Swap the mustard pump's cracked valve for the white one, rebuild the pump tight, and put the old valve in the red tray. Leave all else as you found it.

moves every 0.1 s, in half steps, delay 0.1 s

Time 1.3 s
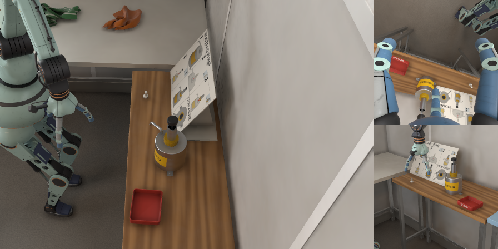C550 R419770472500600499509501600142t500418647i571541647m429541647e379671538

hold
B501497500
B505490500
B509482500
B512476500
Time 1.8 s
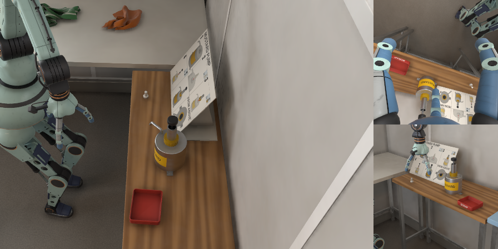C550 R420770469501600499509501600142t500418647i571541647m429541647e379671537

B514473500
B513475500
B510481500
B505490500
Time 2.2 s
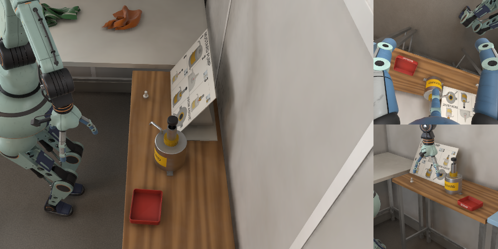C550 R425770457500600499509501600142t500418647i571541647m429541647e384671526

hold
hold
hold
hold
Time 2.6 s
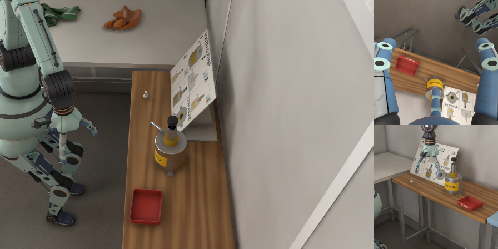C550 R425770456500600499509501600142t500418647i571541647m429541647e385671523

hold
hold
hold
R515492507500522500500t500507500i494497500m506497500
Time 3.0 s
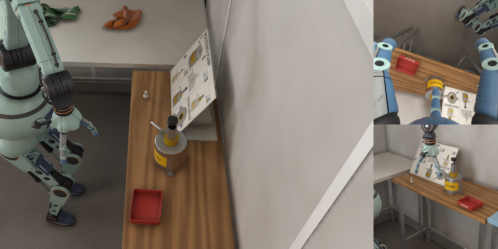C550 R425770456500600499509501600142t500418647i571541647m429541647e385671523

R532486513500548500500t500512500i490494500m510494500
R549486522500570500500t500511500i490494500m510494500
R560488528500586500500t500509499i491495499m509495499
R568492530500594500500t500506500i491495500m509495500
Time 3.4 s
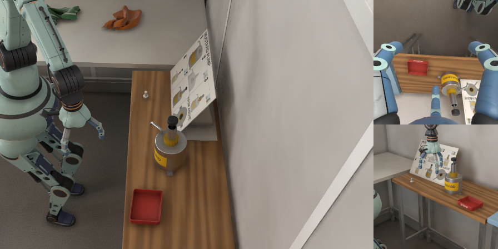C550 R433768459500600499547501588124t500430647i560535647m440535647e386671524

R572494530500598500500t500505500i490495500m510495500
R572494532502600500500t500505500i490494500m510494500
R572494532500600498500t500507500i490494500m510494500
R572496532500600498500t500508500i490494500m510494500
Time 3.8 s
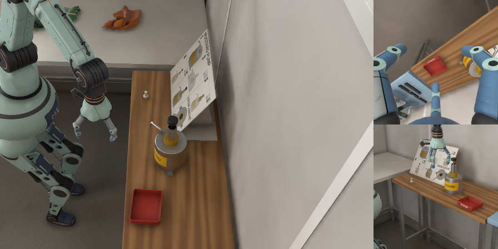C550 R446766465499600499591501542104t500436647i550529647m450529647e391672524

R572498532500600498500t500508500i490494500m510494500
R572496532500600500500t500508500i490494500m510494500
R570498532500600500500t500508500i490494500m510494500
R570498532500600498500t500509500i491495500m509495500
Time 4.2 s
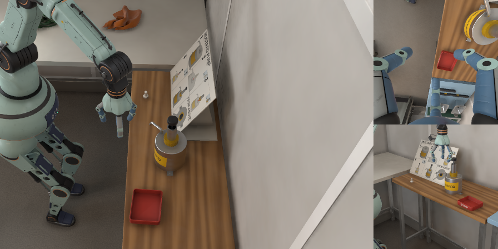C550 R462765472499600499595500469080t500446647i539522647m461522647e398675523

R572498532500600498500t500511500i495497500m505497500
R572500532500598498500t500512500i497498500m503498500
R572502532500598500500t500505500
R570500532500600500500t500507498i488493496m512493496
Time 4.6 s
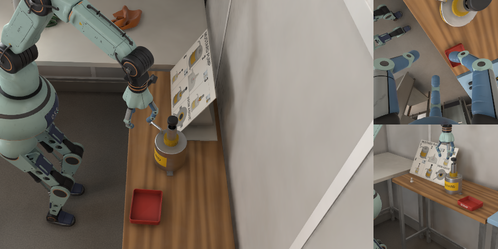C550 R480765480500600500541500409058t500460647i531518647m469518647e407680522

R572500532498600500500t500505500i499500500m501500500
R572502532498598498500t500509498i491495497m509495497
R570504532500598498500t500501501i505503502m495503502
R566506529500596500500
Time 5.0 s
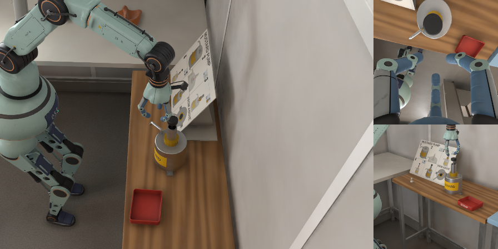C550 R495765487500600500468500405043t500468646i524514645m476514645e417687522

R562508527498586500500
R549512522498570498500t500499500m497502500
R534512518500552498500i501501500
R517506509500530500500
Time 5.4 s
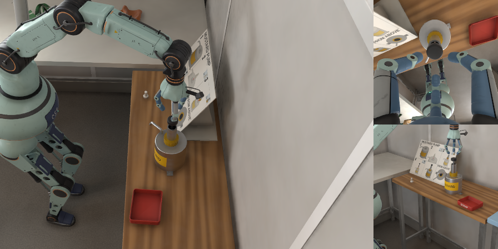C550 R507767492500600500421500439052t500465647i529517647m471517647e426696522

hold
R500500500
hold
R498504498500502498500
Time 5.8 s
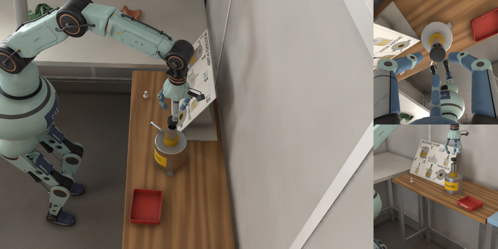C550 R509767493500600500416499446053t500465646i530517647m470517646e428698522

R497516495500512498500
R495530491500522500500
R495540493500528500500
R498546498500532500500
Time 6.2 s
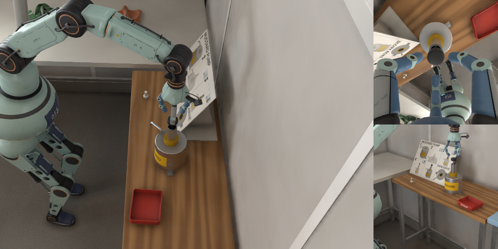C550 R508772491500600500410500456053t500465646i530517647m470517646e428698522

R498548500500534500500
R500550500500534500500
R500548500500534500500
R500548500500534500500
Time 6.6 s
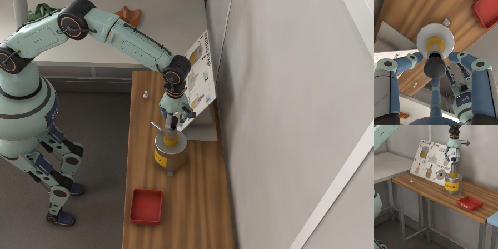C550 R508782491500600500402500480053t500465646i530517647m470517646e429699521

R500548500500534500500
R498548502500534500500
R500540500498530500500
R500532500498522500500
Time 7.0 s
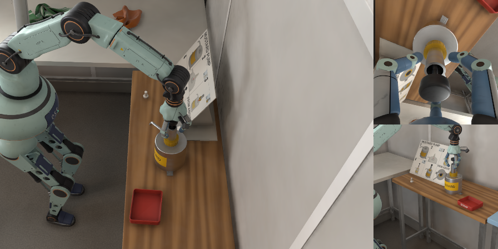C550 R508793491500600501400500505053t500465646i530517647m470518646e431702520

R500518500500512500500
R500506500
hold
hold
Rt500505500i494496500m505497500
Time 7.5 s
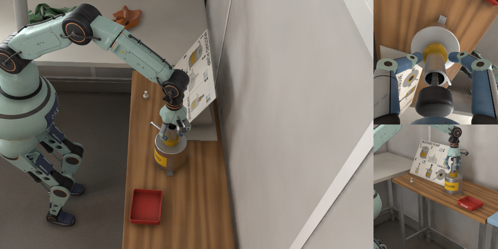C550 R508796491500600500401500513053t500465646i530517647m470517646e432703520

Rt500511500i489493500m510494500
Rt500512500i489493500m510494500
Rt500511500i495497499m509494500
Rt500499500i495498499m501499500
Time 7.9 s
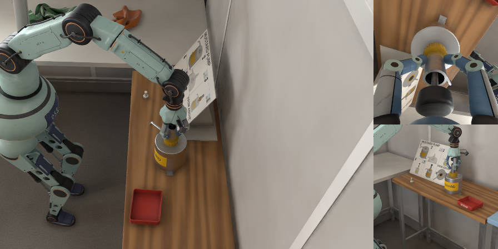C550 R508796491500600500401500513033t500475647i520512647m478513647e432703520

Rt500511495i485491492m514492493
Rt500522488i472484482m527484482
Rt500529483i466480474m535480474
R500498500500498500500t500523488i473484482m528484482
R500498500500486500500t500521490i475485484m526485484
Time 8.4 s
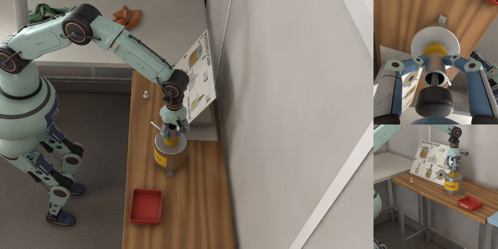C550 R508796491500600500401500513029t500477646i518511646m479512646e432703520

R500498500500472500500t500524488i471483480m530483480
R500498502500454500500t500527486i469480477m534482477
R500498502500440500500t500529483i468477473m538482472
R499498504500424500500i470475474m540484472
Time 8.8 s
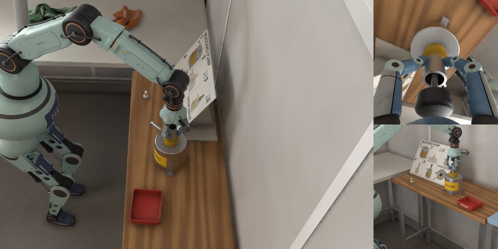C550 R508796491500600500400500494029t500477646i515513645m477509646e432704520

R499498504500410500500m540485473
R497496504502398498500m540485472
R498498502502394498500
R498498502500394500500i466478473m536481473
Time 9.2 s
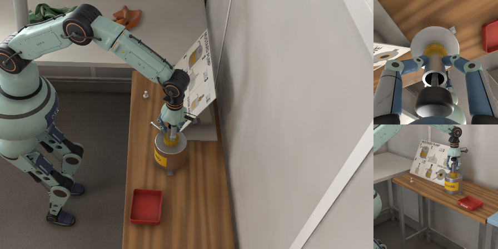C550 R508796491500600500424500435029t500477646i518510646m480512646e432704520

R498498500500396500500
R498498500502396500500i464480472m533479474
R498498500502396500500
R498498500500394500500
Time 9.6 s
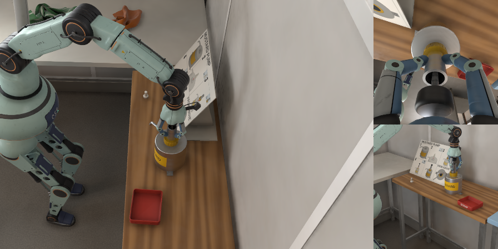C550 R508796491500600500492500400029t500477646i520509646m482513645e432703520

R498498500500394500500
R498498500502394500500
R498498500502396500500
R496496499500394500500
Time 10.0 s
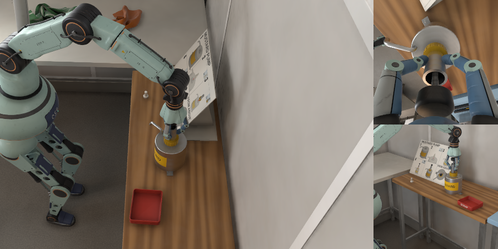C550 R508796491500600500558499418029t500477646i520509646m482512645e432703520

R496496499500394500500
R498498500500394500500i464481472m532478474
R498498498500394500500
R496496497500396500500
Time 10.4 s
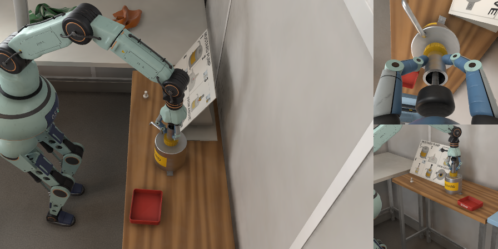C550 R508796492501600500599499484029t500477645i520510646m482513645e432703520

R498496498500396500500
R498498498500394500500
R498496498500394500500
R498496498500394500500
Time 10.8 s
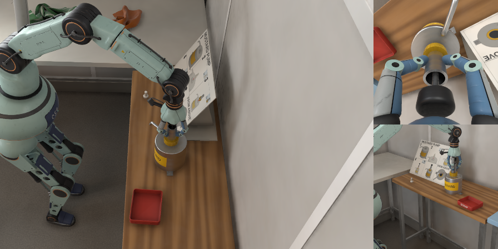C550 R508796492501600500581499558029t500477645i519510646m481512645e432703520

R498498498500394500500
R498496498500394500500
R498496498500394500500
R500496498500396498500
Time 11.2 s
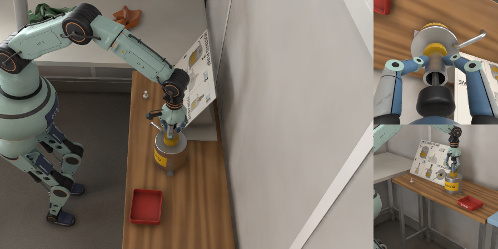C550 R508796492500600500515500599029t500477645i519511646m480512645e432703520

R500496498500396498500
R500496498500394498500
R500496498500400500500
R500498498500438500500
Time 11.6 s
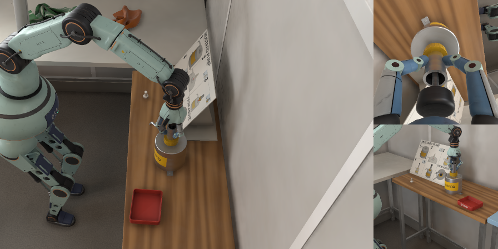C550 R508795492500600500433500574029t500477645i518511646m480512646e432703520

hold
hold
hold
Rt500515493i481488489m519488489
R500498500500504500500t500499500i499500500m501500500
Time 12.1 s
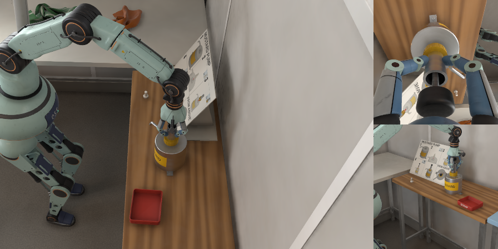C550 R508795491500600500415500553029t500477645i518511646m480512646e432703520

R502498500500512500500t500498500i502501500m498501500
R502498500500526500500t500496500i503502500m497501500
R502500500500560500500t500493500i507504500m495502500
R500500502500592500500t500494501i507505500m494502500
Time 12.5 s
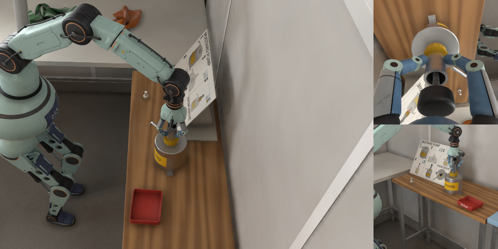C550 R508795491500600500421500561035t500475645i521512646m478514646e432703520

R500500502500606500500i506504500m496502500
R500500500498610502500i502501500
R500500500498610502500
R500500500500608500500
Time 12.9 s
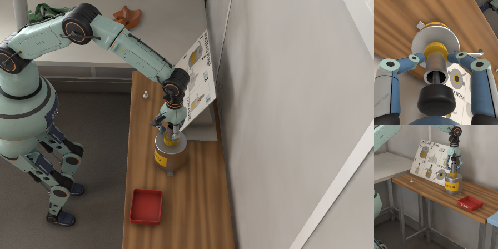C550 R508795492500600500484500599047t500469646i528517646m473516646e432703520

R500500500500608500500
R500500500500610500500
R500500500500610500500
R500500500500610502500
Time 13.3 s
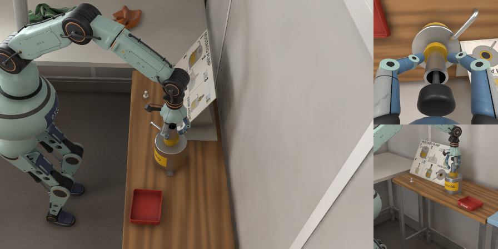C550 R508795492500600500561500579047t500469646i528516646m473516646e432703520

R500500500500610502500t500499500
R500500500500610500500
R500500500498608500500
R500500500500608502500
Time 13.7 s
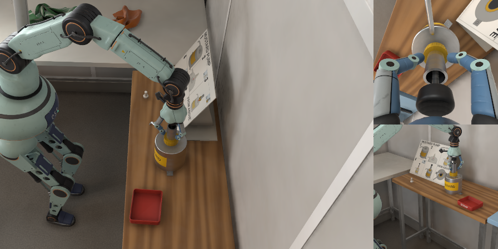C550 R508795492500600500600500509048t500468646i528516646m473516646e432703520

R500500500500608500500
R500500500500610500500
R500500500500610500500
R500500500498610502500
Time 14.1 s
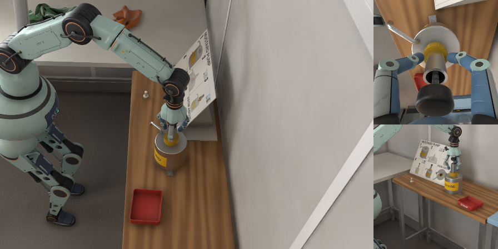C550 R508795492500600500575500433048t500468646i528516646m473516646e432703520

R500500500498610502500
R500500500500608500500
R500500500500610500500
R500500500498610500500
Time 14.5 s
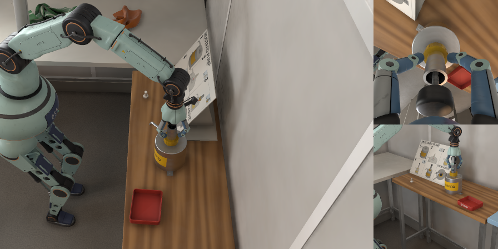C550 R508795492500600500502500400048t500468646i528516646m473516646e432703520

R500500500498610500500
R500500500500608500500
R500500500500610500500
R500500500500610502500
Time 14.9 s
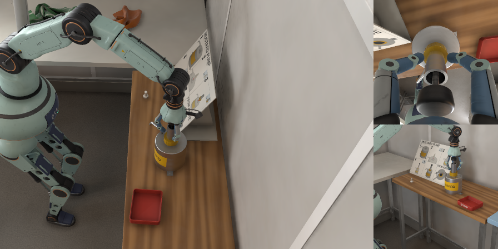C550 R508795492500600500428500431048t500468646i528516646m473516646e432703520

R500500500500610502500
R500500500498602500500
R500500500498564500500
R500500500500524500500
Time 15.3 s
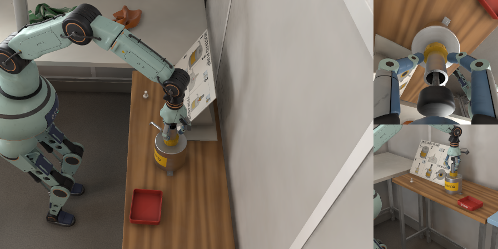C550 R508795491500600500400500503048t500468646i528516646m473516646e432703520

hold
R500500500
Rt500506500i495497500m504498500
R500500500500498500500t500512500i490494500m509495500
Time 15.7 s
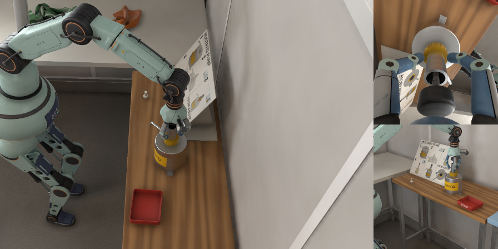C550 R508795492500600500401500514048t500468646i527516646m473516646e432703520

R500500500500494500500t500512500i490494500m509495500
R500500500500486500500t500502499i497498499m503498499
R500500500500474500500t500508496i488493494m511494495
R500500500500442500500t500517491i478487487m522488488
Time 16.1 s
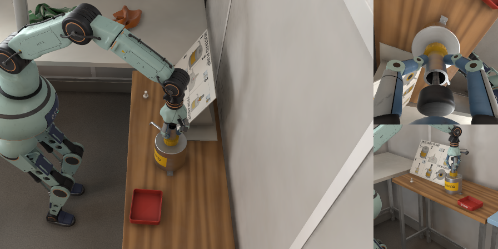C550 R508795491500600500400500506033t500476647i521513647m478512646e432703520

R500498500500410500500t500523488i473483482m528486483
R500498502500394500500t500522489i474483483m527486484
R500498500502390498500
R500496500502388498500i475483483
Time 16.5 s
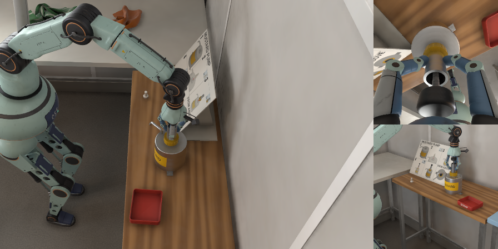C550 R508795492500600500412500452029t500477645i519512646m479511645e432703520

R500496500500390500500
R500496500500390500500
R498496500502390498500
R498496500502392498500
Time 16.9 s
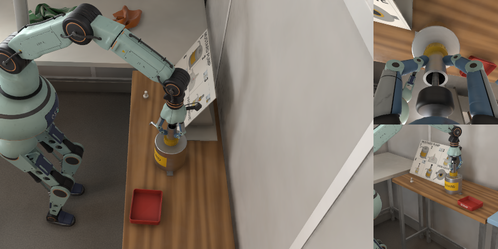C550 R508795492500600500486500401029t500477645i519512646m479511645e432703520

R500496500500390500500
R500496500500390500500
R500496500502390500500
R500496500502390500500
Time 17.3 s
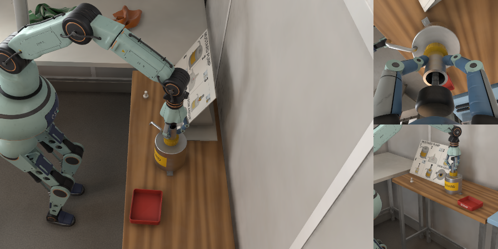C550 R508795492500600500563500422029t500477645i519511646m480511645e432703520

R500496500502390498500
R500496500500390498500
R500496500500392500500
R500496500500392500500
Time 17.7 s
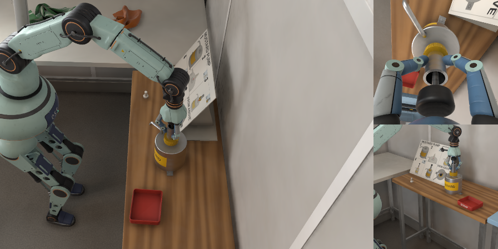C550 R508795492500600500600500494029t500477646i519511646m480511645e432703520

R500496500502390500500
R500496500502390500500
R500496500500392500500
R500496500500390498500i475483483m526487484
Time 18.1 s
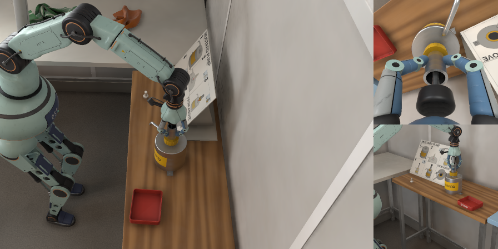C550 R508795492500600500573500568029t500477645i519511646m480511645e432703520

R500496500500390500500
R500496500500390500500
R500496500502390500500
R500494500502388500500
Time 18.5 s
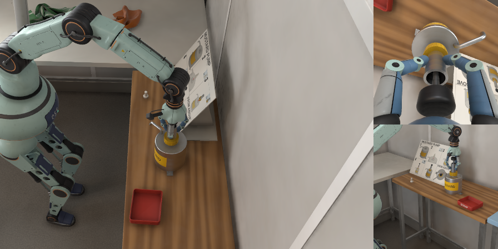C550 R508795492500600500500500600029t500477645i520511646m480511645e432703520

R500494500500390500500
R500496500500392498500
R500496500500398498500
R500494500500434500500
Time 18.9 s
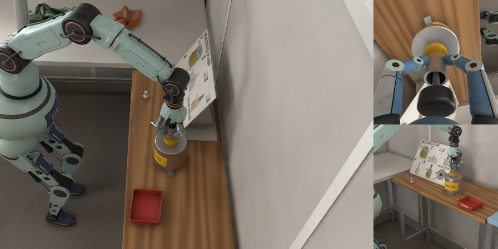C550 R508795492500600500427500569029t500477645i520511646m480511645e432703520

R500496500500476500500
hold
hold
R500500500500500500500
hold
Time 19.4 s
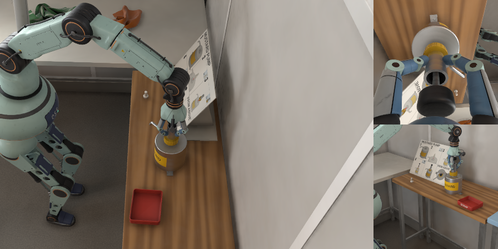C550 R508795492500600500415500553029t500478645i520511646m480511645e432703520

hold
hold
R500500500
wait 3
Rt500520490i476483484m524487485
R500498500500502500500t500510496i488491494m512493494
R500496500500506500500t500499500i500500501m500500501
R500496500500512500500t500498500i502501500m498501500
R500496500500524500500t500496500i503502500m496502500
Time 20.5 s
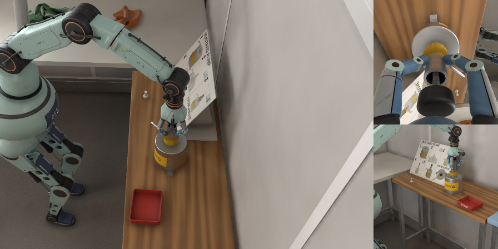C550 R508795492500600500416500555031t500476646i521511646m480512646e432703520

R500498500500558500500t500494500i505504499m494503499
R500500500500592500500t500493500i506504499m494503500
R500500500500606502500t500496501i504503501m496502501
R500500500500610502500i502501501
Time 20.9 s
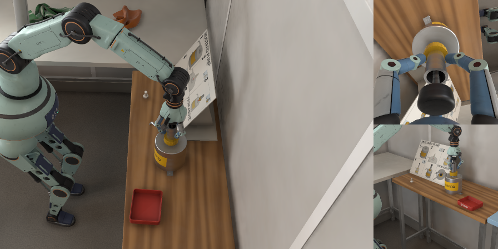C550 R508794492501600500445500584043t500470646i526514646m474515645e432703520

R500502500500610502500
R500500502500608500500
R500500500498610500500
R500500500498610502500
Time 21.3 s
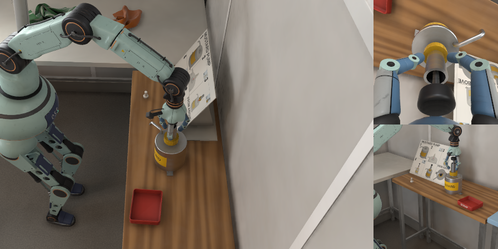C550 R508794492500600500525500597047t500468647i528516647m472516647e432703520

R500500500500610502500
R500500500500608500500
R500500500500610500500
R500500500500608500500
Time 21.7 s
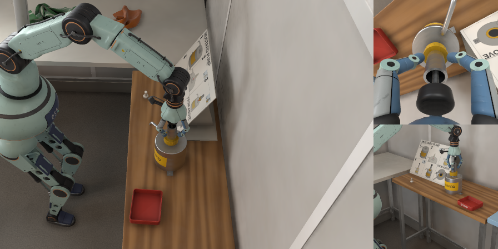C550 R508794492500600500588500548047t500469647i528516647m472516647e432703520

R500500500500610500500
R500500500500610500500
R500500500500608502500
R500500500500608502500
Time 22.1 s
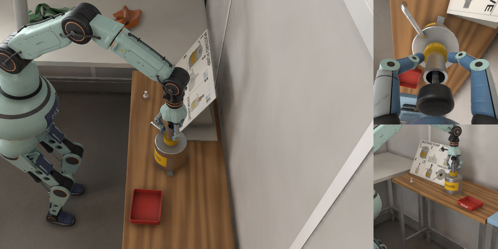C550 R508794492500600500595500468047t500469647i528516647m472516647e432703520

R500502500498610500500
R500500500498610500500
R500500500500608500500
R500500500500608500500
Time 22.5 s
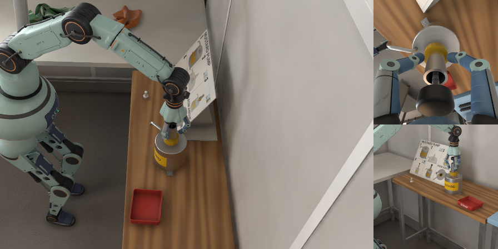C550 R508794492500600500551500414047t500469647i528516647m472516647e432703520

R500500500500610502500
R500500500500610502500
R500502500498610500500
R500500500498610500500
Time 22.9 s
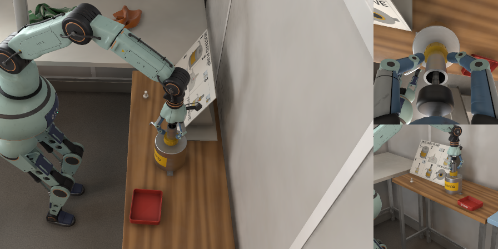C550 R508794492500600500462500407047t500469647i528516647m472516647e432703520

R500498500500610500500
R500500500500608500500
R500500500498610502500
R500500500498602502500
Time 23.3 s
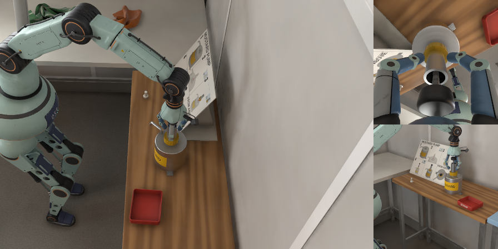C550 R508794492500600500406501465047t500469647i528516647m472516647e432703520

R500500500500564500500
hold
R500500500500504500500
hold
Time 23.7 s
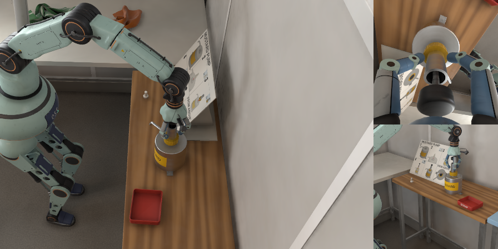C550 R508794492500600500401500513047t500469647i528516647m472516647e432703520

hold
R500500500500498500500t500506500i494497500m505497500
R500500500500494500500t500512500i489494500m510494500
R500500500500486500500t500509500i492496500m508496500
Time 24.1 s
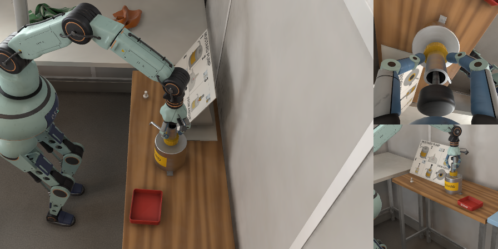C550 R508794492500600500401500513042t500472647i525514647m474515647e432703520

R500500500500474500500t500507498i491495497m509495497
R500500500500442500500t500514493i482489490m517490491
R500500500500408500500t500522488i473483482m527485483
R500498500502392500500t500522488m527486483
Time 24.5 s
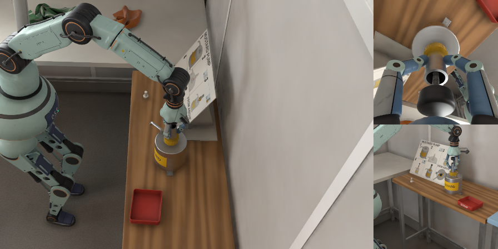C550 R508794492500600500402500480030t500477646i519512646m479511646e432703520

R500498500502390500500m527486483
R500498500500392498500i474483483m527486483
R498498500500392498500
R500496500502390500500
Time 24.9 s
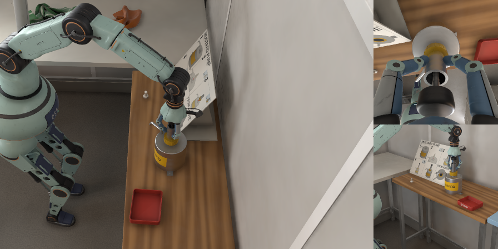C550 R508794492500600500439500421029t500478646i519512646m479511646e432703520

R500496500502388500500
R500496500502390498500
R500496500500392498500
R500496500500390500500i475482483
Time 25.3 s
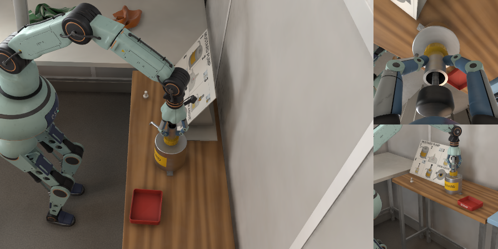C550 R508794492500600500526500404029t500478646i519512646m480511646e432703520

R500496500500390500500
R500496500502392500500
R500496500502392500500
R500496500502388500500
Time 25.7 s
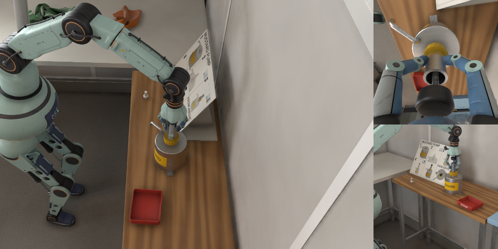C550 R508794492500600500589500454029t500477646i519511646m480511646e432703520

R500496500500390498500
R500496500500392498500
R500496500500392500500
R500496500500390500500
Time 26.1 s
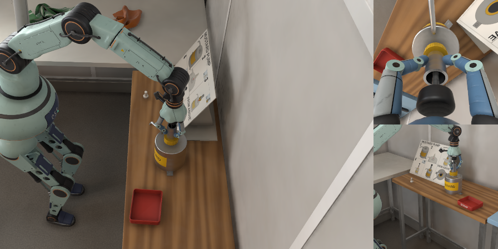C550 R508794492501600500597499524029t500477646i520511646m480511645e432703520

R500496500500390500500
R500496500502390500500
R500496500502390500500
R500496500500390500500
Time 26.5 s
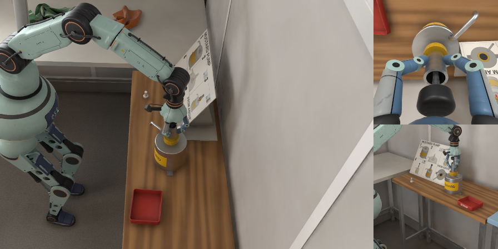C550 R508794492500600500549500587029t500477646i520511646m480511645e432703520

R500496500500392500500
R500496500500390498500
R500496500500390498500
R500496500500390500500
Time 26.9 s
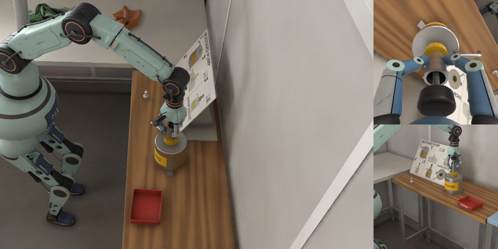C550 R508794492500600500460500592029t500477646i520511646m480511645e432703520

R500496500500398500500
R500496500502436500500
hold
R500496500500496500500
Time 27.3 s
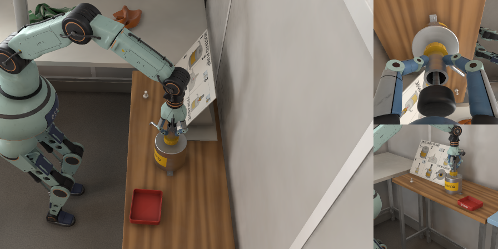C550 R508794492500600500415500553029t500478646i520511646m480511645e432703520

hold
hold
R500496500500502500500t500517492i480486488m521489489
R500496500500506500500t500506498i493495497m507496497
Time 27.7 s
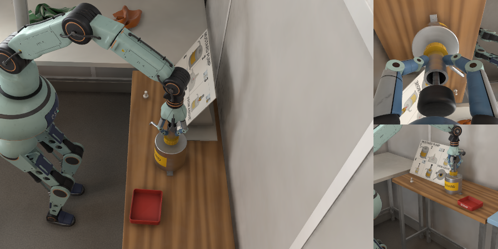C550 R508794492500600500415500553029t500478646i520511646m480511645e432703520

R500496500500514500500t500499500i501500500m499500500
R500496500500526500500t500497500i502501500m497501500
R500498500500556500500t500495500i503503500m496502500
R500500500500586500500t500492500i506504500m493503500
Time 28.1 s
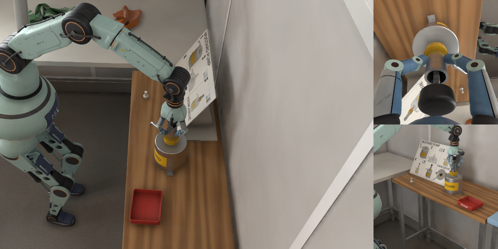C550 R508793492500600500425500566035t500475646i523512647m478513646e432703520

R500502500500598500500t500494500i506505499
R498502500498600502500i504503500m497502500
R498502500500602502500i501501500
R500502502500604500500
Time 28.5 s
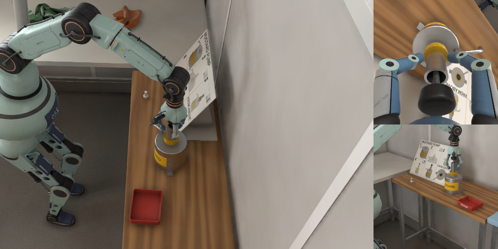C550 R508793492500600500488500599048t500468646i528517646m473516646e432703520

R500500500500604500500
R500500500500602502500
R500500500500602502500
R500502500498602500500
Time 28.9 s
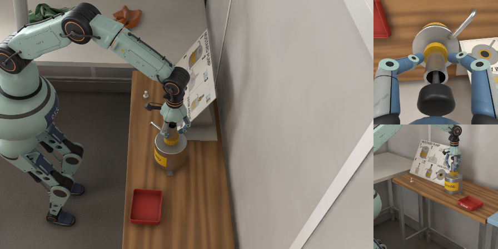C550 R508794492500600500562500579048t500468646i528516646m473516646e432703520

R500500500498602500500
R500500500500594500500
R502500500500560500500
hold
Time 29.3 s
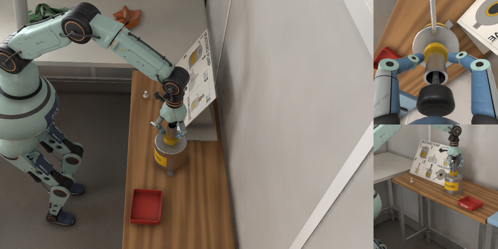C550 R508794492500600500598500520048t500468646i528516646m473516646e432703520

hold
hold
Rt500511500i490494500m509494500
R500500500500496500500
R498500500500488500500t500510500i490494500m509494500
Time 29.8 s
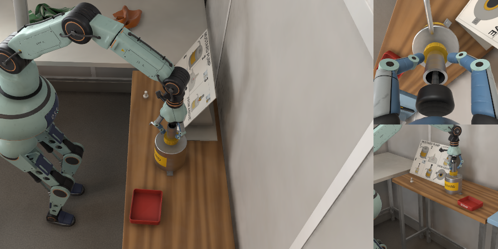C550 R508794492500600500599500517044t500470646i526515647m474515646e432703520

R500500500500474500500t500503498i495497497m505497497
R500500500502442500500t500511494i485490491m516491491
R500500500502412500500t500520489i475484483m526486483
R500498500500398500500t500521489i475484483m527486483
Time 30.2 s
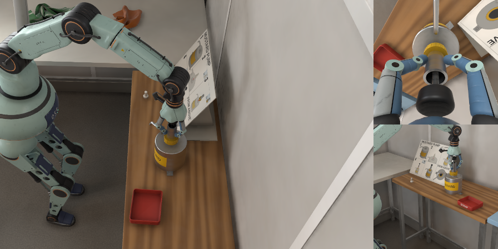C550 R508794492500600500592500539032t500476646i520513646m479511646e432703520

R500496500500396498500t500520490m525486485
R500496500500396498500i476485484
R500496500500396500500
R500494500500396500500
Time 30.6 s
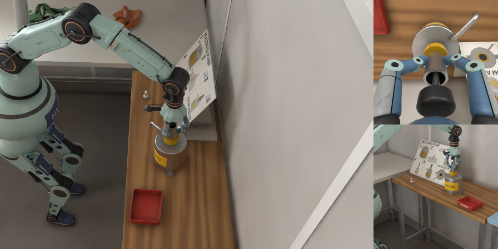C550 R508794492500600500539500592030t500477645i520512645m480511645e432703520

R500494500502396500500
R500494500502396498500
R498500500500396498500
R500498500500396500500
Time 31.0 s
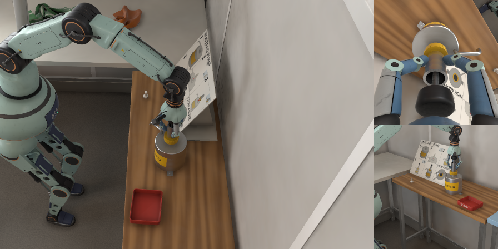C550 R508793492500600500463500593030t500477645i520511645m480512645e432703520

R500498502500402500500
R500498500500438500500
hold
hold
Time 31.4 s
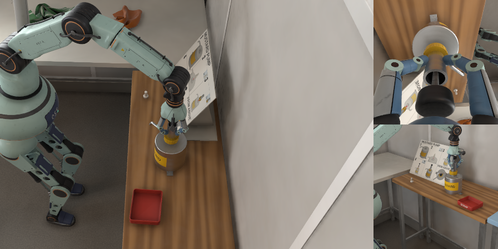C550 R508793492500600500414500551030t500477645i520511645m480512645e432703520

R500500500500500500500
hold
R500496502
R500478502500504500500
R500458500500506500500
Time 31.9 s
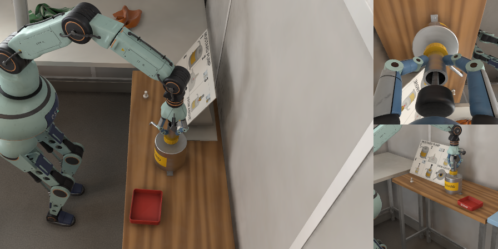C550 R508792492500600500414500550030t500477645i520511645m480512645e432703520

R499450496500508498500
R493460491500508500500
R484486477500508500500
R474510463500508500500
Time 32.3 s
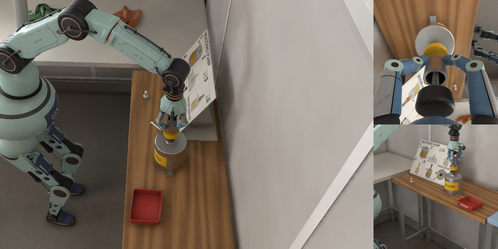C550 R507784491500600500416500554030t500477645i520511645m480512645e430700521

R462530447500510500500
R456544436500514500500
R451554429500516500500
R449558427500516500500
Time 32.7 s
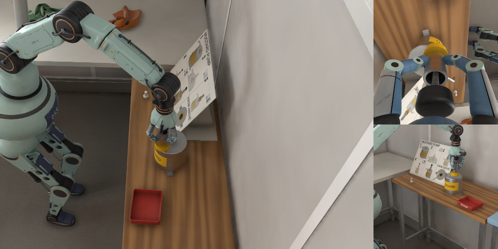C550 R500790480500600500421500561030t500477645i520511645m480512645e427699516

R451560431500516500500m524484485
R456558438500514500500
R464554449500512502500
R474546461498512502500
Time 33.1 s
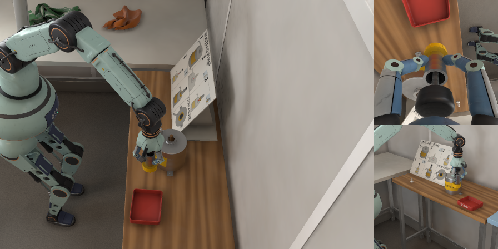C550 R489804464500600501429500571030t500477645i520511645m480511645e425702508

R483544479498510500500
R491544490498508500500
R498550498500508500500
R500556500500508500500
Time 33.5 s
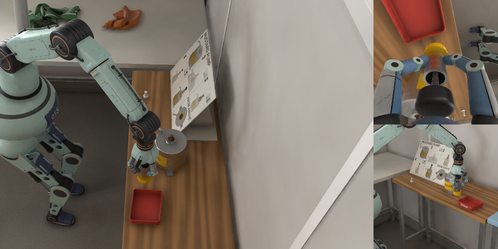C550 R485813460500600500434500575030t500477645i520511645m480511645e427706503

R500548502500506500500
R500532502500504500500
R500516500
hold
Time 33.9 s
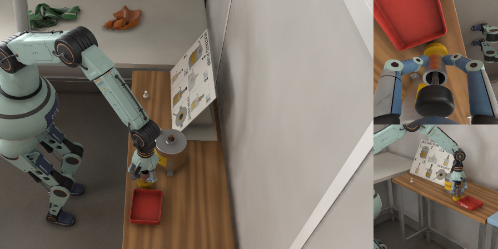C550 R486824460500600500438499578030t500477645i520511645m480511645e429711502

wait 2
R500500500
R500506500
R500510500
R500510502
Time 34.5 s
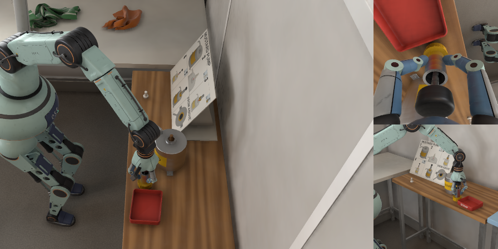C550 R486825460500600500438500578030t500477645i520511645m480511645e430712501

R500508500
R500510500
R500498500
hold
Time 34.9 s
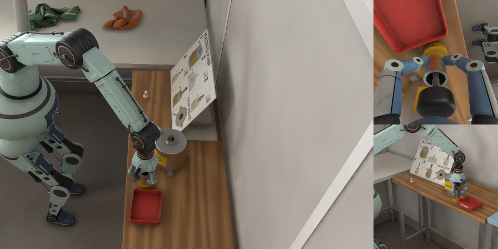C550 R486826460500600500438500578030t500477645i520512645m480511645e430713501

hold
hold
hold
hold
R500500500500504500500t500513494i484490491m516489491
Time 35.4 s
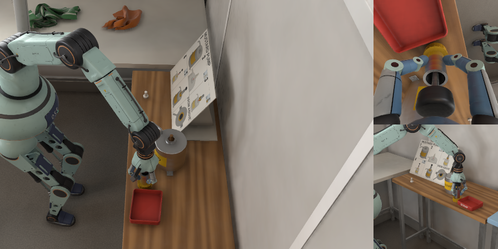C550 R486826460500600500438500578030t500477645i520511645m480511645e430713501

Rt500503499i496498499m504497499
R500500500500504500500t500499500i501501500m499501500
R500500500500506500500t500497500i503502500m497502500
Rt500494500i506504500m494503500
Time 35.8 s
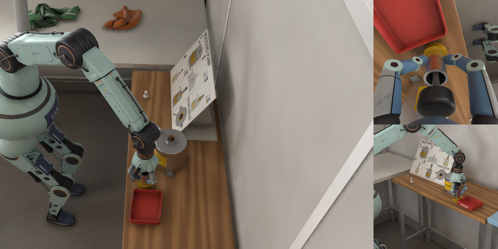C550 R486826460500600500439500579032t500476645i521512646m479512646e430713501

R500496500500502500500t500491500i508505500m492504500
R500480500500498500500t500493501i506504501m493504501
R500458500500492500500m496502501
R500438500500492500500
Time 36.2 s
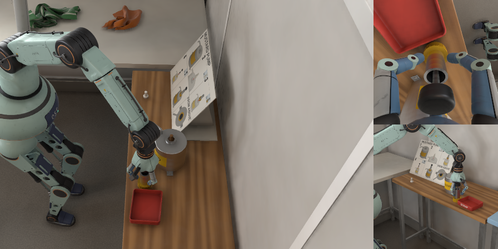C550 R486824460500600500441500581049t500467646i528516646m472516646e430711501

R500428500
R500430500
R502440500
R507454505
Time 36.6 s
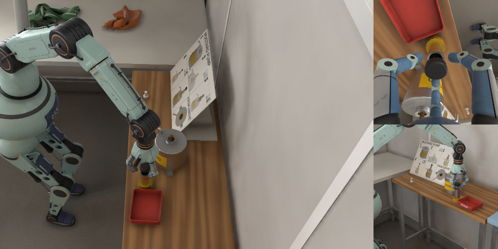C550 R486810460500600500438500579052t500466646i529517646m470517647e426704504

R511464516
R523470534
R534470548
R546470564
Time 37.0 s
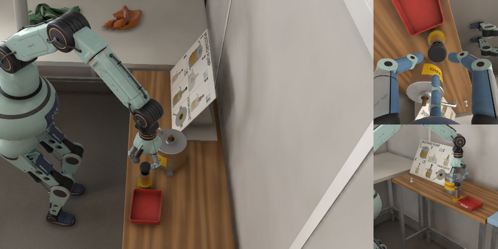C550 R488801464500600500438500579052t500466646i529517646m470517647e425701507

R553472574
R552476576500500500500
R551480573
R544488564
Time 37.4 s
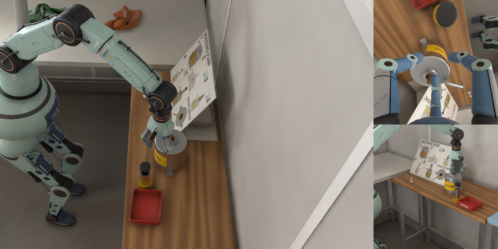C550 R499795479500600500438500578052t500466646i529517646m470517647e428700515

R536496553
R526504537
R516508523
R509506510
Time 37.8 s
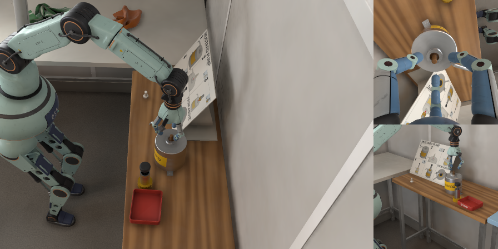C550 R507794490500600500438500579052t500466646i529517646m470517647e432702520

hold
hold
hold
R498520500t500504500i496497500m504498500
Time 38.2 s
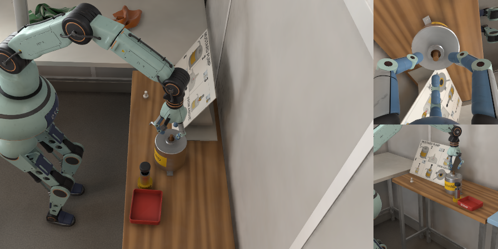C550 R508795492500600500438500579052t500466646i529517646m470517647e432703520

R498540500
R500544500t500504500m504498500
R502532500t500504500i496498500m504498500
R500520502t500501500i497499499m503499499
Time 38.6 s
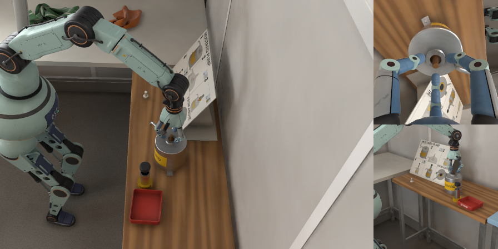C550 R508802492500600500438500579043t500470646i526515646m474515647e434705520

Rt500509497i488493495m512493495
Rt500503499i495497498m505497498
Rt500510497i488493495m512493495
Rt500498501i503502502m497502502
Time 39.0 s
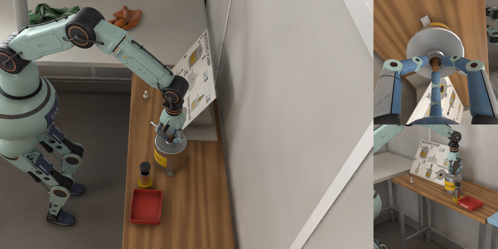C550 R508804492500600500438500579027t500476645i518510644m482510644e434706520

Rt500500502i502501503m498501503
Rt500499503i503502504m497501504
Rm501500502
Rt500504501i497498501m503498501
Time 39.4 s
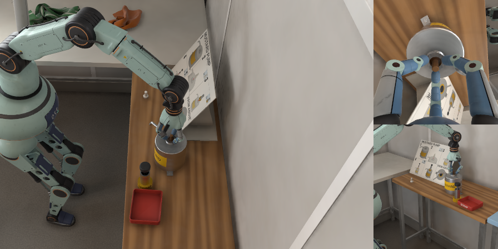C550 R508804492500600500438500579028t500477647i518511646m481511646e434706520

Rt500506500i496498500m504498500
Rt500506500i496497500m501500500
Rt500502499i495497499m500500499
Rt500501499i496497500
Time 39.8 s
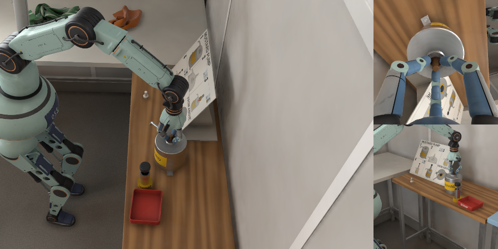C550 R508803492500600500438500579021t500481648i515508647m483510647e434706520

Ri496498500
R498500500i496498500
Rt500505498i496498497m505497498
Rt500508497i494497496m508495497
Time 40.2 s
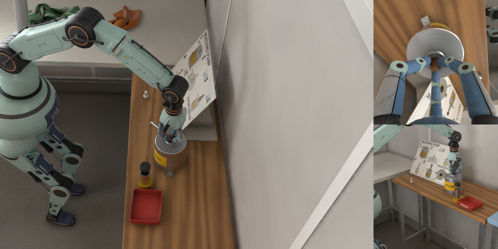C550 R508803492500600500438500579017t500481647i510506647m483510646e434706520

Rt500507497i494497496m509495496
Rt500506498i495497497m507496497
Ri495497497
R500498500
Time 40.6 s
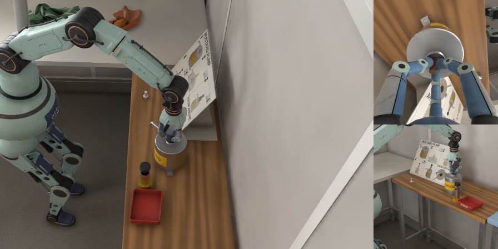C550 R508803492500600500438500579009t500486645i507504644m488508645e434706519

R500486500500502500500i494497497m506496497
R500474502500504500500
R499468506500504500500
R496472513500506500500t500506497
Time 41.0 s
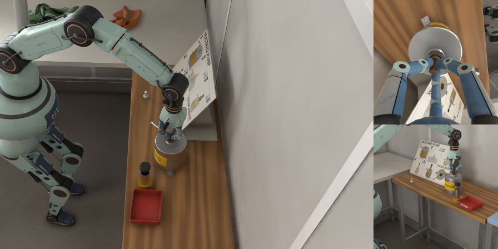C550 R508800492500600500440500580008t500486645i507504644m488508645e433705520

R487488528500506500500i494496496m507495496
R480506545500508500500
R471524564500510502500i493496496
R467536578500512502500t500506497
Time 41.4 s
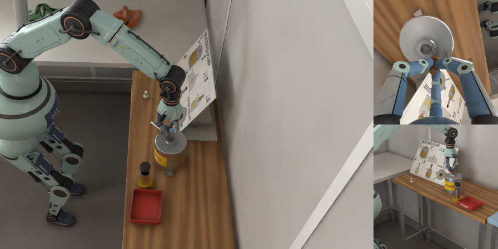C550 R505799500501600500444500583008t500487645i507504644m488508645e431700523

R464544581500512500500m508494496
R464550581500514500500t500508496i492495495m509494495
R464554581500514500500
R467558576500512500500
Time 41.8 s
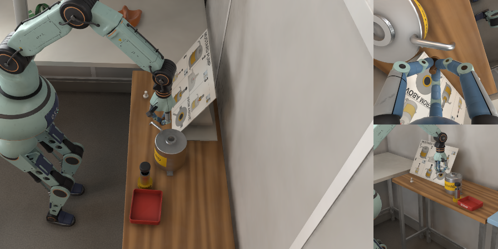C550 R498807515500600500451501587007t500487645i507504644m488507645e429696531

R471558564502512500500i492496495
R475558553502512500500
R481556539500510500500
R487552526500508500500
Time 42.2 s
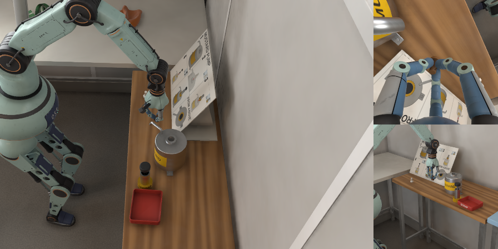C550 R492820529500600500460500591007t500487645i507504644m488507645e431697537

R493550515500506500500
R497544506500506500500
R500532500
R500518500500502500500
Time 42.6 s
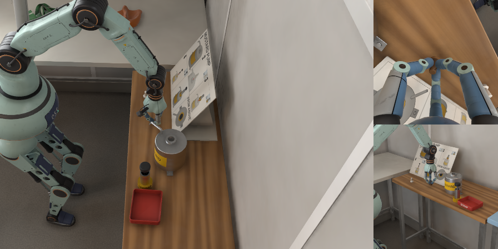C550 R490832533500600500465500594007t500487645i507504644m488507645e435702538

R500510500
hold
hold
hold
R500498500500502500500t500504498i496498498m504497498
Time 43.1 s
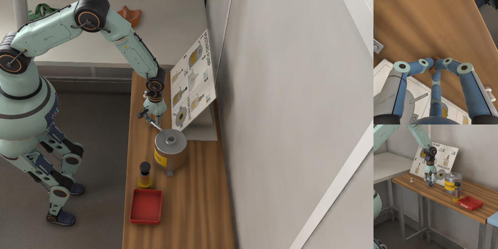C550 R491834533500600500465500594007t500487645i507504644m488507645e437704538

R500498500500504500500t500501500i499500500m501500500
R500500500500506500500t500498500i502501500m498501500
R500498500t500496500i504502500m497502500
R500480500500498500500t500491500i511506500m492504500
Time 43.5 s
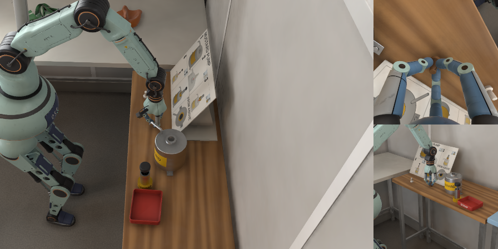C550 R491833533500600500468500595011t500485646i508505644m487509645e437704538

R500464502500494500500t500491501i512507502m491504501
R494464511t500494501m495502501
R491470527m498501501
R486478548
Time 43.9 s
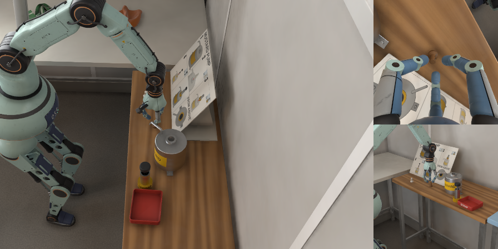C550 R490828534500600500466500594030t500477646i518511645m479512646e434700539

R480482570i502501501
R473486587
R469486598
R469492600
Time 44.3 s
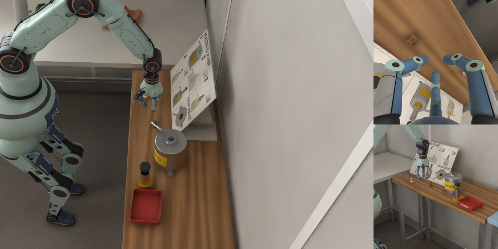C550 R485823551500600499466501594032t500476646i521512647m479512646e430696546

R470496594
R474502583
R479506567
R486512546
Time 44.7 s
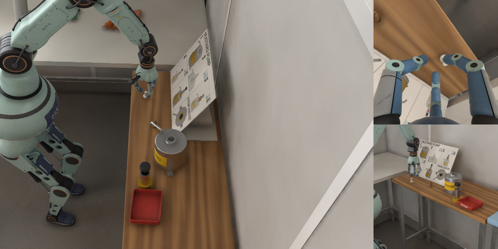C550 R479823571500600499466501594033t500476646i521512647m479512646e427693556

R491514529
R495510515
hold
hold
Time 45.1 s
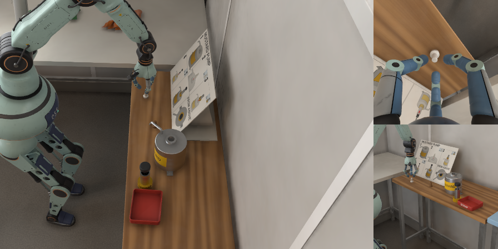C550 R478825576500600500466500594033t500476646i521512647m479512646e427695560

hold
R504510501
R508524503
R506530501
R502530500
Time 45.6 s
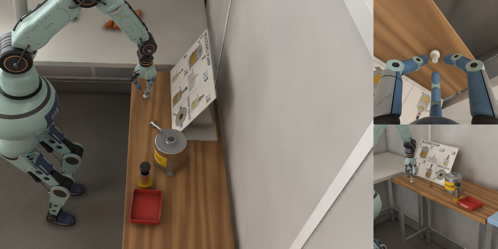C550 R478827577500600500466500594033t500476646i521512647m479512646e429697560

R500526500
R500522500
R500512500
hold
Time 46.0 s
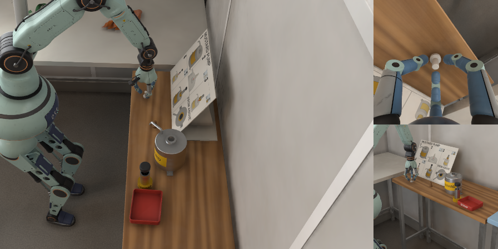C550 R479833577500600500466500594033t500476646i521512647m479512646e432700561

hold
Rt500505500i495497500m503498500
hold
Rt500505500i495497500m503498500
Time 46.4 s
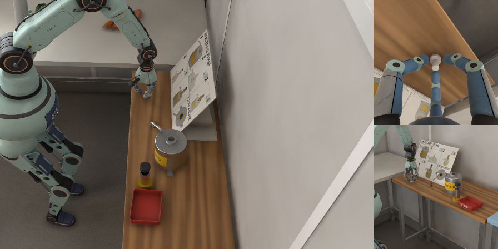C550 R479833577500600500466500594029t500478646i519511647m480512646e432701561

Rt500505500i495497499m504498500
Rt500505500i495497500
Rt500505500i495497500m504498500
Rt500505500i496498500m504498500
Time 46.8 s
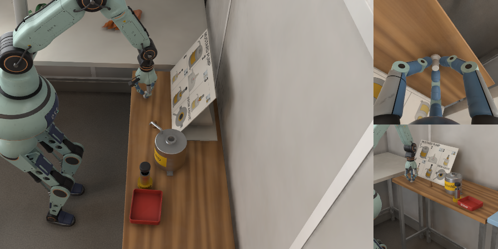C550 R479833577500600500466500594017t500485646i514508647m484509646e432700561

Rt500505500i496498500m504498500
Rm504498500
Rt500501499i498499499m501499499
Rt500504498i493496496m506496497
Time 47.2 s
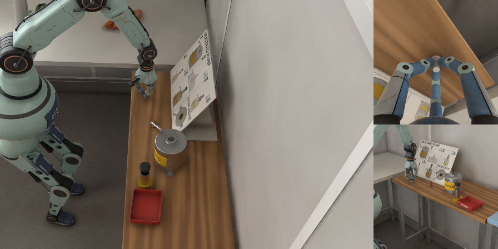C550 R479833577500600500466500594010t500489647i511506647m487508647e432700561

Rt500508495i488493492m511493493
R500498500t500511494i487492491m513492492
R500488500
R500476498t500509495i488494493
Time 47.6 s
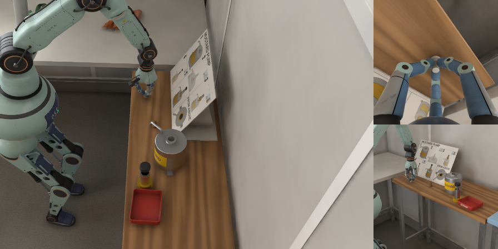C550 R479833577500600500466500594007t500490646i509505646m488507646e432700561

R503468492
R507464481
R514464462
R522462443
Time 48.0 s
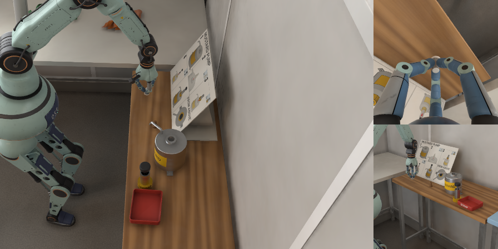C550 R480826574500600500466500594007t500490646i509505646m488507646e429697559

R529460424
R533456412
R534456406
R534456406
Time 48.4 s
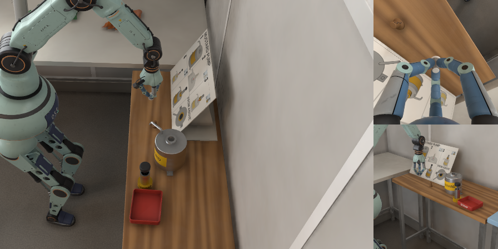C550 R485818559500600500466500594007t500490646i509505646m488507646e427693550

R534458406500500500500
R536460405
R536462405
R537462403
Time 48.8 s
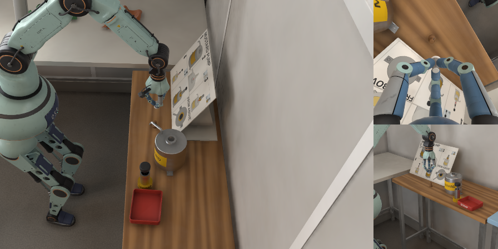C550 R493808536500600501466500594007t500490646i509505646m488507646e426692541

R534462404
R535462402
R535464402
R534468406
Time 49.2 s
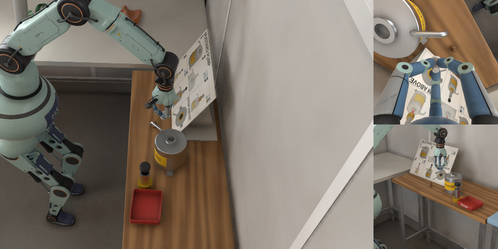C550 R500799515500600500466500594007t500490646i509505646m488507646e427694532

R533472412
R529478424
R523488437
R516498452
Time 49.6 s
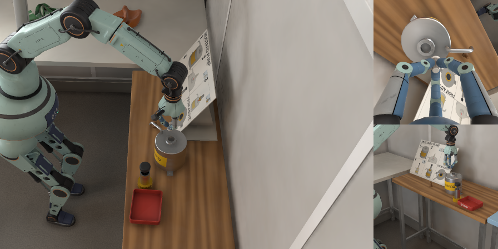C550 R507793496500600500466500594007t500490646i509505646m488507646e430700523

R510518475
R503532492
R500530500
R500518500
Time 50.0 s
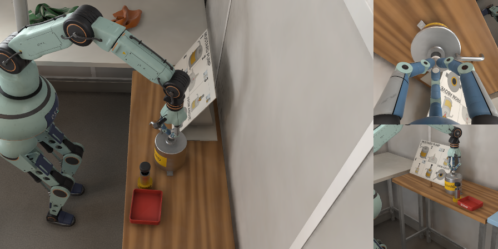C550 R508798491500600500466500594007t500490646i509505646m488507646e433704520

R500510502
hold
hold
hold
R500502498
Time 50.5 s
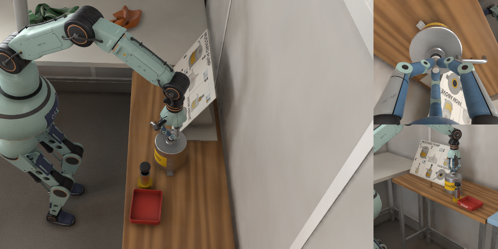C550 R508799492500600500466500594007t500490646i509505646m488507646e434705520

R498506498
R498510498
R498510498i489495494m514493492
R500510500
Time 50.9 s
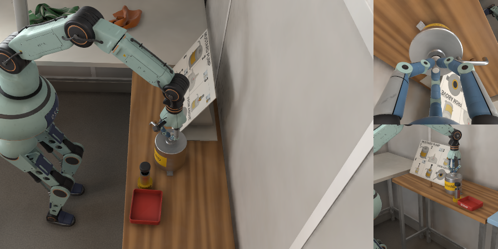C550 R508801491500600500466500594007t500490646i509505646m488507646e434705520

R500514500
R500512500
R500510500
R500510502
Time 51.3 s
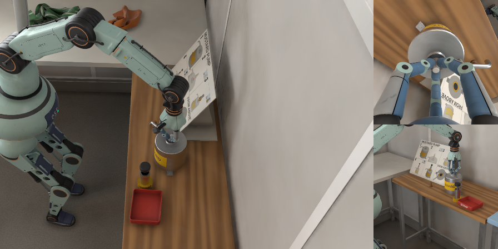C550 R508803491500600500466500594007t500490646i509505646m488507646e434706519

R500510500
R500500500
hold
hold
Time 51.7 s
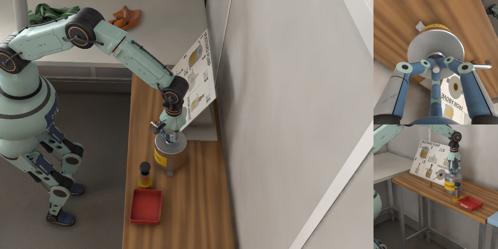C550 R508803491500600500466500594007t500490645i509505646m488507645e434706519

hold
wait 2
R500500500500498500500t500506497i491497496m509494495
R500500500500496500500t500502499i497499499m503498499
R502500500500494500500t500499500i501501500m499501500
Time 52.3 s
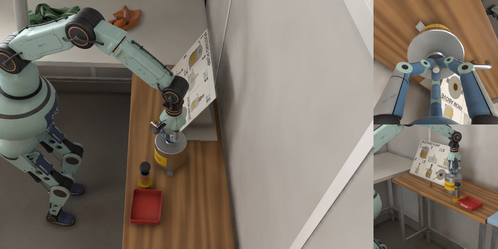C550 R508803491500600500465500594008t500490645i510505646m488507646e434706519

R502498500t500497500i503502500m497502500
R500482500t500494500i506503500m496503500
R500466500500498500500t500479500i518510500m483509500
R495462493500496500500t500479500i518510500
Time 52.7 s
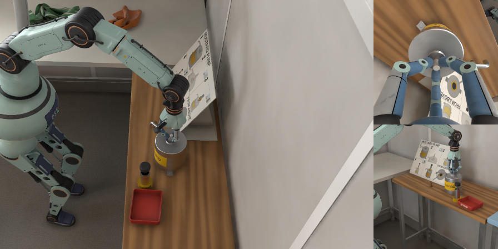C550 R508801491500600500463500593017t500485646i514508646m484510646e434706519

R489470484500494500500t500485500m488506500
R479480468502490500500i506504500
R467488452502488500500t500498501
R456496436500486500500
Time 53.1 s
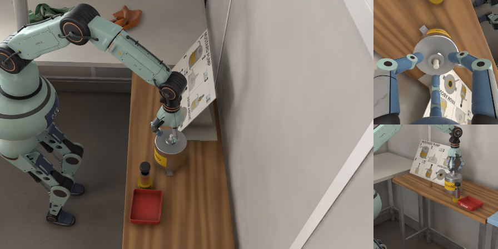C550 R505795486500600500457500590052t500466646i529517646m470517646e431703518

R448500424500482500500
R444504422500480500500
R448508424500482500500
R456512436500486500500
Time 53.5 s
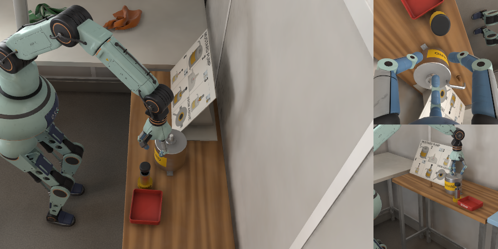C550 R495795473500600500447500585053t500465647i529517646m470517646e426700512

R466514450500488500500
R475518465498490500500
R484518477498494500500
R492512488
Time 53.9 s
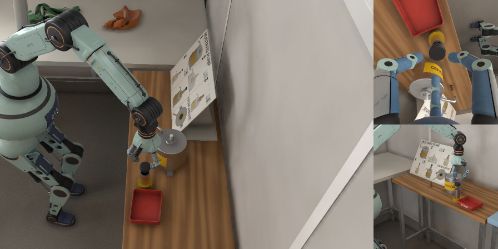C550 R487798461501600500439500579053t500465647i529517646m470517646e423700507

hold
hold
hold
R499520504
R497546506
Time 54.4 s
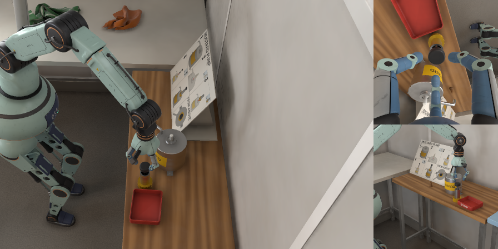C550 R486800460501600500439500579053t500465647i529517646m470517646e423700506

R497568506
R500578502
R500578502
R498568502
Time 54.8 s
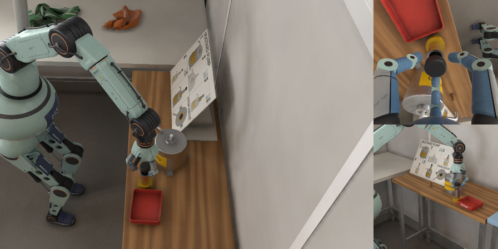C550 R486813461500600500439500579053t500465647i529517646m470517646e426705504

R498554500500500500500
R500538500
R500520500
hold
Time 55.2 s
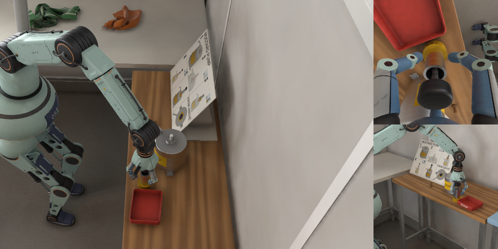C550 R486825461500600500438500579053t500465647i529517646m470517646e430712502

hold
hold
Rt500512500i490494501m509495501
hold
Rt500513500i490494500m510494500
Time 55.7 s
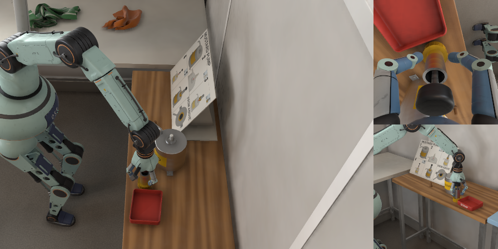C550 R486826461500600500438500579049t500467647i528516647m471516646e430712501

Rt500500499m505497499
Rt500498499i499499499m505497499
Rt500511496i487492494m511494495
Rt500520492i477487487m521488488
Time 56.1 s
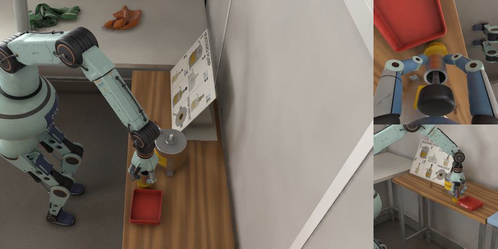C550 R485826461500600500438500579034t500475647i522513648m478512647e430712501

Rt500520492i477487487m521488488
R500488500500498500500i477487487
R500466500500494500500
R502444502500494500500
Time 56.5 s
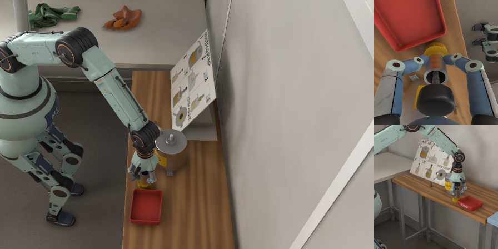C550 R486825461500600500438500579030t500477646i520512647m480511646e430711502

R505432505500492500500
R509430510500492502500t500520491i475486485m523486486
R511430516500492502500t500522490i472484483m526485484
R518430525500490500500t500524488i470483481m528484482
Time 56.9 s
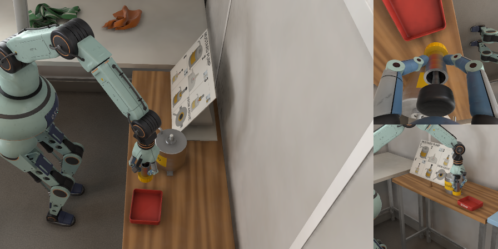C550 R486812462500600500434500575030t500477646i520512647m480511646e427705505

R523432532500490500500
R530436541500490500500
R536436551502490500500
R545440560502488500500
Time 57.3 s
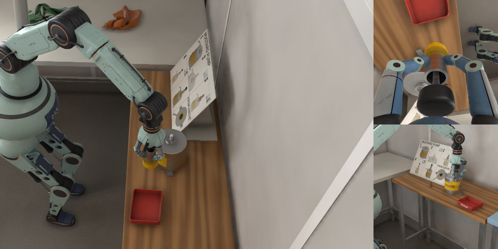C550 R491797469500600499429500570030t500478646i520512646m481512646e425699510

R548446565500488500500
R548458567500490500500
R546468564500490500500
R538484553502490500500
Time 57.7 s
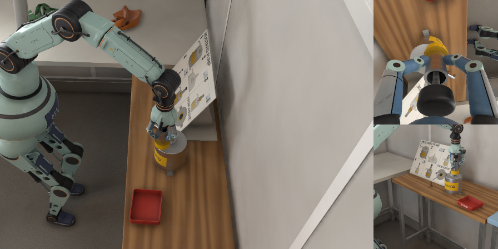C550 R501786482500600500423500564030t500478646i520512646m481512646e427698517

R530498541502494500500
R518516525500494500500
R508532512500494500500
R502538502
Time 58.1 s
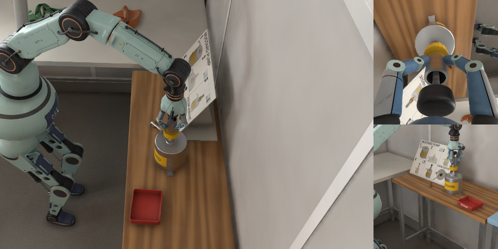C550 R508785491499600500419500559030t500478646i520512646m481512646e430700521

R498530500500496498500
R498516500
R500506500
Ri469484481
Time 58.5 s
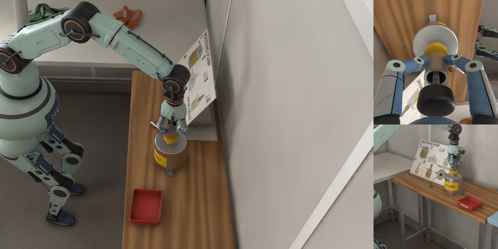C550 R508792492500600500418500557030t500478646i520512646m481512646e431702521

hold
hold
R498500500
R498504500
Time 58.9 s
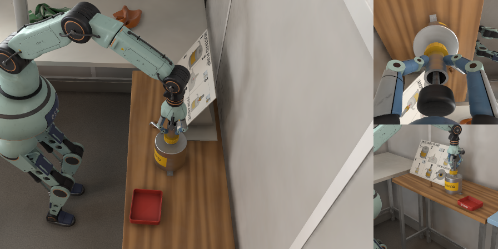C550 R508792492500600500418500557029t500478646i520513646m480512646e432702520

R500508500
R500510500
R500510500
R500508502
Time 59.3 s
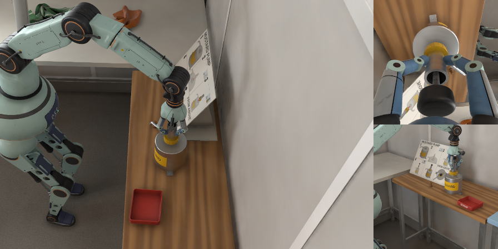C550 R508794492500600500418500557029t500478646i520512646m480512646e432703520

R500498500
hold
hold
hold
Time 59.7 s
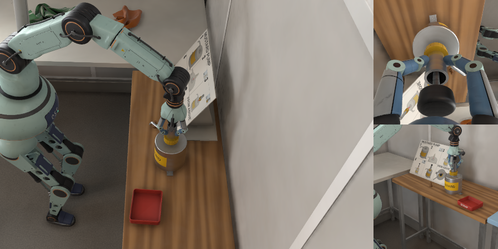C550 R508794492500600500418500557029t500478646i519513646m480512646e432703520

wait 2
R500500502500514502500
R498502502500530502500i470483481m529485482
R498502502500550500500
R498502502500568500500
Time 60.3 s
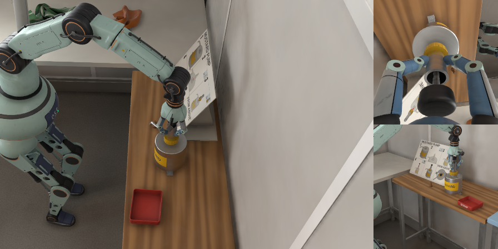C550 R508794492500600500424500565029t500478646i520512646m481512646e432703520

R498502500500586502500
R500502502500598502500
R500502502500602500500
R498502502500604500500i469485481m528484482
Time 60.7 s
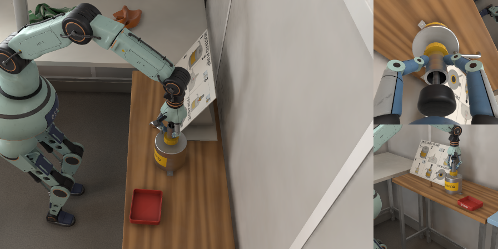C550 R508794492500600500475500597029t500478646i520512647m481512646e432703520

R498502502500604502500
R500502502500604502500
R500502502500604502500
R500502502500604500500
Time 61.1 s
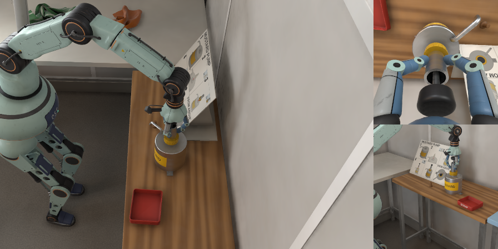C550 R508794491500600500550500586029t500478646i520512646m481512646e432703520

R500502502498604500500
R500502502498604502500
R502502502500604502500
R502502502500604500500
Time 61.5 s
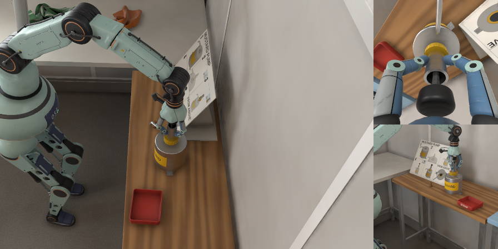C550 R508794491500600500593500536029t500478646i520512646m481512646e432703520

R500502502500602500500
R502502502500604500500
R502502500500604502500t500524488i469485481m527484483
R502502500498604502500
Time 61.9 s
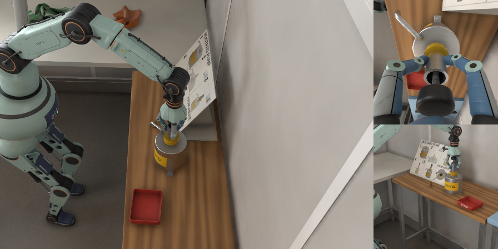C550 R508794492500600500587500451029t500478646i520512646m481512646e432703520

R502502500498604502500
R502502500498604500500
R500502500500606500500
R500502500500604500500
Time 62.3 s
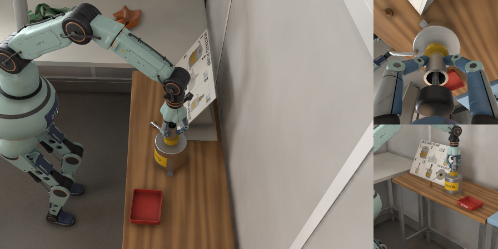C550 R508794492500600500528500404029t500478646i519513646m480512646e432703520

R500502500498604502500
R500502500498604502500
R500502498500604500500i469485482m528484482
R500502498500604500500
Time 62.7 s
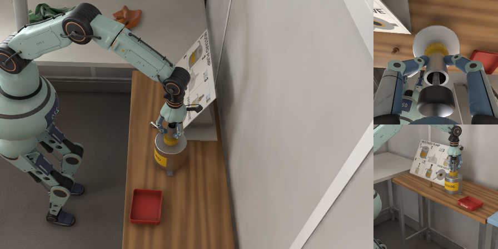C550 R508794492500600500452500412029t500478646i520513646m481512646e432703520

R500502500498602502500
R498502500498604502500
R498502500500604502500
R498504500500598500500
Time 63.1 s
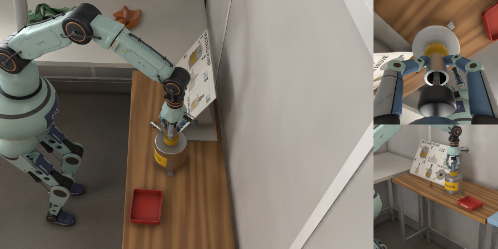C550 R508794492500600500408500462029t500478646i520513647m481512646e432703520

R498502500500562500500
hold
hold
hold
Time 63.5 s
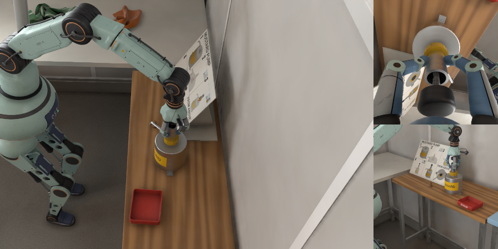C550 R508794492500600500402500518029t500478646i520513647m481512646e432703520

R500498500500500500500
hold
Ri468486480
hold
R498502500t500515493i480491490m518489491
R498502500500496500500t500502499i496498499m503498499
R498504502500492500500t500498500i502500500m499501500
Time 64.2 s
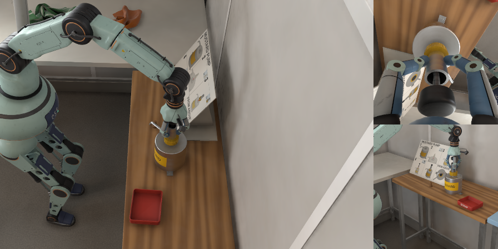C550 R508794492500600500402500518030t500478646i520513647m480513646e432703520

R498504502500486500500t500497500i503502500m498502500
R498504500502466500500t500493500i507504500m494504500
R500502500502430500500t500492500i508504500m493504500
R500500500500402500500t500493500i505502500m495502500
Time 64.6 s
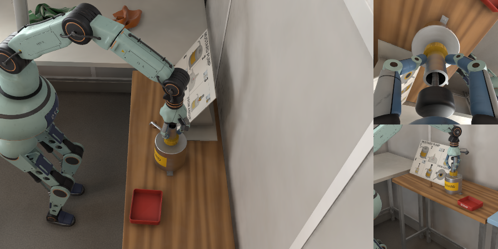C550 R508795492500600501400500497041t500472646i524516647m476515647e432703520

R500500500500392500500t500497500i502500500
R500500500502390500500
R500500500502392498500t500501500
R500500500502392498500
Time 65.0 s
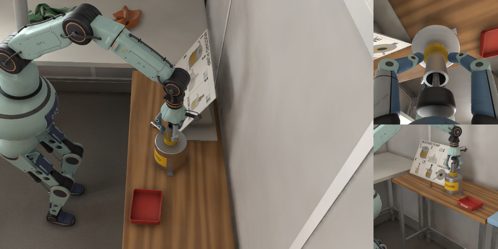C550 R508795492499600500433500426049t500467646i528517647m473516647e433704520

R500500500500390498500
R500500500500390500500
R500500500502392500500
R502500500502392500500
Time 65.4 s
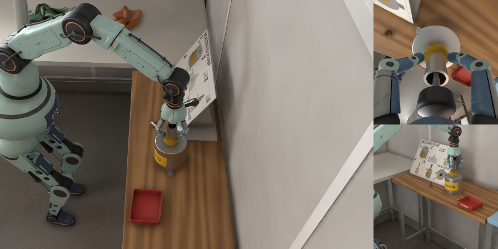C550 R508795492500600500509500400048t500468646i528517647m473516647e432703520

R500500500502392498500
R500500500502392498500
R500500500500390500500
R500500500500390500500
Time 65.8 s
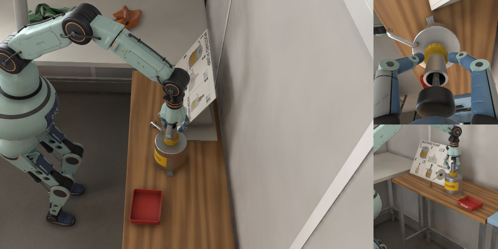C550 R508795492500600500579500438048t500468646i528517647m473516647e432703520

R500500500502390500500
R500500500502392500500
R500500500500392498500
R500500500500390498500
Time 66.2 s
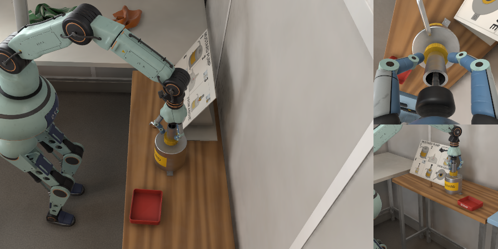C550 R508795492500600500599500515048t500468646i528517647m473516647e432704520

R500500500502390500500
R500500500502392500500
R500500500500392500500
R500500500500390498500
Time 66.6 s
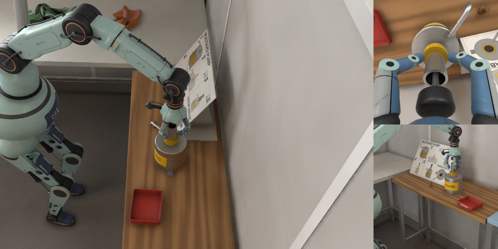C550 R508795492500600500556500583048t500468646i528517647m473516647e432703520

R500500500502390500500
R500500500502392500500
R500500500500390498500
R500500500500392498500
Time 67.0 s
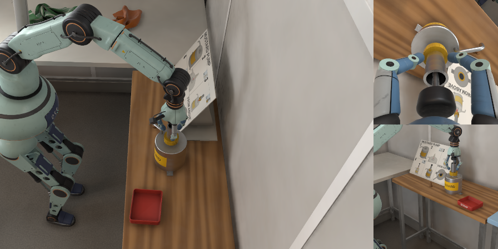C550 R508795492499600500477500597048t500468646i528517647m473516647e433704520

R500500500500392500500
R500500500502406500500
R500500500502450500500
R500500500500486500500
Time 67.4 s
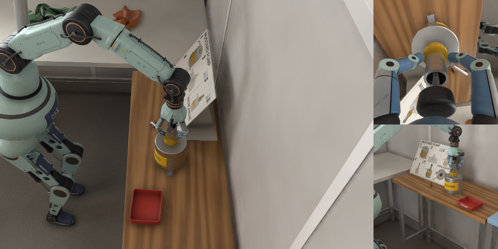C550 R508795492499600500419499558048t500468646i528517647m473516647e432704520

hold
hold
Rt500509500i491495500m508495500
R500500500500504500500t500512500i489493500m510494500
R500500500500514500500t500506500i495497499m505497500
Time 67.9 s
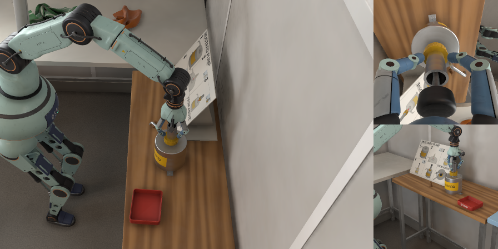C550 R508795492499600500418499557048t500468646i528516647m473516647e433704520

R500500500500526500500t500505498i492495496m508495497
R500500500500558500500t500514493i481489489m517490490
R500500500498592500500t500522489i472485483m526484483
R500500500498608500500t500522489i472485483m525484483
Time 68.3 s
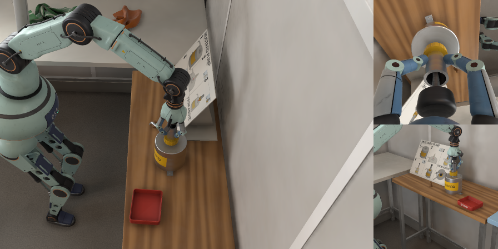C550 R508795492500600500433499575031t500476646i521511646m480512646e433704520

R500498500500608500500i472486483
R500498500500608502500m524484484
R500498500498610502500
R500498500498610500500
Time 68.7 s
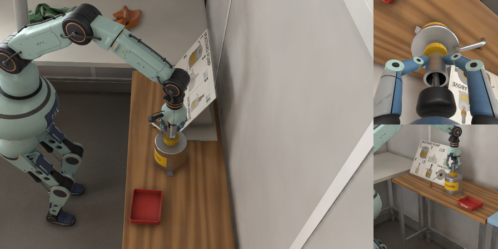C550 R508795492500600500508500600030t500477646i520511646m481512645e433704520

R498498500500610500500
R500498500500610500500
R500498502498610502500
R500498502498608502500
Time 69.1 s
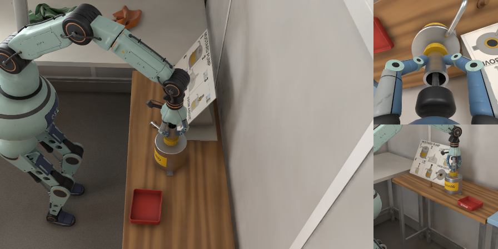C550 R508795492500600500579500562030t500477646i520511646m481512645e432703520

R500498500500610500500
R500498500500610500500
R500498502498610500500i473487484m524484484
R500498502498610502500
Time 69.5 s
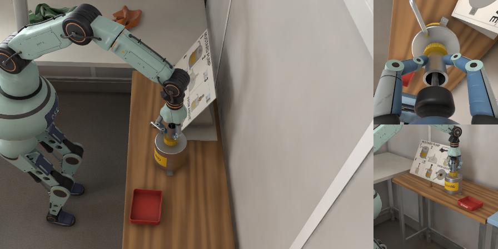C550 R508795492500600500600500495029t500477646i520511646m481511645e433704520

R500498502500610502500
R500498500500608500500
R500498500498610500500
R500498502498612502500
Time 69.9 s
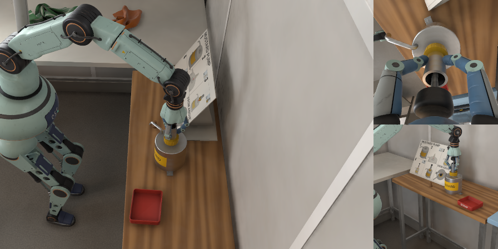C550 R508795492500600500557500418029t500477646i520511646m480511645e433704520

R500498502500610502500
R500498500500608500500
R500498500498610500500
R500498502498610502500
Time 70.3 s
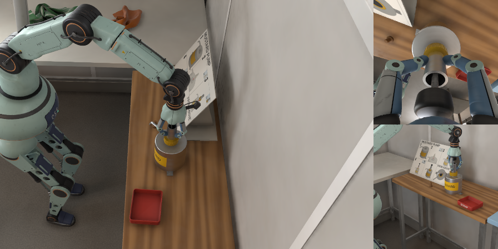C550 R508796492500600500477500403029t500477646i520511646m480511645e433704520

R500498502498610502500
R500498500500610500500
R500498500500610500500
R500498500498610502500
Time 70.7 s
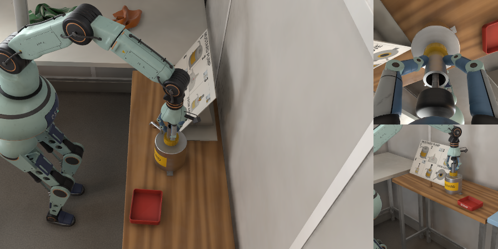C550 R508796492500600500413500450029t500477646i520511646m480511645e432703520

R500498500498604502500
R500498500500564500500
R500498500500522500500
Rt500519491i476488487m521484487
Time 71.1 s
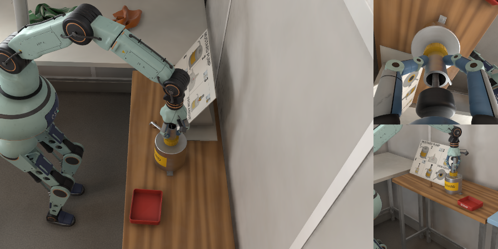C550 R508796492500600500401500516029t500477646i520511646m480511645e433704520

Rt500514493i482491491m516487491
Rt500516493i480490490m518487490
Rt500518491i478488488m521485487
Rt500520490i475487486m524484485
R500496502t500515493i482491491m517488490
hold
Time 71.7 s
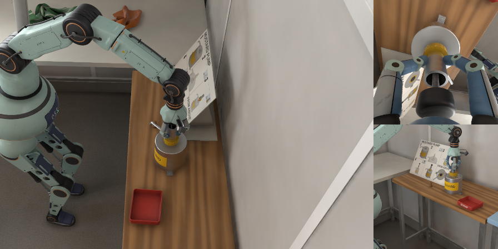C550 R508796492500600500401500517030t500477646i520512646m480511646e433704520

hold
R500496500500498500500t500512495i485492493m514490493
R500498500500496500500t500504498i495497498m505496498
R500498500500488500500t500499500i501500500m499500500
R500498502500474500500t500497500i503501500m498502500
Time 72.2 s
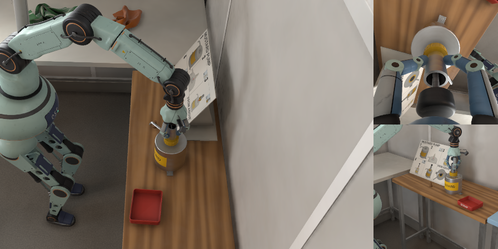C550 R508796492500600500401500516031t500477646i520512646m479511646e433704520

R500498502502442500500t500495500i504502500m496503500
R500498500502410498500t500493500i506503500m495504500
R500500498502394498500i506503500
R500500500500390500500i504502500
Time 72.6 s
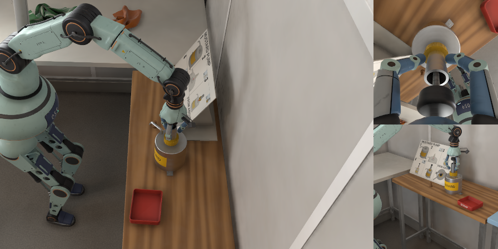C550 R508795492500600500406500465043t500470646i525515646m475514646e432703520

R500502500500390500500i501500500
R500500500502390500500
R500500500502390500500
R500500500502390498500
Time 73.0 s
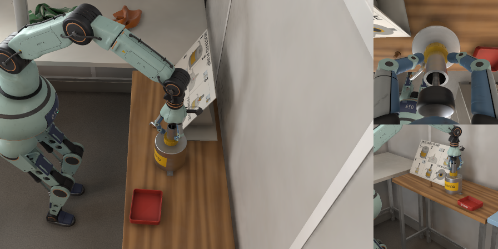C550 R508795492499600500462500407048t500468646i528516646m473516646e433704520

R500500500502392498500
R500500500502390500500
R500500500500392500500
R500500500500392498500
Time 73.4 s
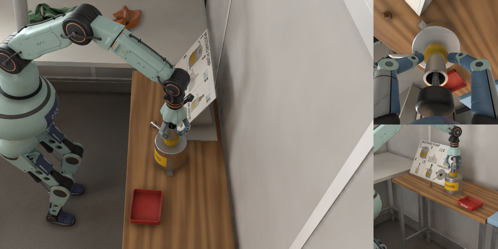C550 R508795492499600500542500409047t500468646i527516646m473516646e433704520

R500500500502390498500
R500500500502390500500
R500500500500390500500
R500500500500390500500
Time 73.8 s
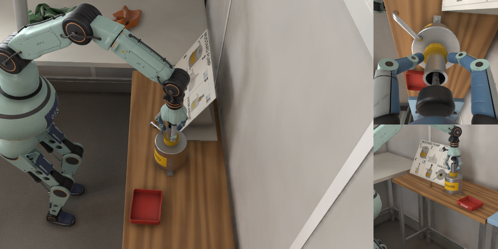C550 R508795492500600500595500469047t500468646i527516646m473516646e432703520

R500500500502392500500
R500500500502390500500
R500500500502390500500
R500500500500392498500
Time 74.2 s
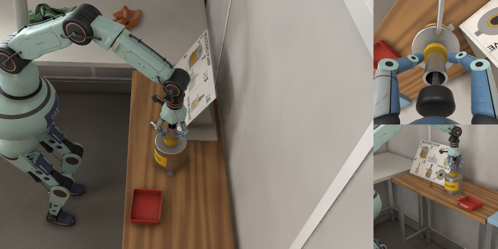C550 R508795492499600500587500549047t500468646i527516646m473516646e433704520

R500500500500390498500
R500500500500392500500
R500500500502392500500
R500500500502390500500
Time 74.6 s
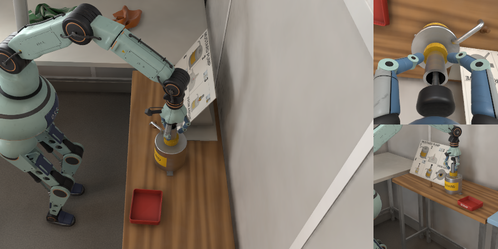C550 R508795492500600500524500597047t500468646i527516646m473516646e433704520

R500500500500392498500
R500500500500390498500
R500500500502390500500
R500500500502398500500
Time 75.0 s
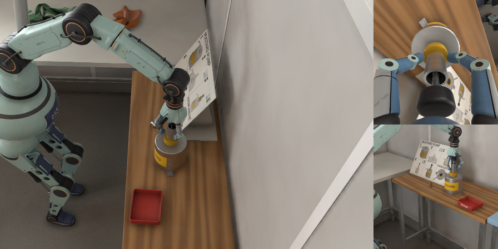C550 R508795492500600500445500583047t500468646i527516646m473516646e432703520

R500500500500438500500
R500500500500476500500
hold
R500500500
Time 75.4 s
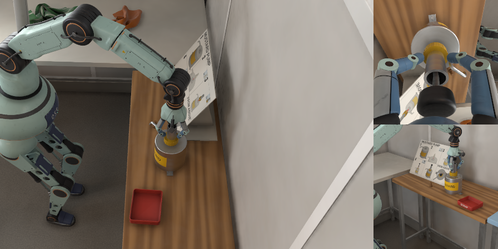C550 R508795492499600500417499556047t500468646i527516646m473516646e433704520

Rt500504500i495497500m505497500
R500500500500502500500t500510500i490494500m510494500
R500500500500506500500t500510500i490494500
R500500500500514500500t500509500i496498500m504498500
R500500500500526500500t500502499i495497498m505497498
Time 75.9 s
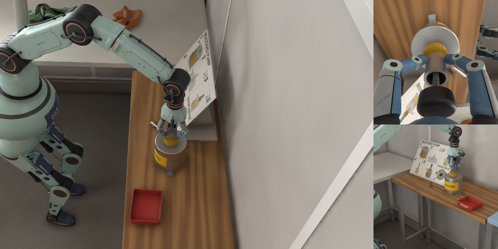C550 R508795492499600500419499558033t500475646i522512647m479512647e433704520

R500500500498558500500t500511495i483491491m516490491
R500500500498590500500t500519490i473485483m526484484
R500500500498606500500t500522489i470485481m528482481
R500500498500610500500m527483482
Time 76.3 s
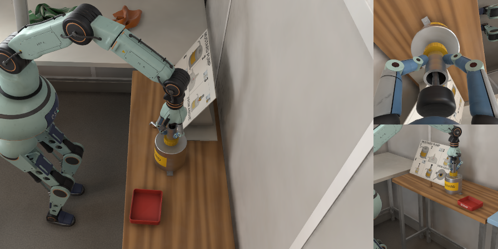C550 R508795492500600500449500586030t500476646i521510646m481512646e433704520

R500498498500610500500
R500498500498610502500
R500498500498610502500i470487482m526482482
R500498500500610500500
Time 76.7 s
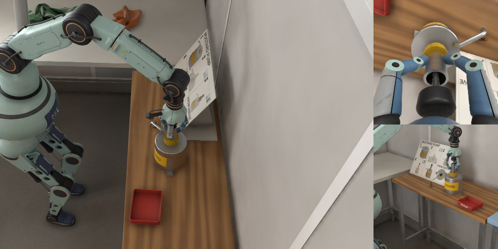C550 R508796492500600500528500596029t500477646i521510646m481512646e433704520

R498498500500610500500
R500498500498610502500
R500498500498610502500
R500498500500610500500
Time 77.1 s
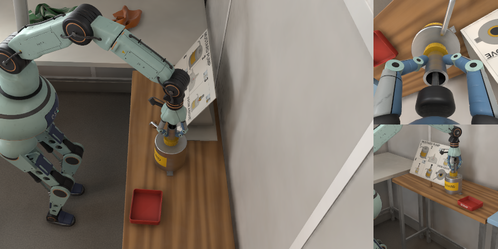C550 R508796492500600500589500545029t500477646i520511646m481511646e433704520

R500498500500608500500
R500498500498610502500
R500498500498610502500
R500498500500610500500
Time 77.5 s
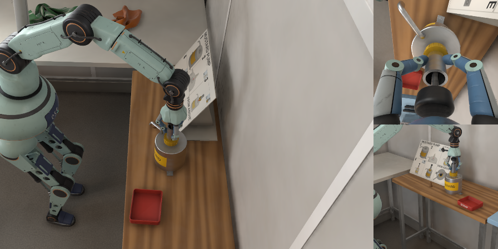C550 R508796492500600500597500475029t500477646i520511646m481511646e433704520

R500498500500610500500
R500498500498610500500
R500498502498610502500
R500498502500610502500
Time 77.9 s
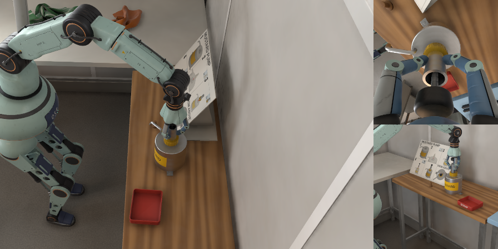C550 R508796491500600500538500407029t500477646i520511646m481511646e433704520

R500498500500608500500
R500498500498610500500
R500498500498610502500
R500498500500610502500i471488483
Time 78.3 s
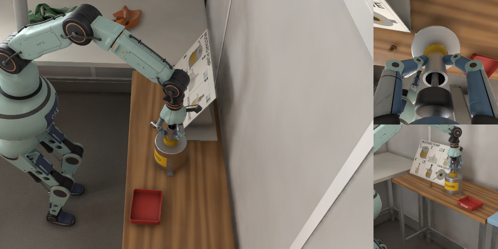C550 R508796492500600500458500409029t500477646i520511646m481511646e433704520

R500498500500608500500
R500498500498610500500
R500498500498610502500
R500498500498602502500
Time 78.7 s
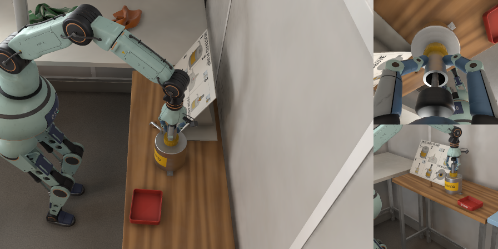C550 R508796492500600500405500469029t500477646i520511646m480511646e433704520

R500498500500564500500
R500498500500524500500
Rt500518491i474489486m524484485
Rt500514494i479492490m519487489
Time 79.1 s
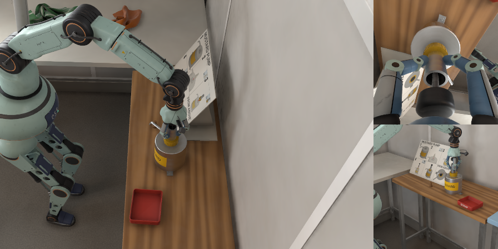C550 R508796492500600500402500517029t500477646i520511646m480511646e433704520

Rt500511496i484494493m515490493
R500498500500498500500t500504499i494498498m505496498
R500498500500496500500t500499500i501500500m500501500
R500500500500488500500t500497500i503501500m498501500
R500500500500474500500t500495499i504502499m497502499
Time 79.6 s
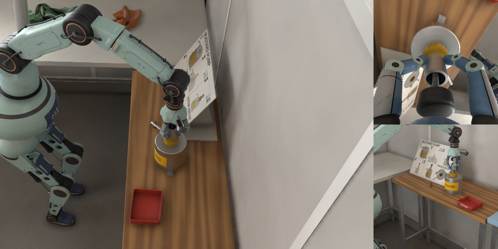C550 R508796492500600500401500516032t500476646i520512646m479512647e433704520

R500500500500442500500t500493500i507503500m494504500
R500500500502412498500
R500500500502398498500t500497501i504502501
R500500500500394500500i501501500
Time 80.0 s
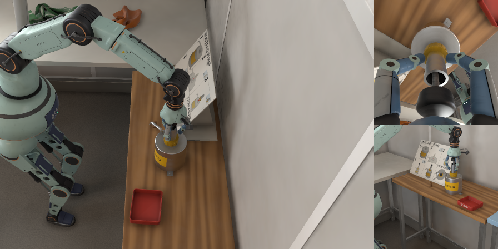C550 R508796492500600500403500475045t500469646i527515646m474515647e433704520

R500500500500394500500
R500500500502394500500
R500500500502394500500
R500500500502394498500
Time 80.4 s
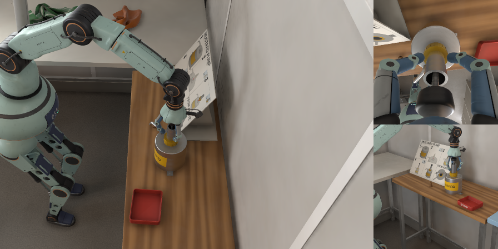C550 R508796492500600500450500413048t500468647i528516646m472516647e433704520

R500500500502394498500
R500500500502394500500
R500500500500394500500
R500500500500394498500
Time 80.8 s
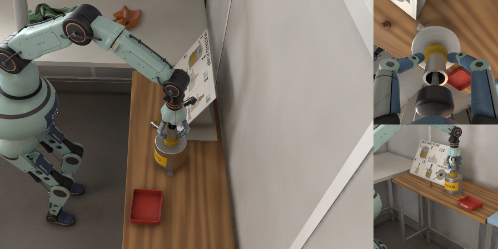C550 R508796492500600500527500404048t500468647i528516646m472516647e433704520

R500500500502392498500
R500500500502394500500
R500500500500396500500
R500500500500402500500
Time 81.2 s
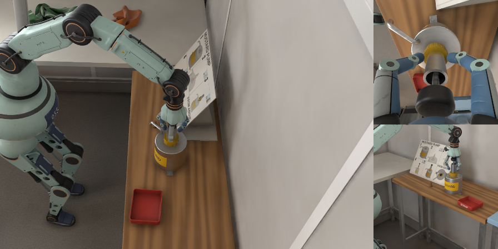C550 R508796492500600500588500452048t500468647i528516646m472516647e433704520

R500500500500438500500
R500500500500478500500
hold
hold
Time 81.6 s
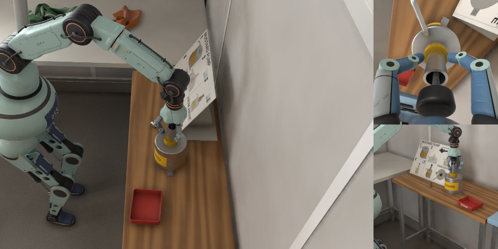C550 R508796492500600500600500498048t500468647i528516646m472516647e433704520

hold
hold
hold
R500502500
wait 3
R500500500500502500500t500512500i490494500m511494500
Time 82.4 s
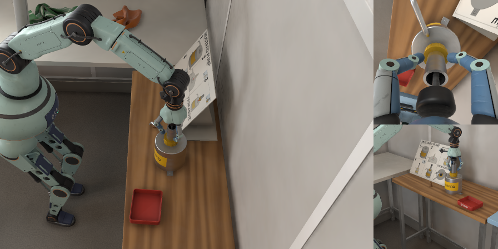C550 R508796492500600500600500497048t500468647i528516646m472516647e433704520

R500500500500506500500
R500500500500512500500t500508500i493496500m507496500
R500500500500522500500t500507496i491495495m510494495
R502500500500544500500t500518491i478488487m522487486
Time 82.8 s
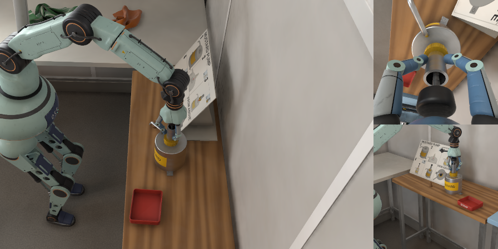C550 R508796492500600500600500490033t500476648i522512647m479513648e433704520

R502500500500564500500t500524486i470484480m529481479
R500498500500574500500t500526486i468484479m530481478
R500498500500576500500t500526485i468484478m530481478
R502498500498576500500m530480478
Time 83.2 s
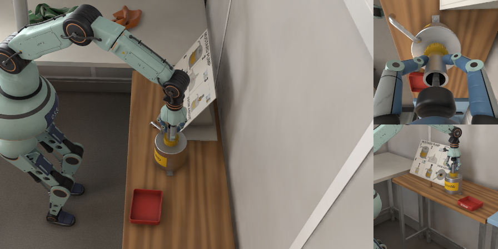C550 R508797492500600500584500446030t500477646i521510645m481512646e433704520

R502498500498574500500
R502496500500572500500
R502496500500572500500
R500498500498570500500
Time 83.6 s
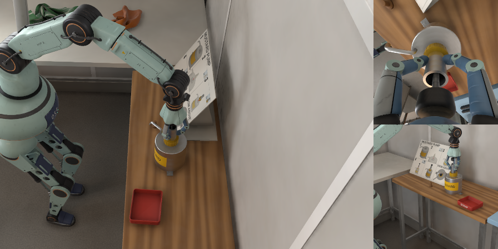C550 R508797492500600500543501410029t500478645i521510645m481512646e433704520

R500496500498570500500
R502496500500570500500
R502496500500570500500t500525486i466486478m528477477
R502496498500570502500
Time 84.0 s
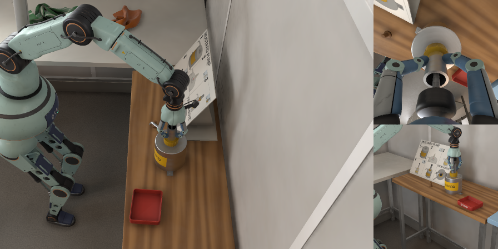C550 R508797492500600500492500400029t500478645i522508645m483515646e433704520

R502496498498568502500i465489478m526474478
R502496498498550500500
R500496498500534500500i464491478m524472478
R500500498500486500500
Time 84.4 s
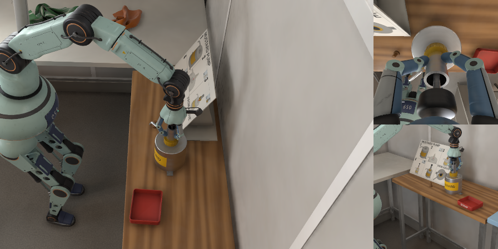C550 R508797492499600500453500412029t500478645i523506645m486517645e433704520

Ri461495478m521468478
hold
hold
Ri463494478m523469477
R500500500500508500500
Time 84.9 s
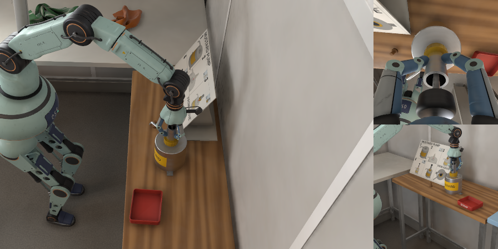C550 R508797492499600500461500408029t500478645i522507645m483515646e433704520

R500500500500516500500t501525487i463495479m523468477
R500500500500524500500
R500500500500498500500t501525486i462496478m522466476
Rt501525486i461498478
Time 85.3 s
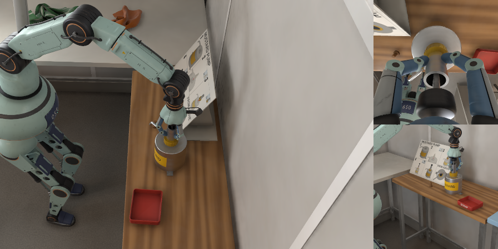C550 R508797492500600500456500410029t500478645i522507645m484516645e433704520

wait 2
Rt501525487i461498479m522466476
Rt501522489i465494480m524471478
Rt500509496i487496495m511487493
R500500500500502500500t500499500i501500500m499500500
R500500500500498500500t500497500i502502500m497501500
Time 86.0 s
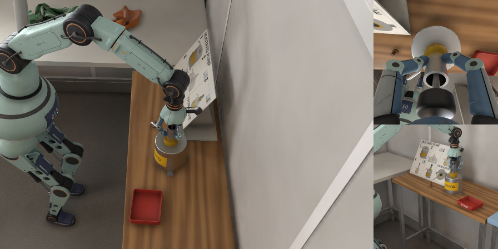C550 R508797492500600500460500408030t500477645i523507645m483515646e433704520

Rt500496500i503503500m496502500
R500502500500498500500t500491500i506508500m489503500
R500500500500496500500t500491501i506509501m489502501
R500482500500494500500i504507501m492501501
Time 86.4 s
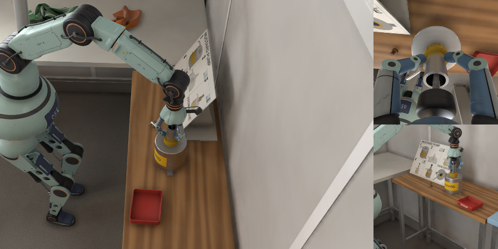C550 R508797492500600500462500408044t500470646i527512645m476518646e433704520

R500462498500494500500
R500440498500486500500m499499500
R500428500500474500500
R502424500500470500500
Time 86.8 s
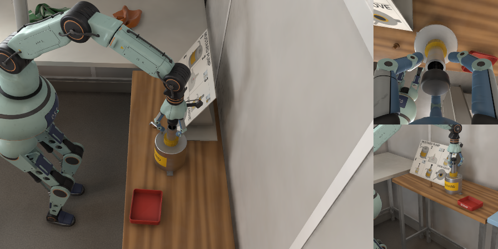C550 R508787492500600500470500404053t500466646i530517646m470518647e431702520

R502430500500470500500
R499442506500476500500
R494458511502482500500
R490480525502482502500
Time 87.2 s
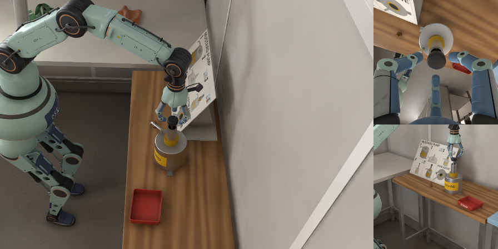C550 R508773492500600500490500401053t500466646i530517646m470517647e428698522

R486496536500480500500
R479514551500476500500
R474528560500472500500
R473542564500468500500
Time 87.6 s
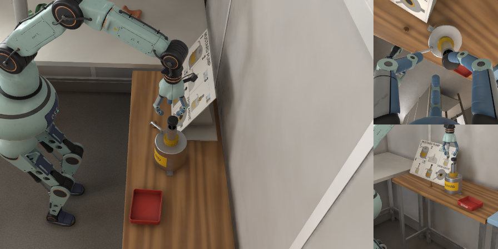C550 R505773500500600500504500400053t500466646i530517646m470517647e425693526

R473548564500466500500
R476554561500464500500
R476558559502464500500
R477562555502466500500
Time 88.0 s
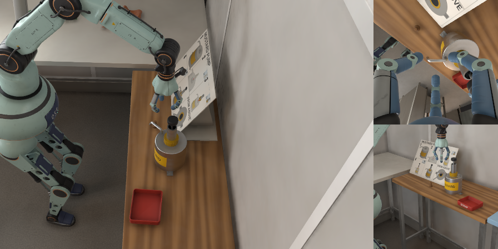C550 R499783513500600499529499404053t500466646i530517646m470517647e422689532

R477564551500466500500
R480572549500476500500
R480580549
R481584541
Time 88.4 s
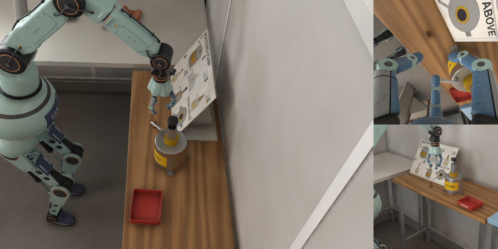C550 R495798525500600500551500414053t500466646i530517646m470517647e423689536

R484584534
R490574523
R493564515
R495548507
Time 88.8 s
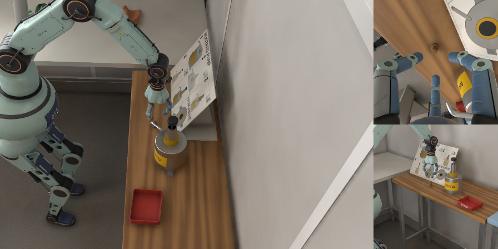C550 R492817533500600500551500414053t500466646i530517646m470517647e429695538

R497532504
R500516500
R500506500500498500500
hold
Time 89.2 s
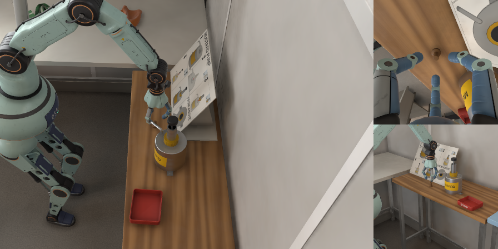C550 R491823534500600500551500414053t500466646i530517646m470517647e432699538

hold
R501514496t500503500i497499500m503498500
R501530494t500505500i496498500m504498500
R501536496m504498500
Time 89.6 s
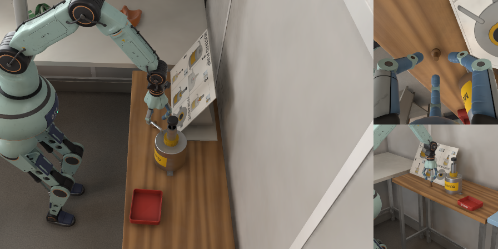C550 R491826533500600500552500414050t500467646i529516646m471516647e433699538

R502534498t500505500i496498500m504498500
R500530500i496498500m504498500
R500522500t500506498i492496497m508495497
R500512500t500501500i498499500m502499500
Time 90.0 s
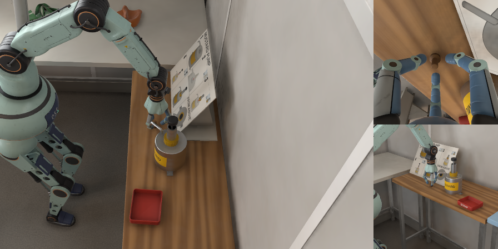C550 R492832533500600500552500414039t500473646i524514646m476514647e436704538

Rt500507498i492495497m509495497
Rt500498501i503501501m498501501
R498500500t500498501i502501501
Rt500502501i500500502m501499502
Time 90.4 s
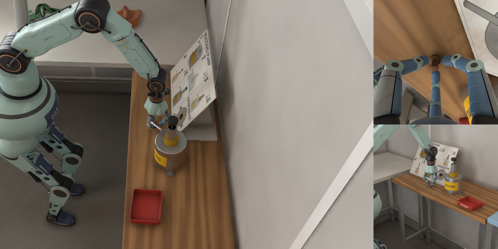C550 R492833533500600500552500414030t500476646i520511645m481511645e437705538

Rt500503500i498499501m502499501
Rt500504500m503498500
Rt500504500i496498500m505497500
hold
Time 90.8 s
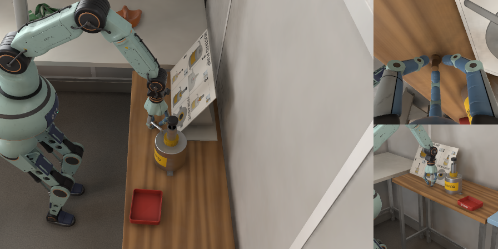C550 R491833533500600500552500414027t500478646i519511646m482511646e437705538

Rt500504500i496498500m504498500
Rt500504500i496498500m505497500
Rt500504500i496498500
Rt500504500i496498500m505497500
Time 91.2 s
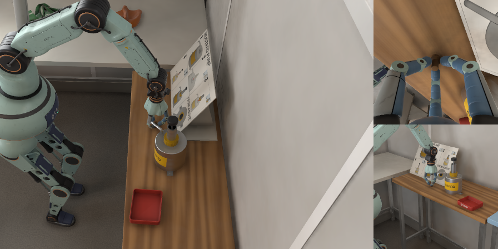C550 R491833533500600500552500414017t500483646i515509646m487507647e437705538

Rt500504500i496498500
Rt500504500i496497500
Rt500500499i499499500m502499499
Rt500504498i495497497m507496496
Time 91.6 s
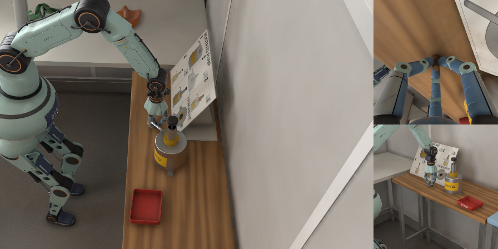C550 R491833533500600500552500414010t500487647i512507647m490506647e437705538

Rt500508496i490494494m512493493
R500498500t500507496i491495494m510494494
R500490500t500507497
R500478500
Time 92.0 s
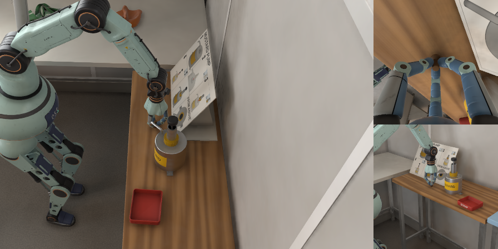C550 R491833533500600500552500414008t500487646i511507646m491505646e437705538

R502458500i491495495
R502440500
R500418500t500507496m510494494
R500404500t500508496i490494495
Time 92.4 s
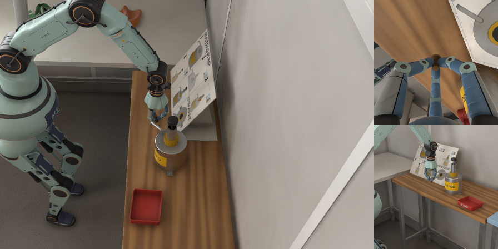C550 R492825533500600500552500414008t500487646i511507646m491505646e433700538

R500400498m511494494
R501406494t500509496i488493494m512493493
R502412486i488493493
R500422478
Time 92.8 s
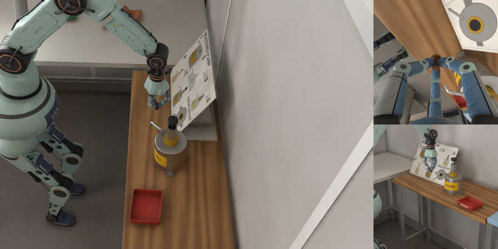C550 R491801532500600500552500414008t500487646i511506646m491505646e423689539

R498430463t500510495
R500432451
R500442439
R498452429500500500500
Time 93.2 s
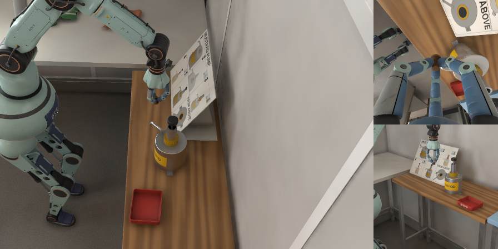C550 R491786523500600500552500414008t500487646i511507646m491505646e416684536

R497462418
R497470410
R496480402
R497488396
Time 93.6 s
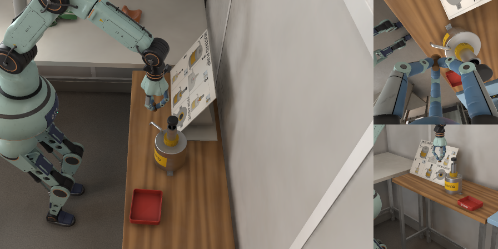C550 R490778505500600500552500414008t500487646i511507646m491505646e414683530

R497498394
R496508392
R496516392
R495522394
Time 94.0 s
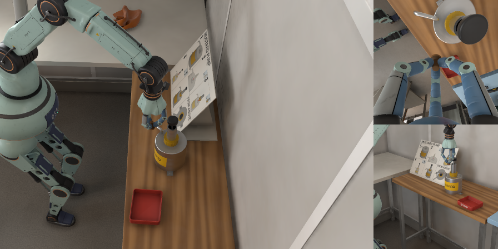C550 R489778482500600500552500414008t500487646i511507646m491505646e416687521

R495532394
R497538398
R496546402
R495554408
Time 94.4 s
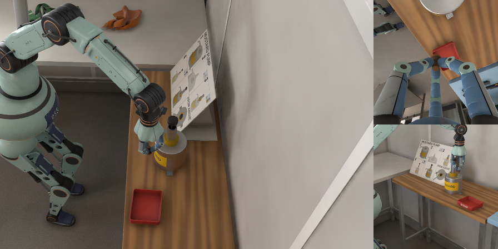C550 R488785459500600500552501414008t500487646i511507646m491505646e421696509

R496562414
R497568422
R497572433
R497574443500500498500
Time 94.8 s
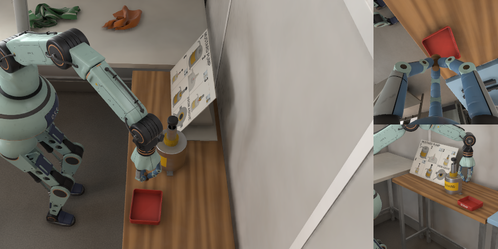C550 R487799441499600500552501414008t500487646i511507646m491505646e425709496

R499578457i489492493
R499578467
R499570480
R500558488
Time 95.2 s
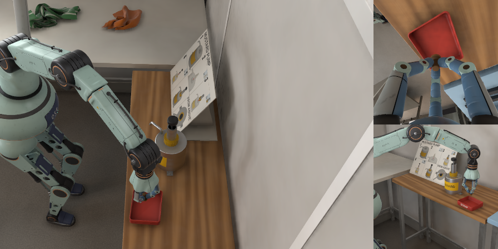C550 R487815432500600501552501414008t500487646i511506646m491505646e427723488

R499542496
R498528498
R500512500
hold
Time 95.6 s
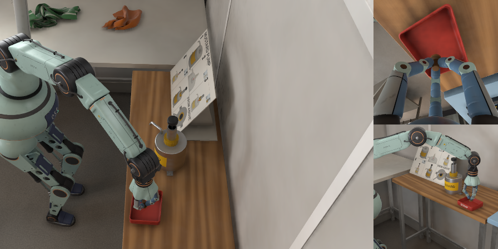C550 R486823431500600501552501414008t500487646i511506646m491505646e428729486

hold
R500500500
R500502500
R502516500
R504530499
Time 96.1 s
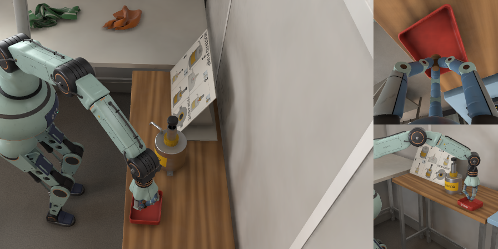C550 R487824431500600500552500414008t500487646i511506646m491505646e429729486

R502536498498500500500
R500532500
R500526502
R500518502
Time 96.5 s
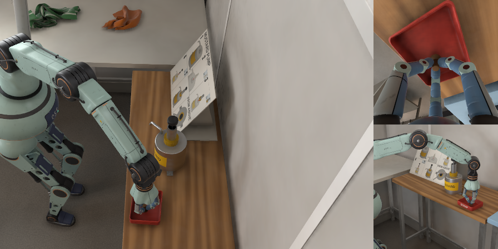C550 R487831431500600500552500414008t500487646i511506646m491505646e430733486

R500508500
hold
hold
R500500500
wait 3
R500502500500502500500t500506497i493495496m507495496
R500504500500504500500t500501499i499499499m501499499
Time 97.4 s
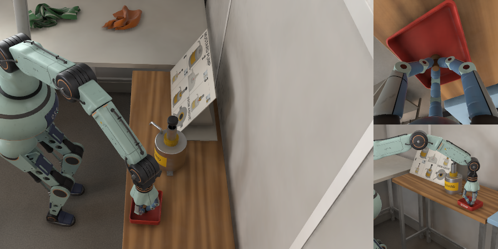C550 R487832431500600500552499414007t500487646i511506646m491505646e430734485

R500504500500506500500t500498500i501501500m499501500
R500500500t500496500i503502500m497502500
R500482500500498502500t500492500i507504500m491505500
R500462500500494500500t500480500i518510500m480512500
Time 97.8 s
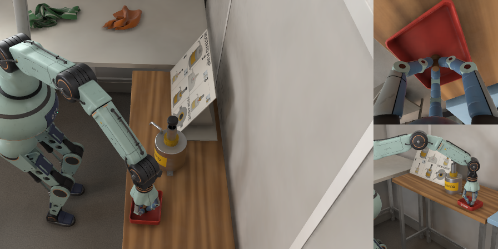C550 R487832431500600500549499413012t500485646i513507646m490506646e430734485

R500450500t500484500i515508500m483510500
R498450502t500490500i510506500
R493448507m496502500
R486444514t500500501i501501501
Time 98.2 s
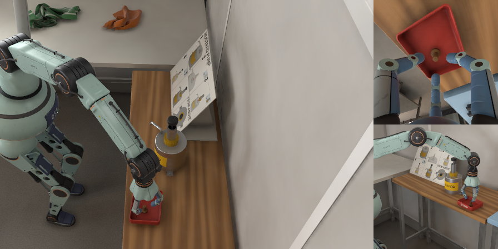C550 R487823431501600499551499414048t500467646i528516646m473516646e429728487

R476434522
R467424527
R462420532
R462424532
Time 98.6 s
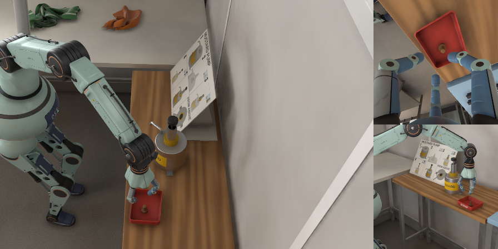C550 R482809436501600499551499414050t500467647i529517647m471516646e424714491

R467436529502500502500
R471450526
R476468520
R483484515
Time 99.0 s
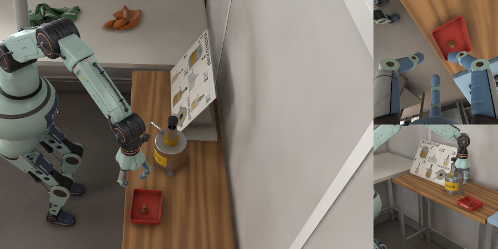C550 R474795442501600499551499414050t500467647i529517647m471516646e417700498

R490496509
R498498502
hold
hold
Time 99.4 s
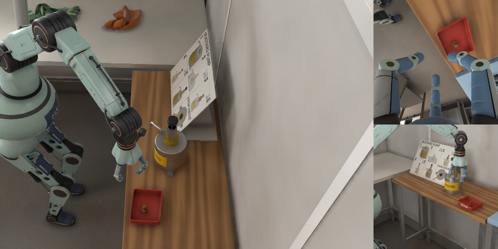C550 R472793444500600500551500414050t500467647i529517647m471516646e416697500

hold
hold
hold
hold
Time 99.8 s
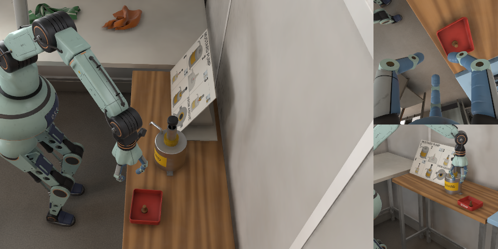C550 R472793444500600500551500414050t500467647i529517647m471516646e416697500

hold
hold
hold
hold
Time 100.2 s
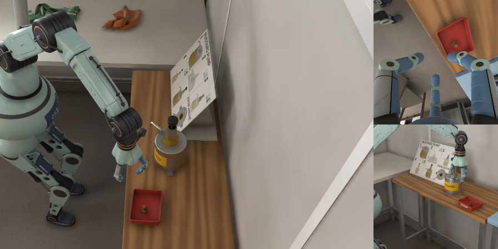C550 R472793444500600500551500414050t500467647i529517647m471516646e416697500

done
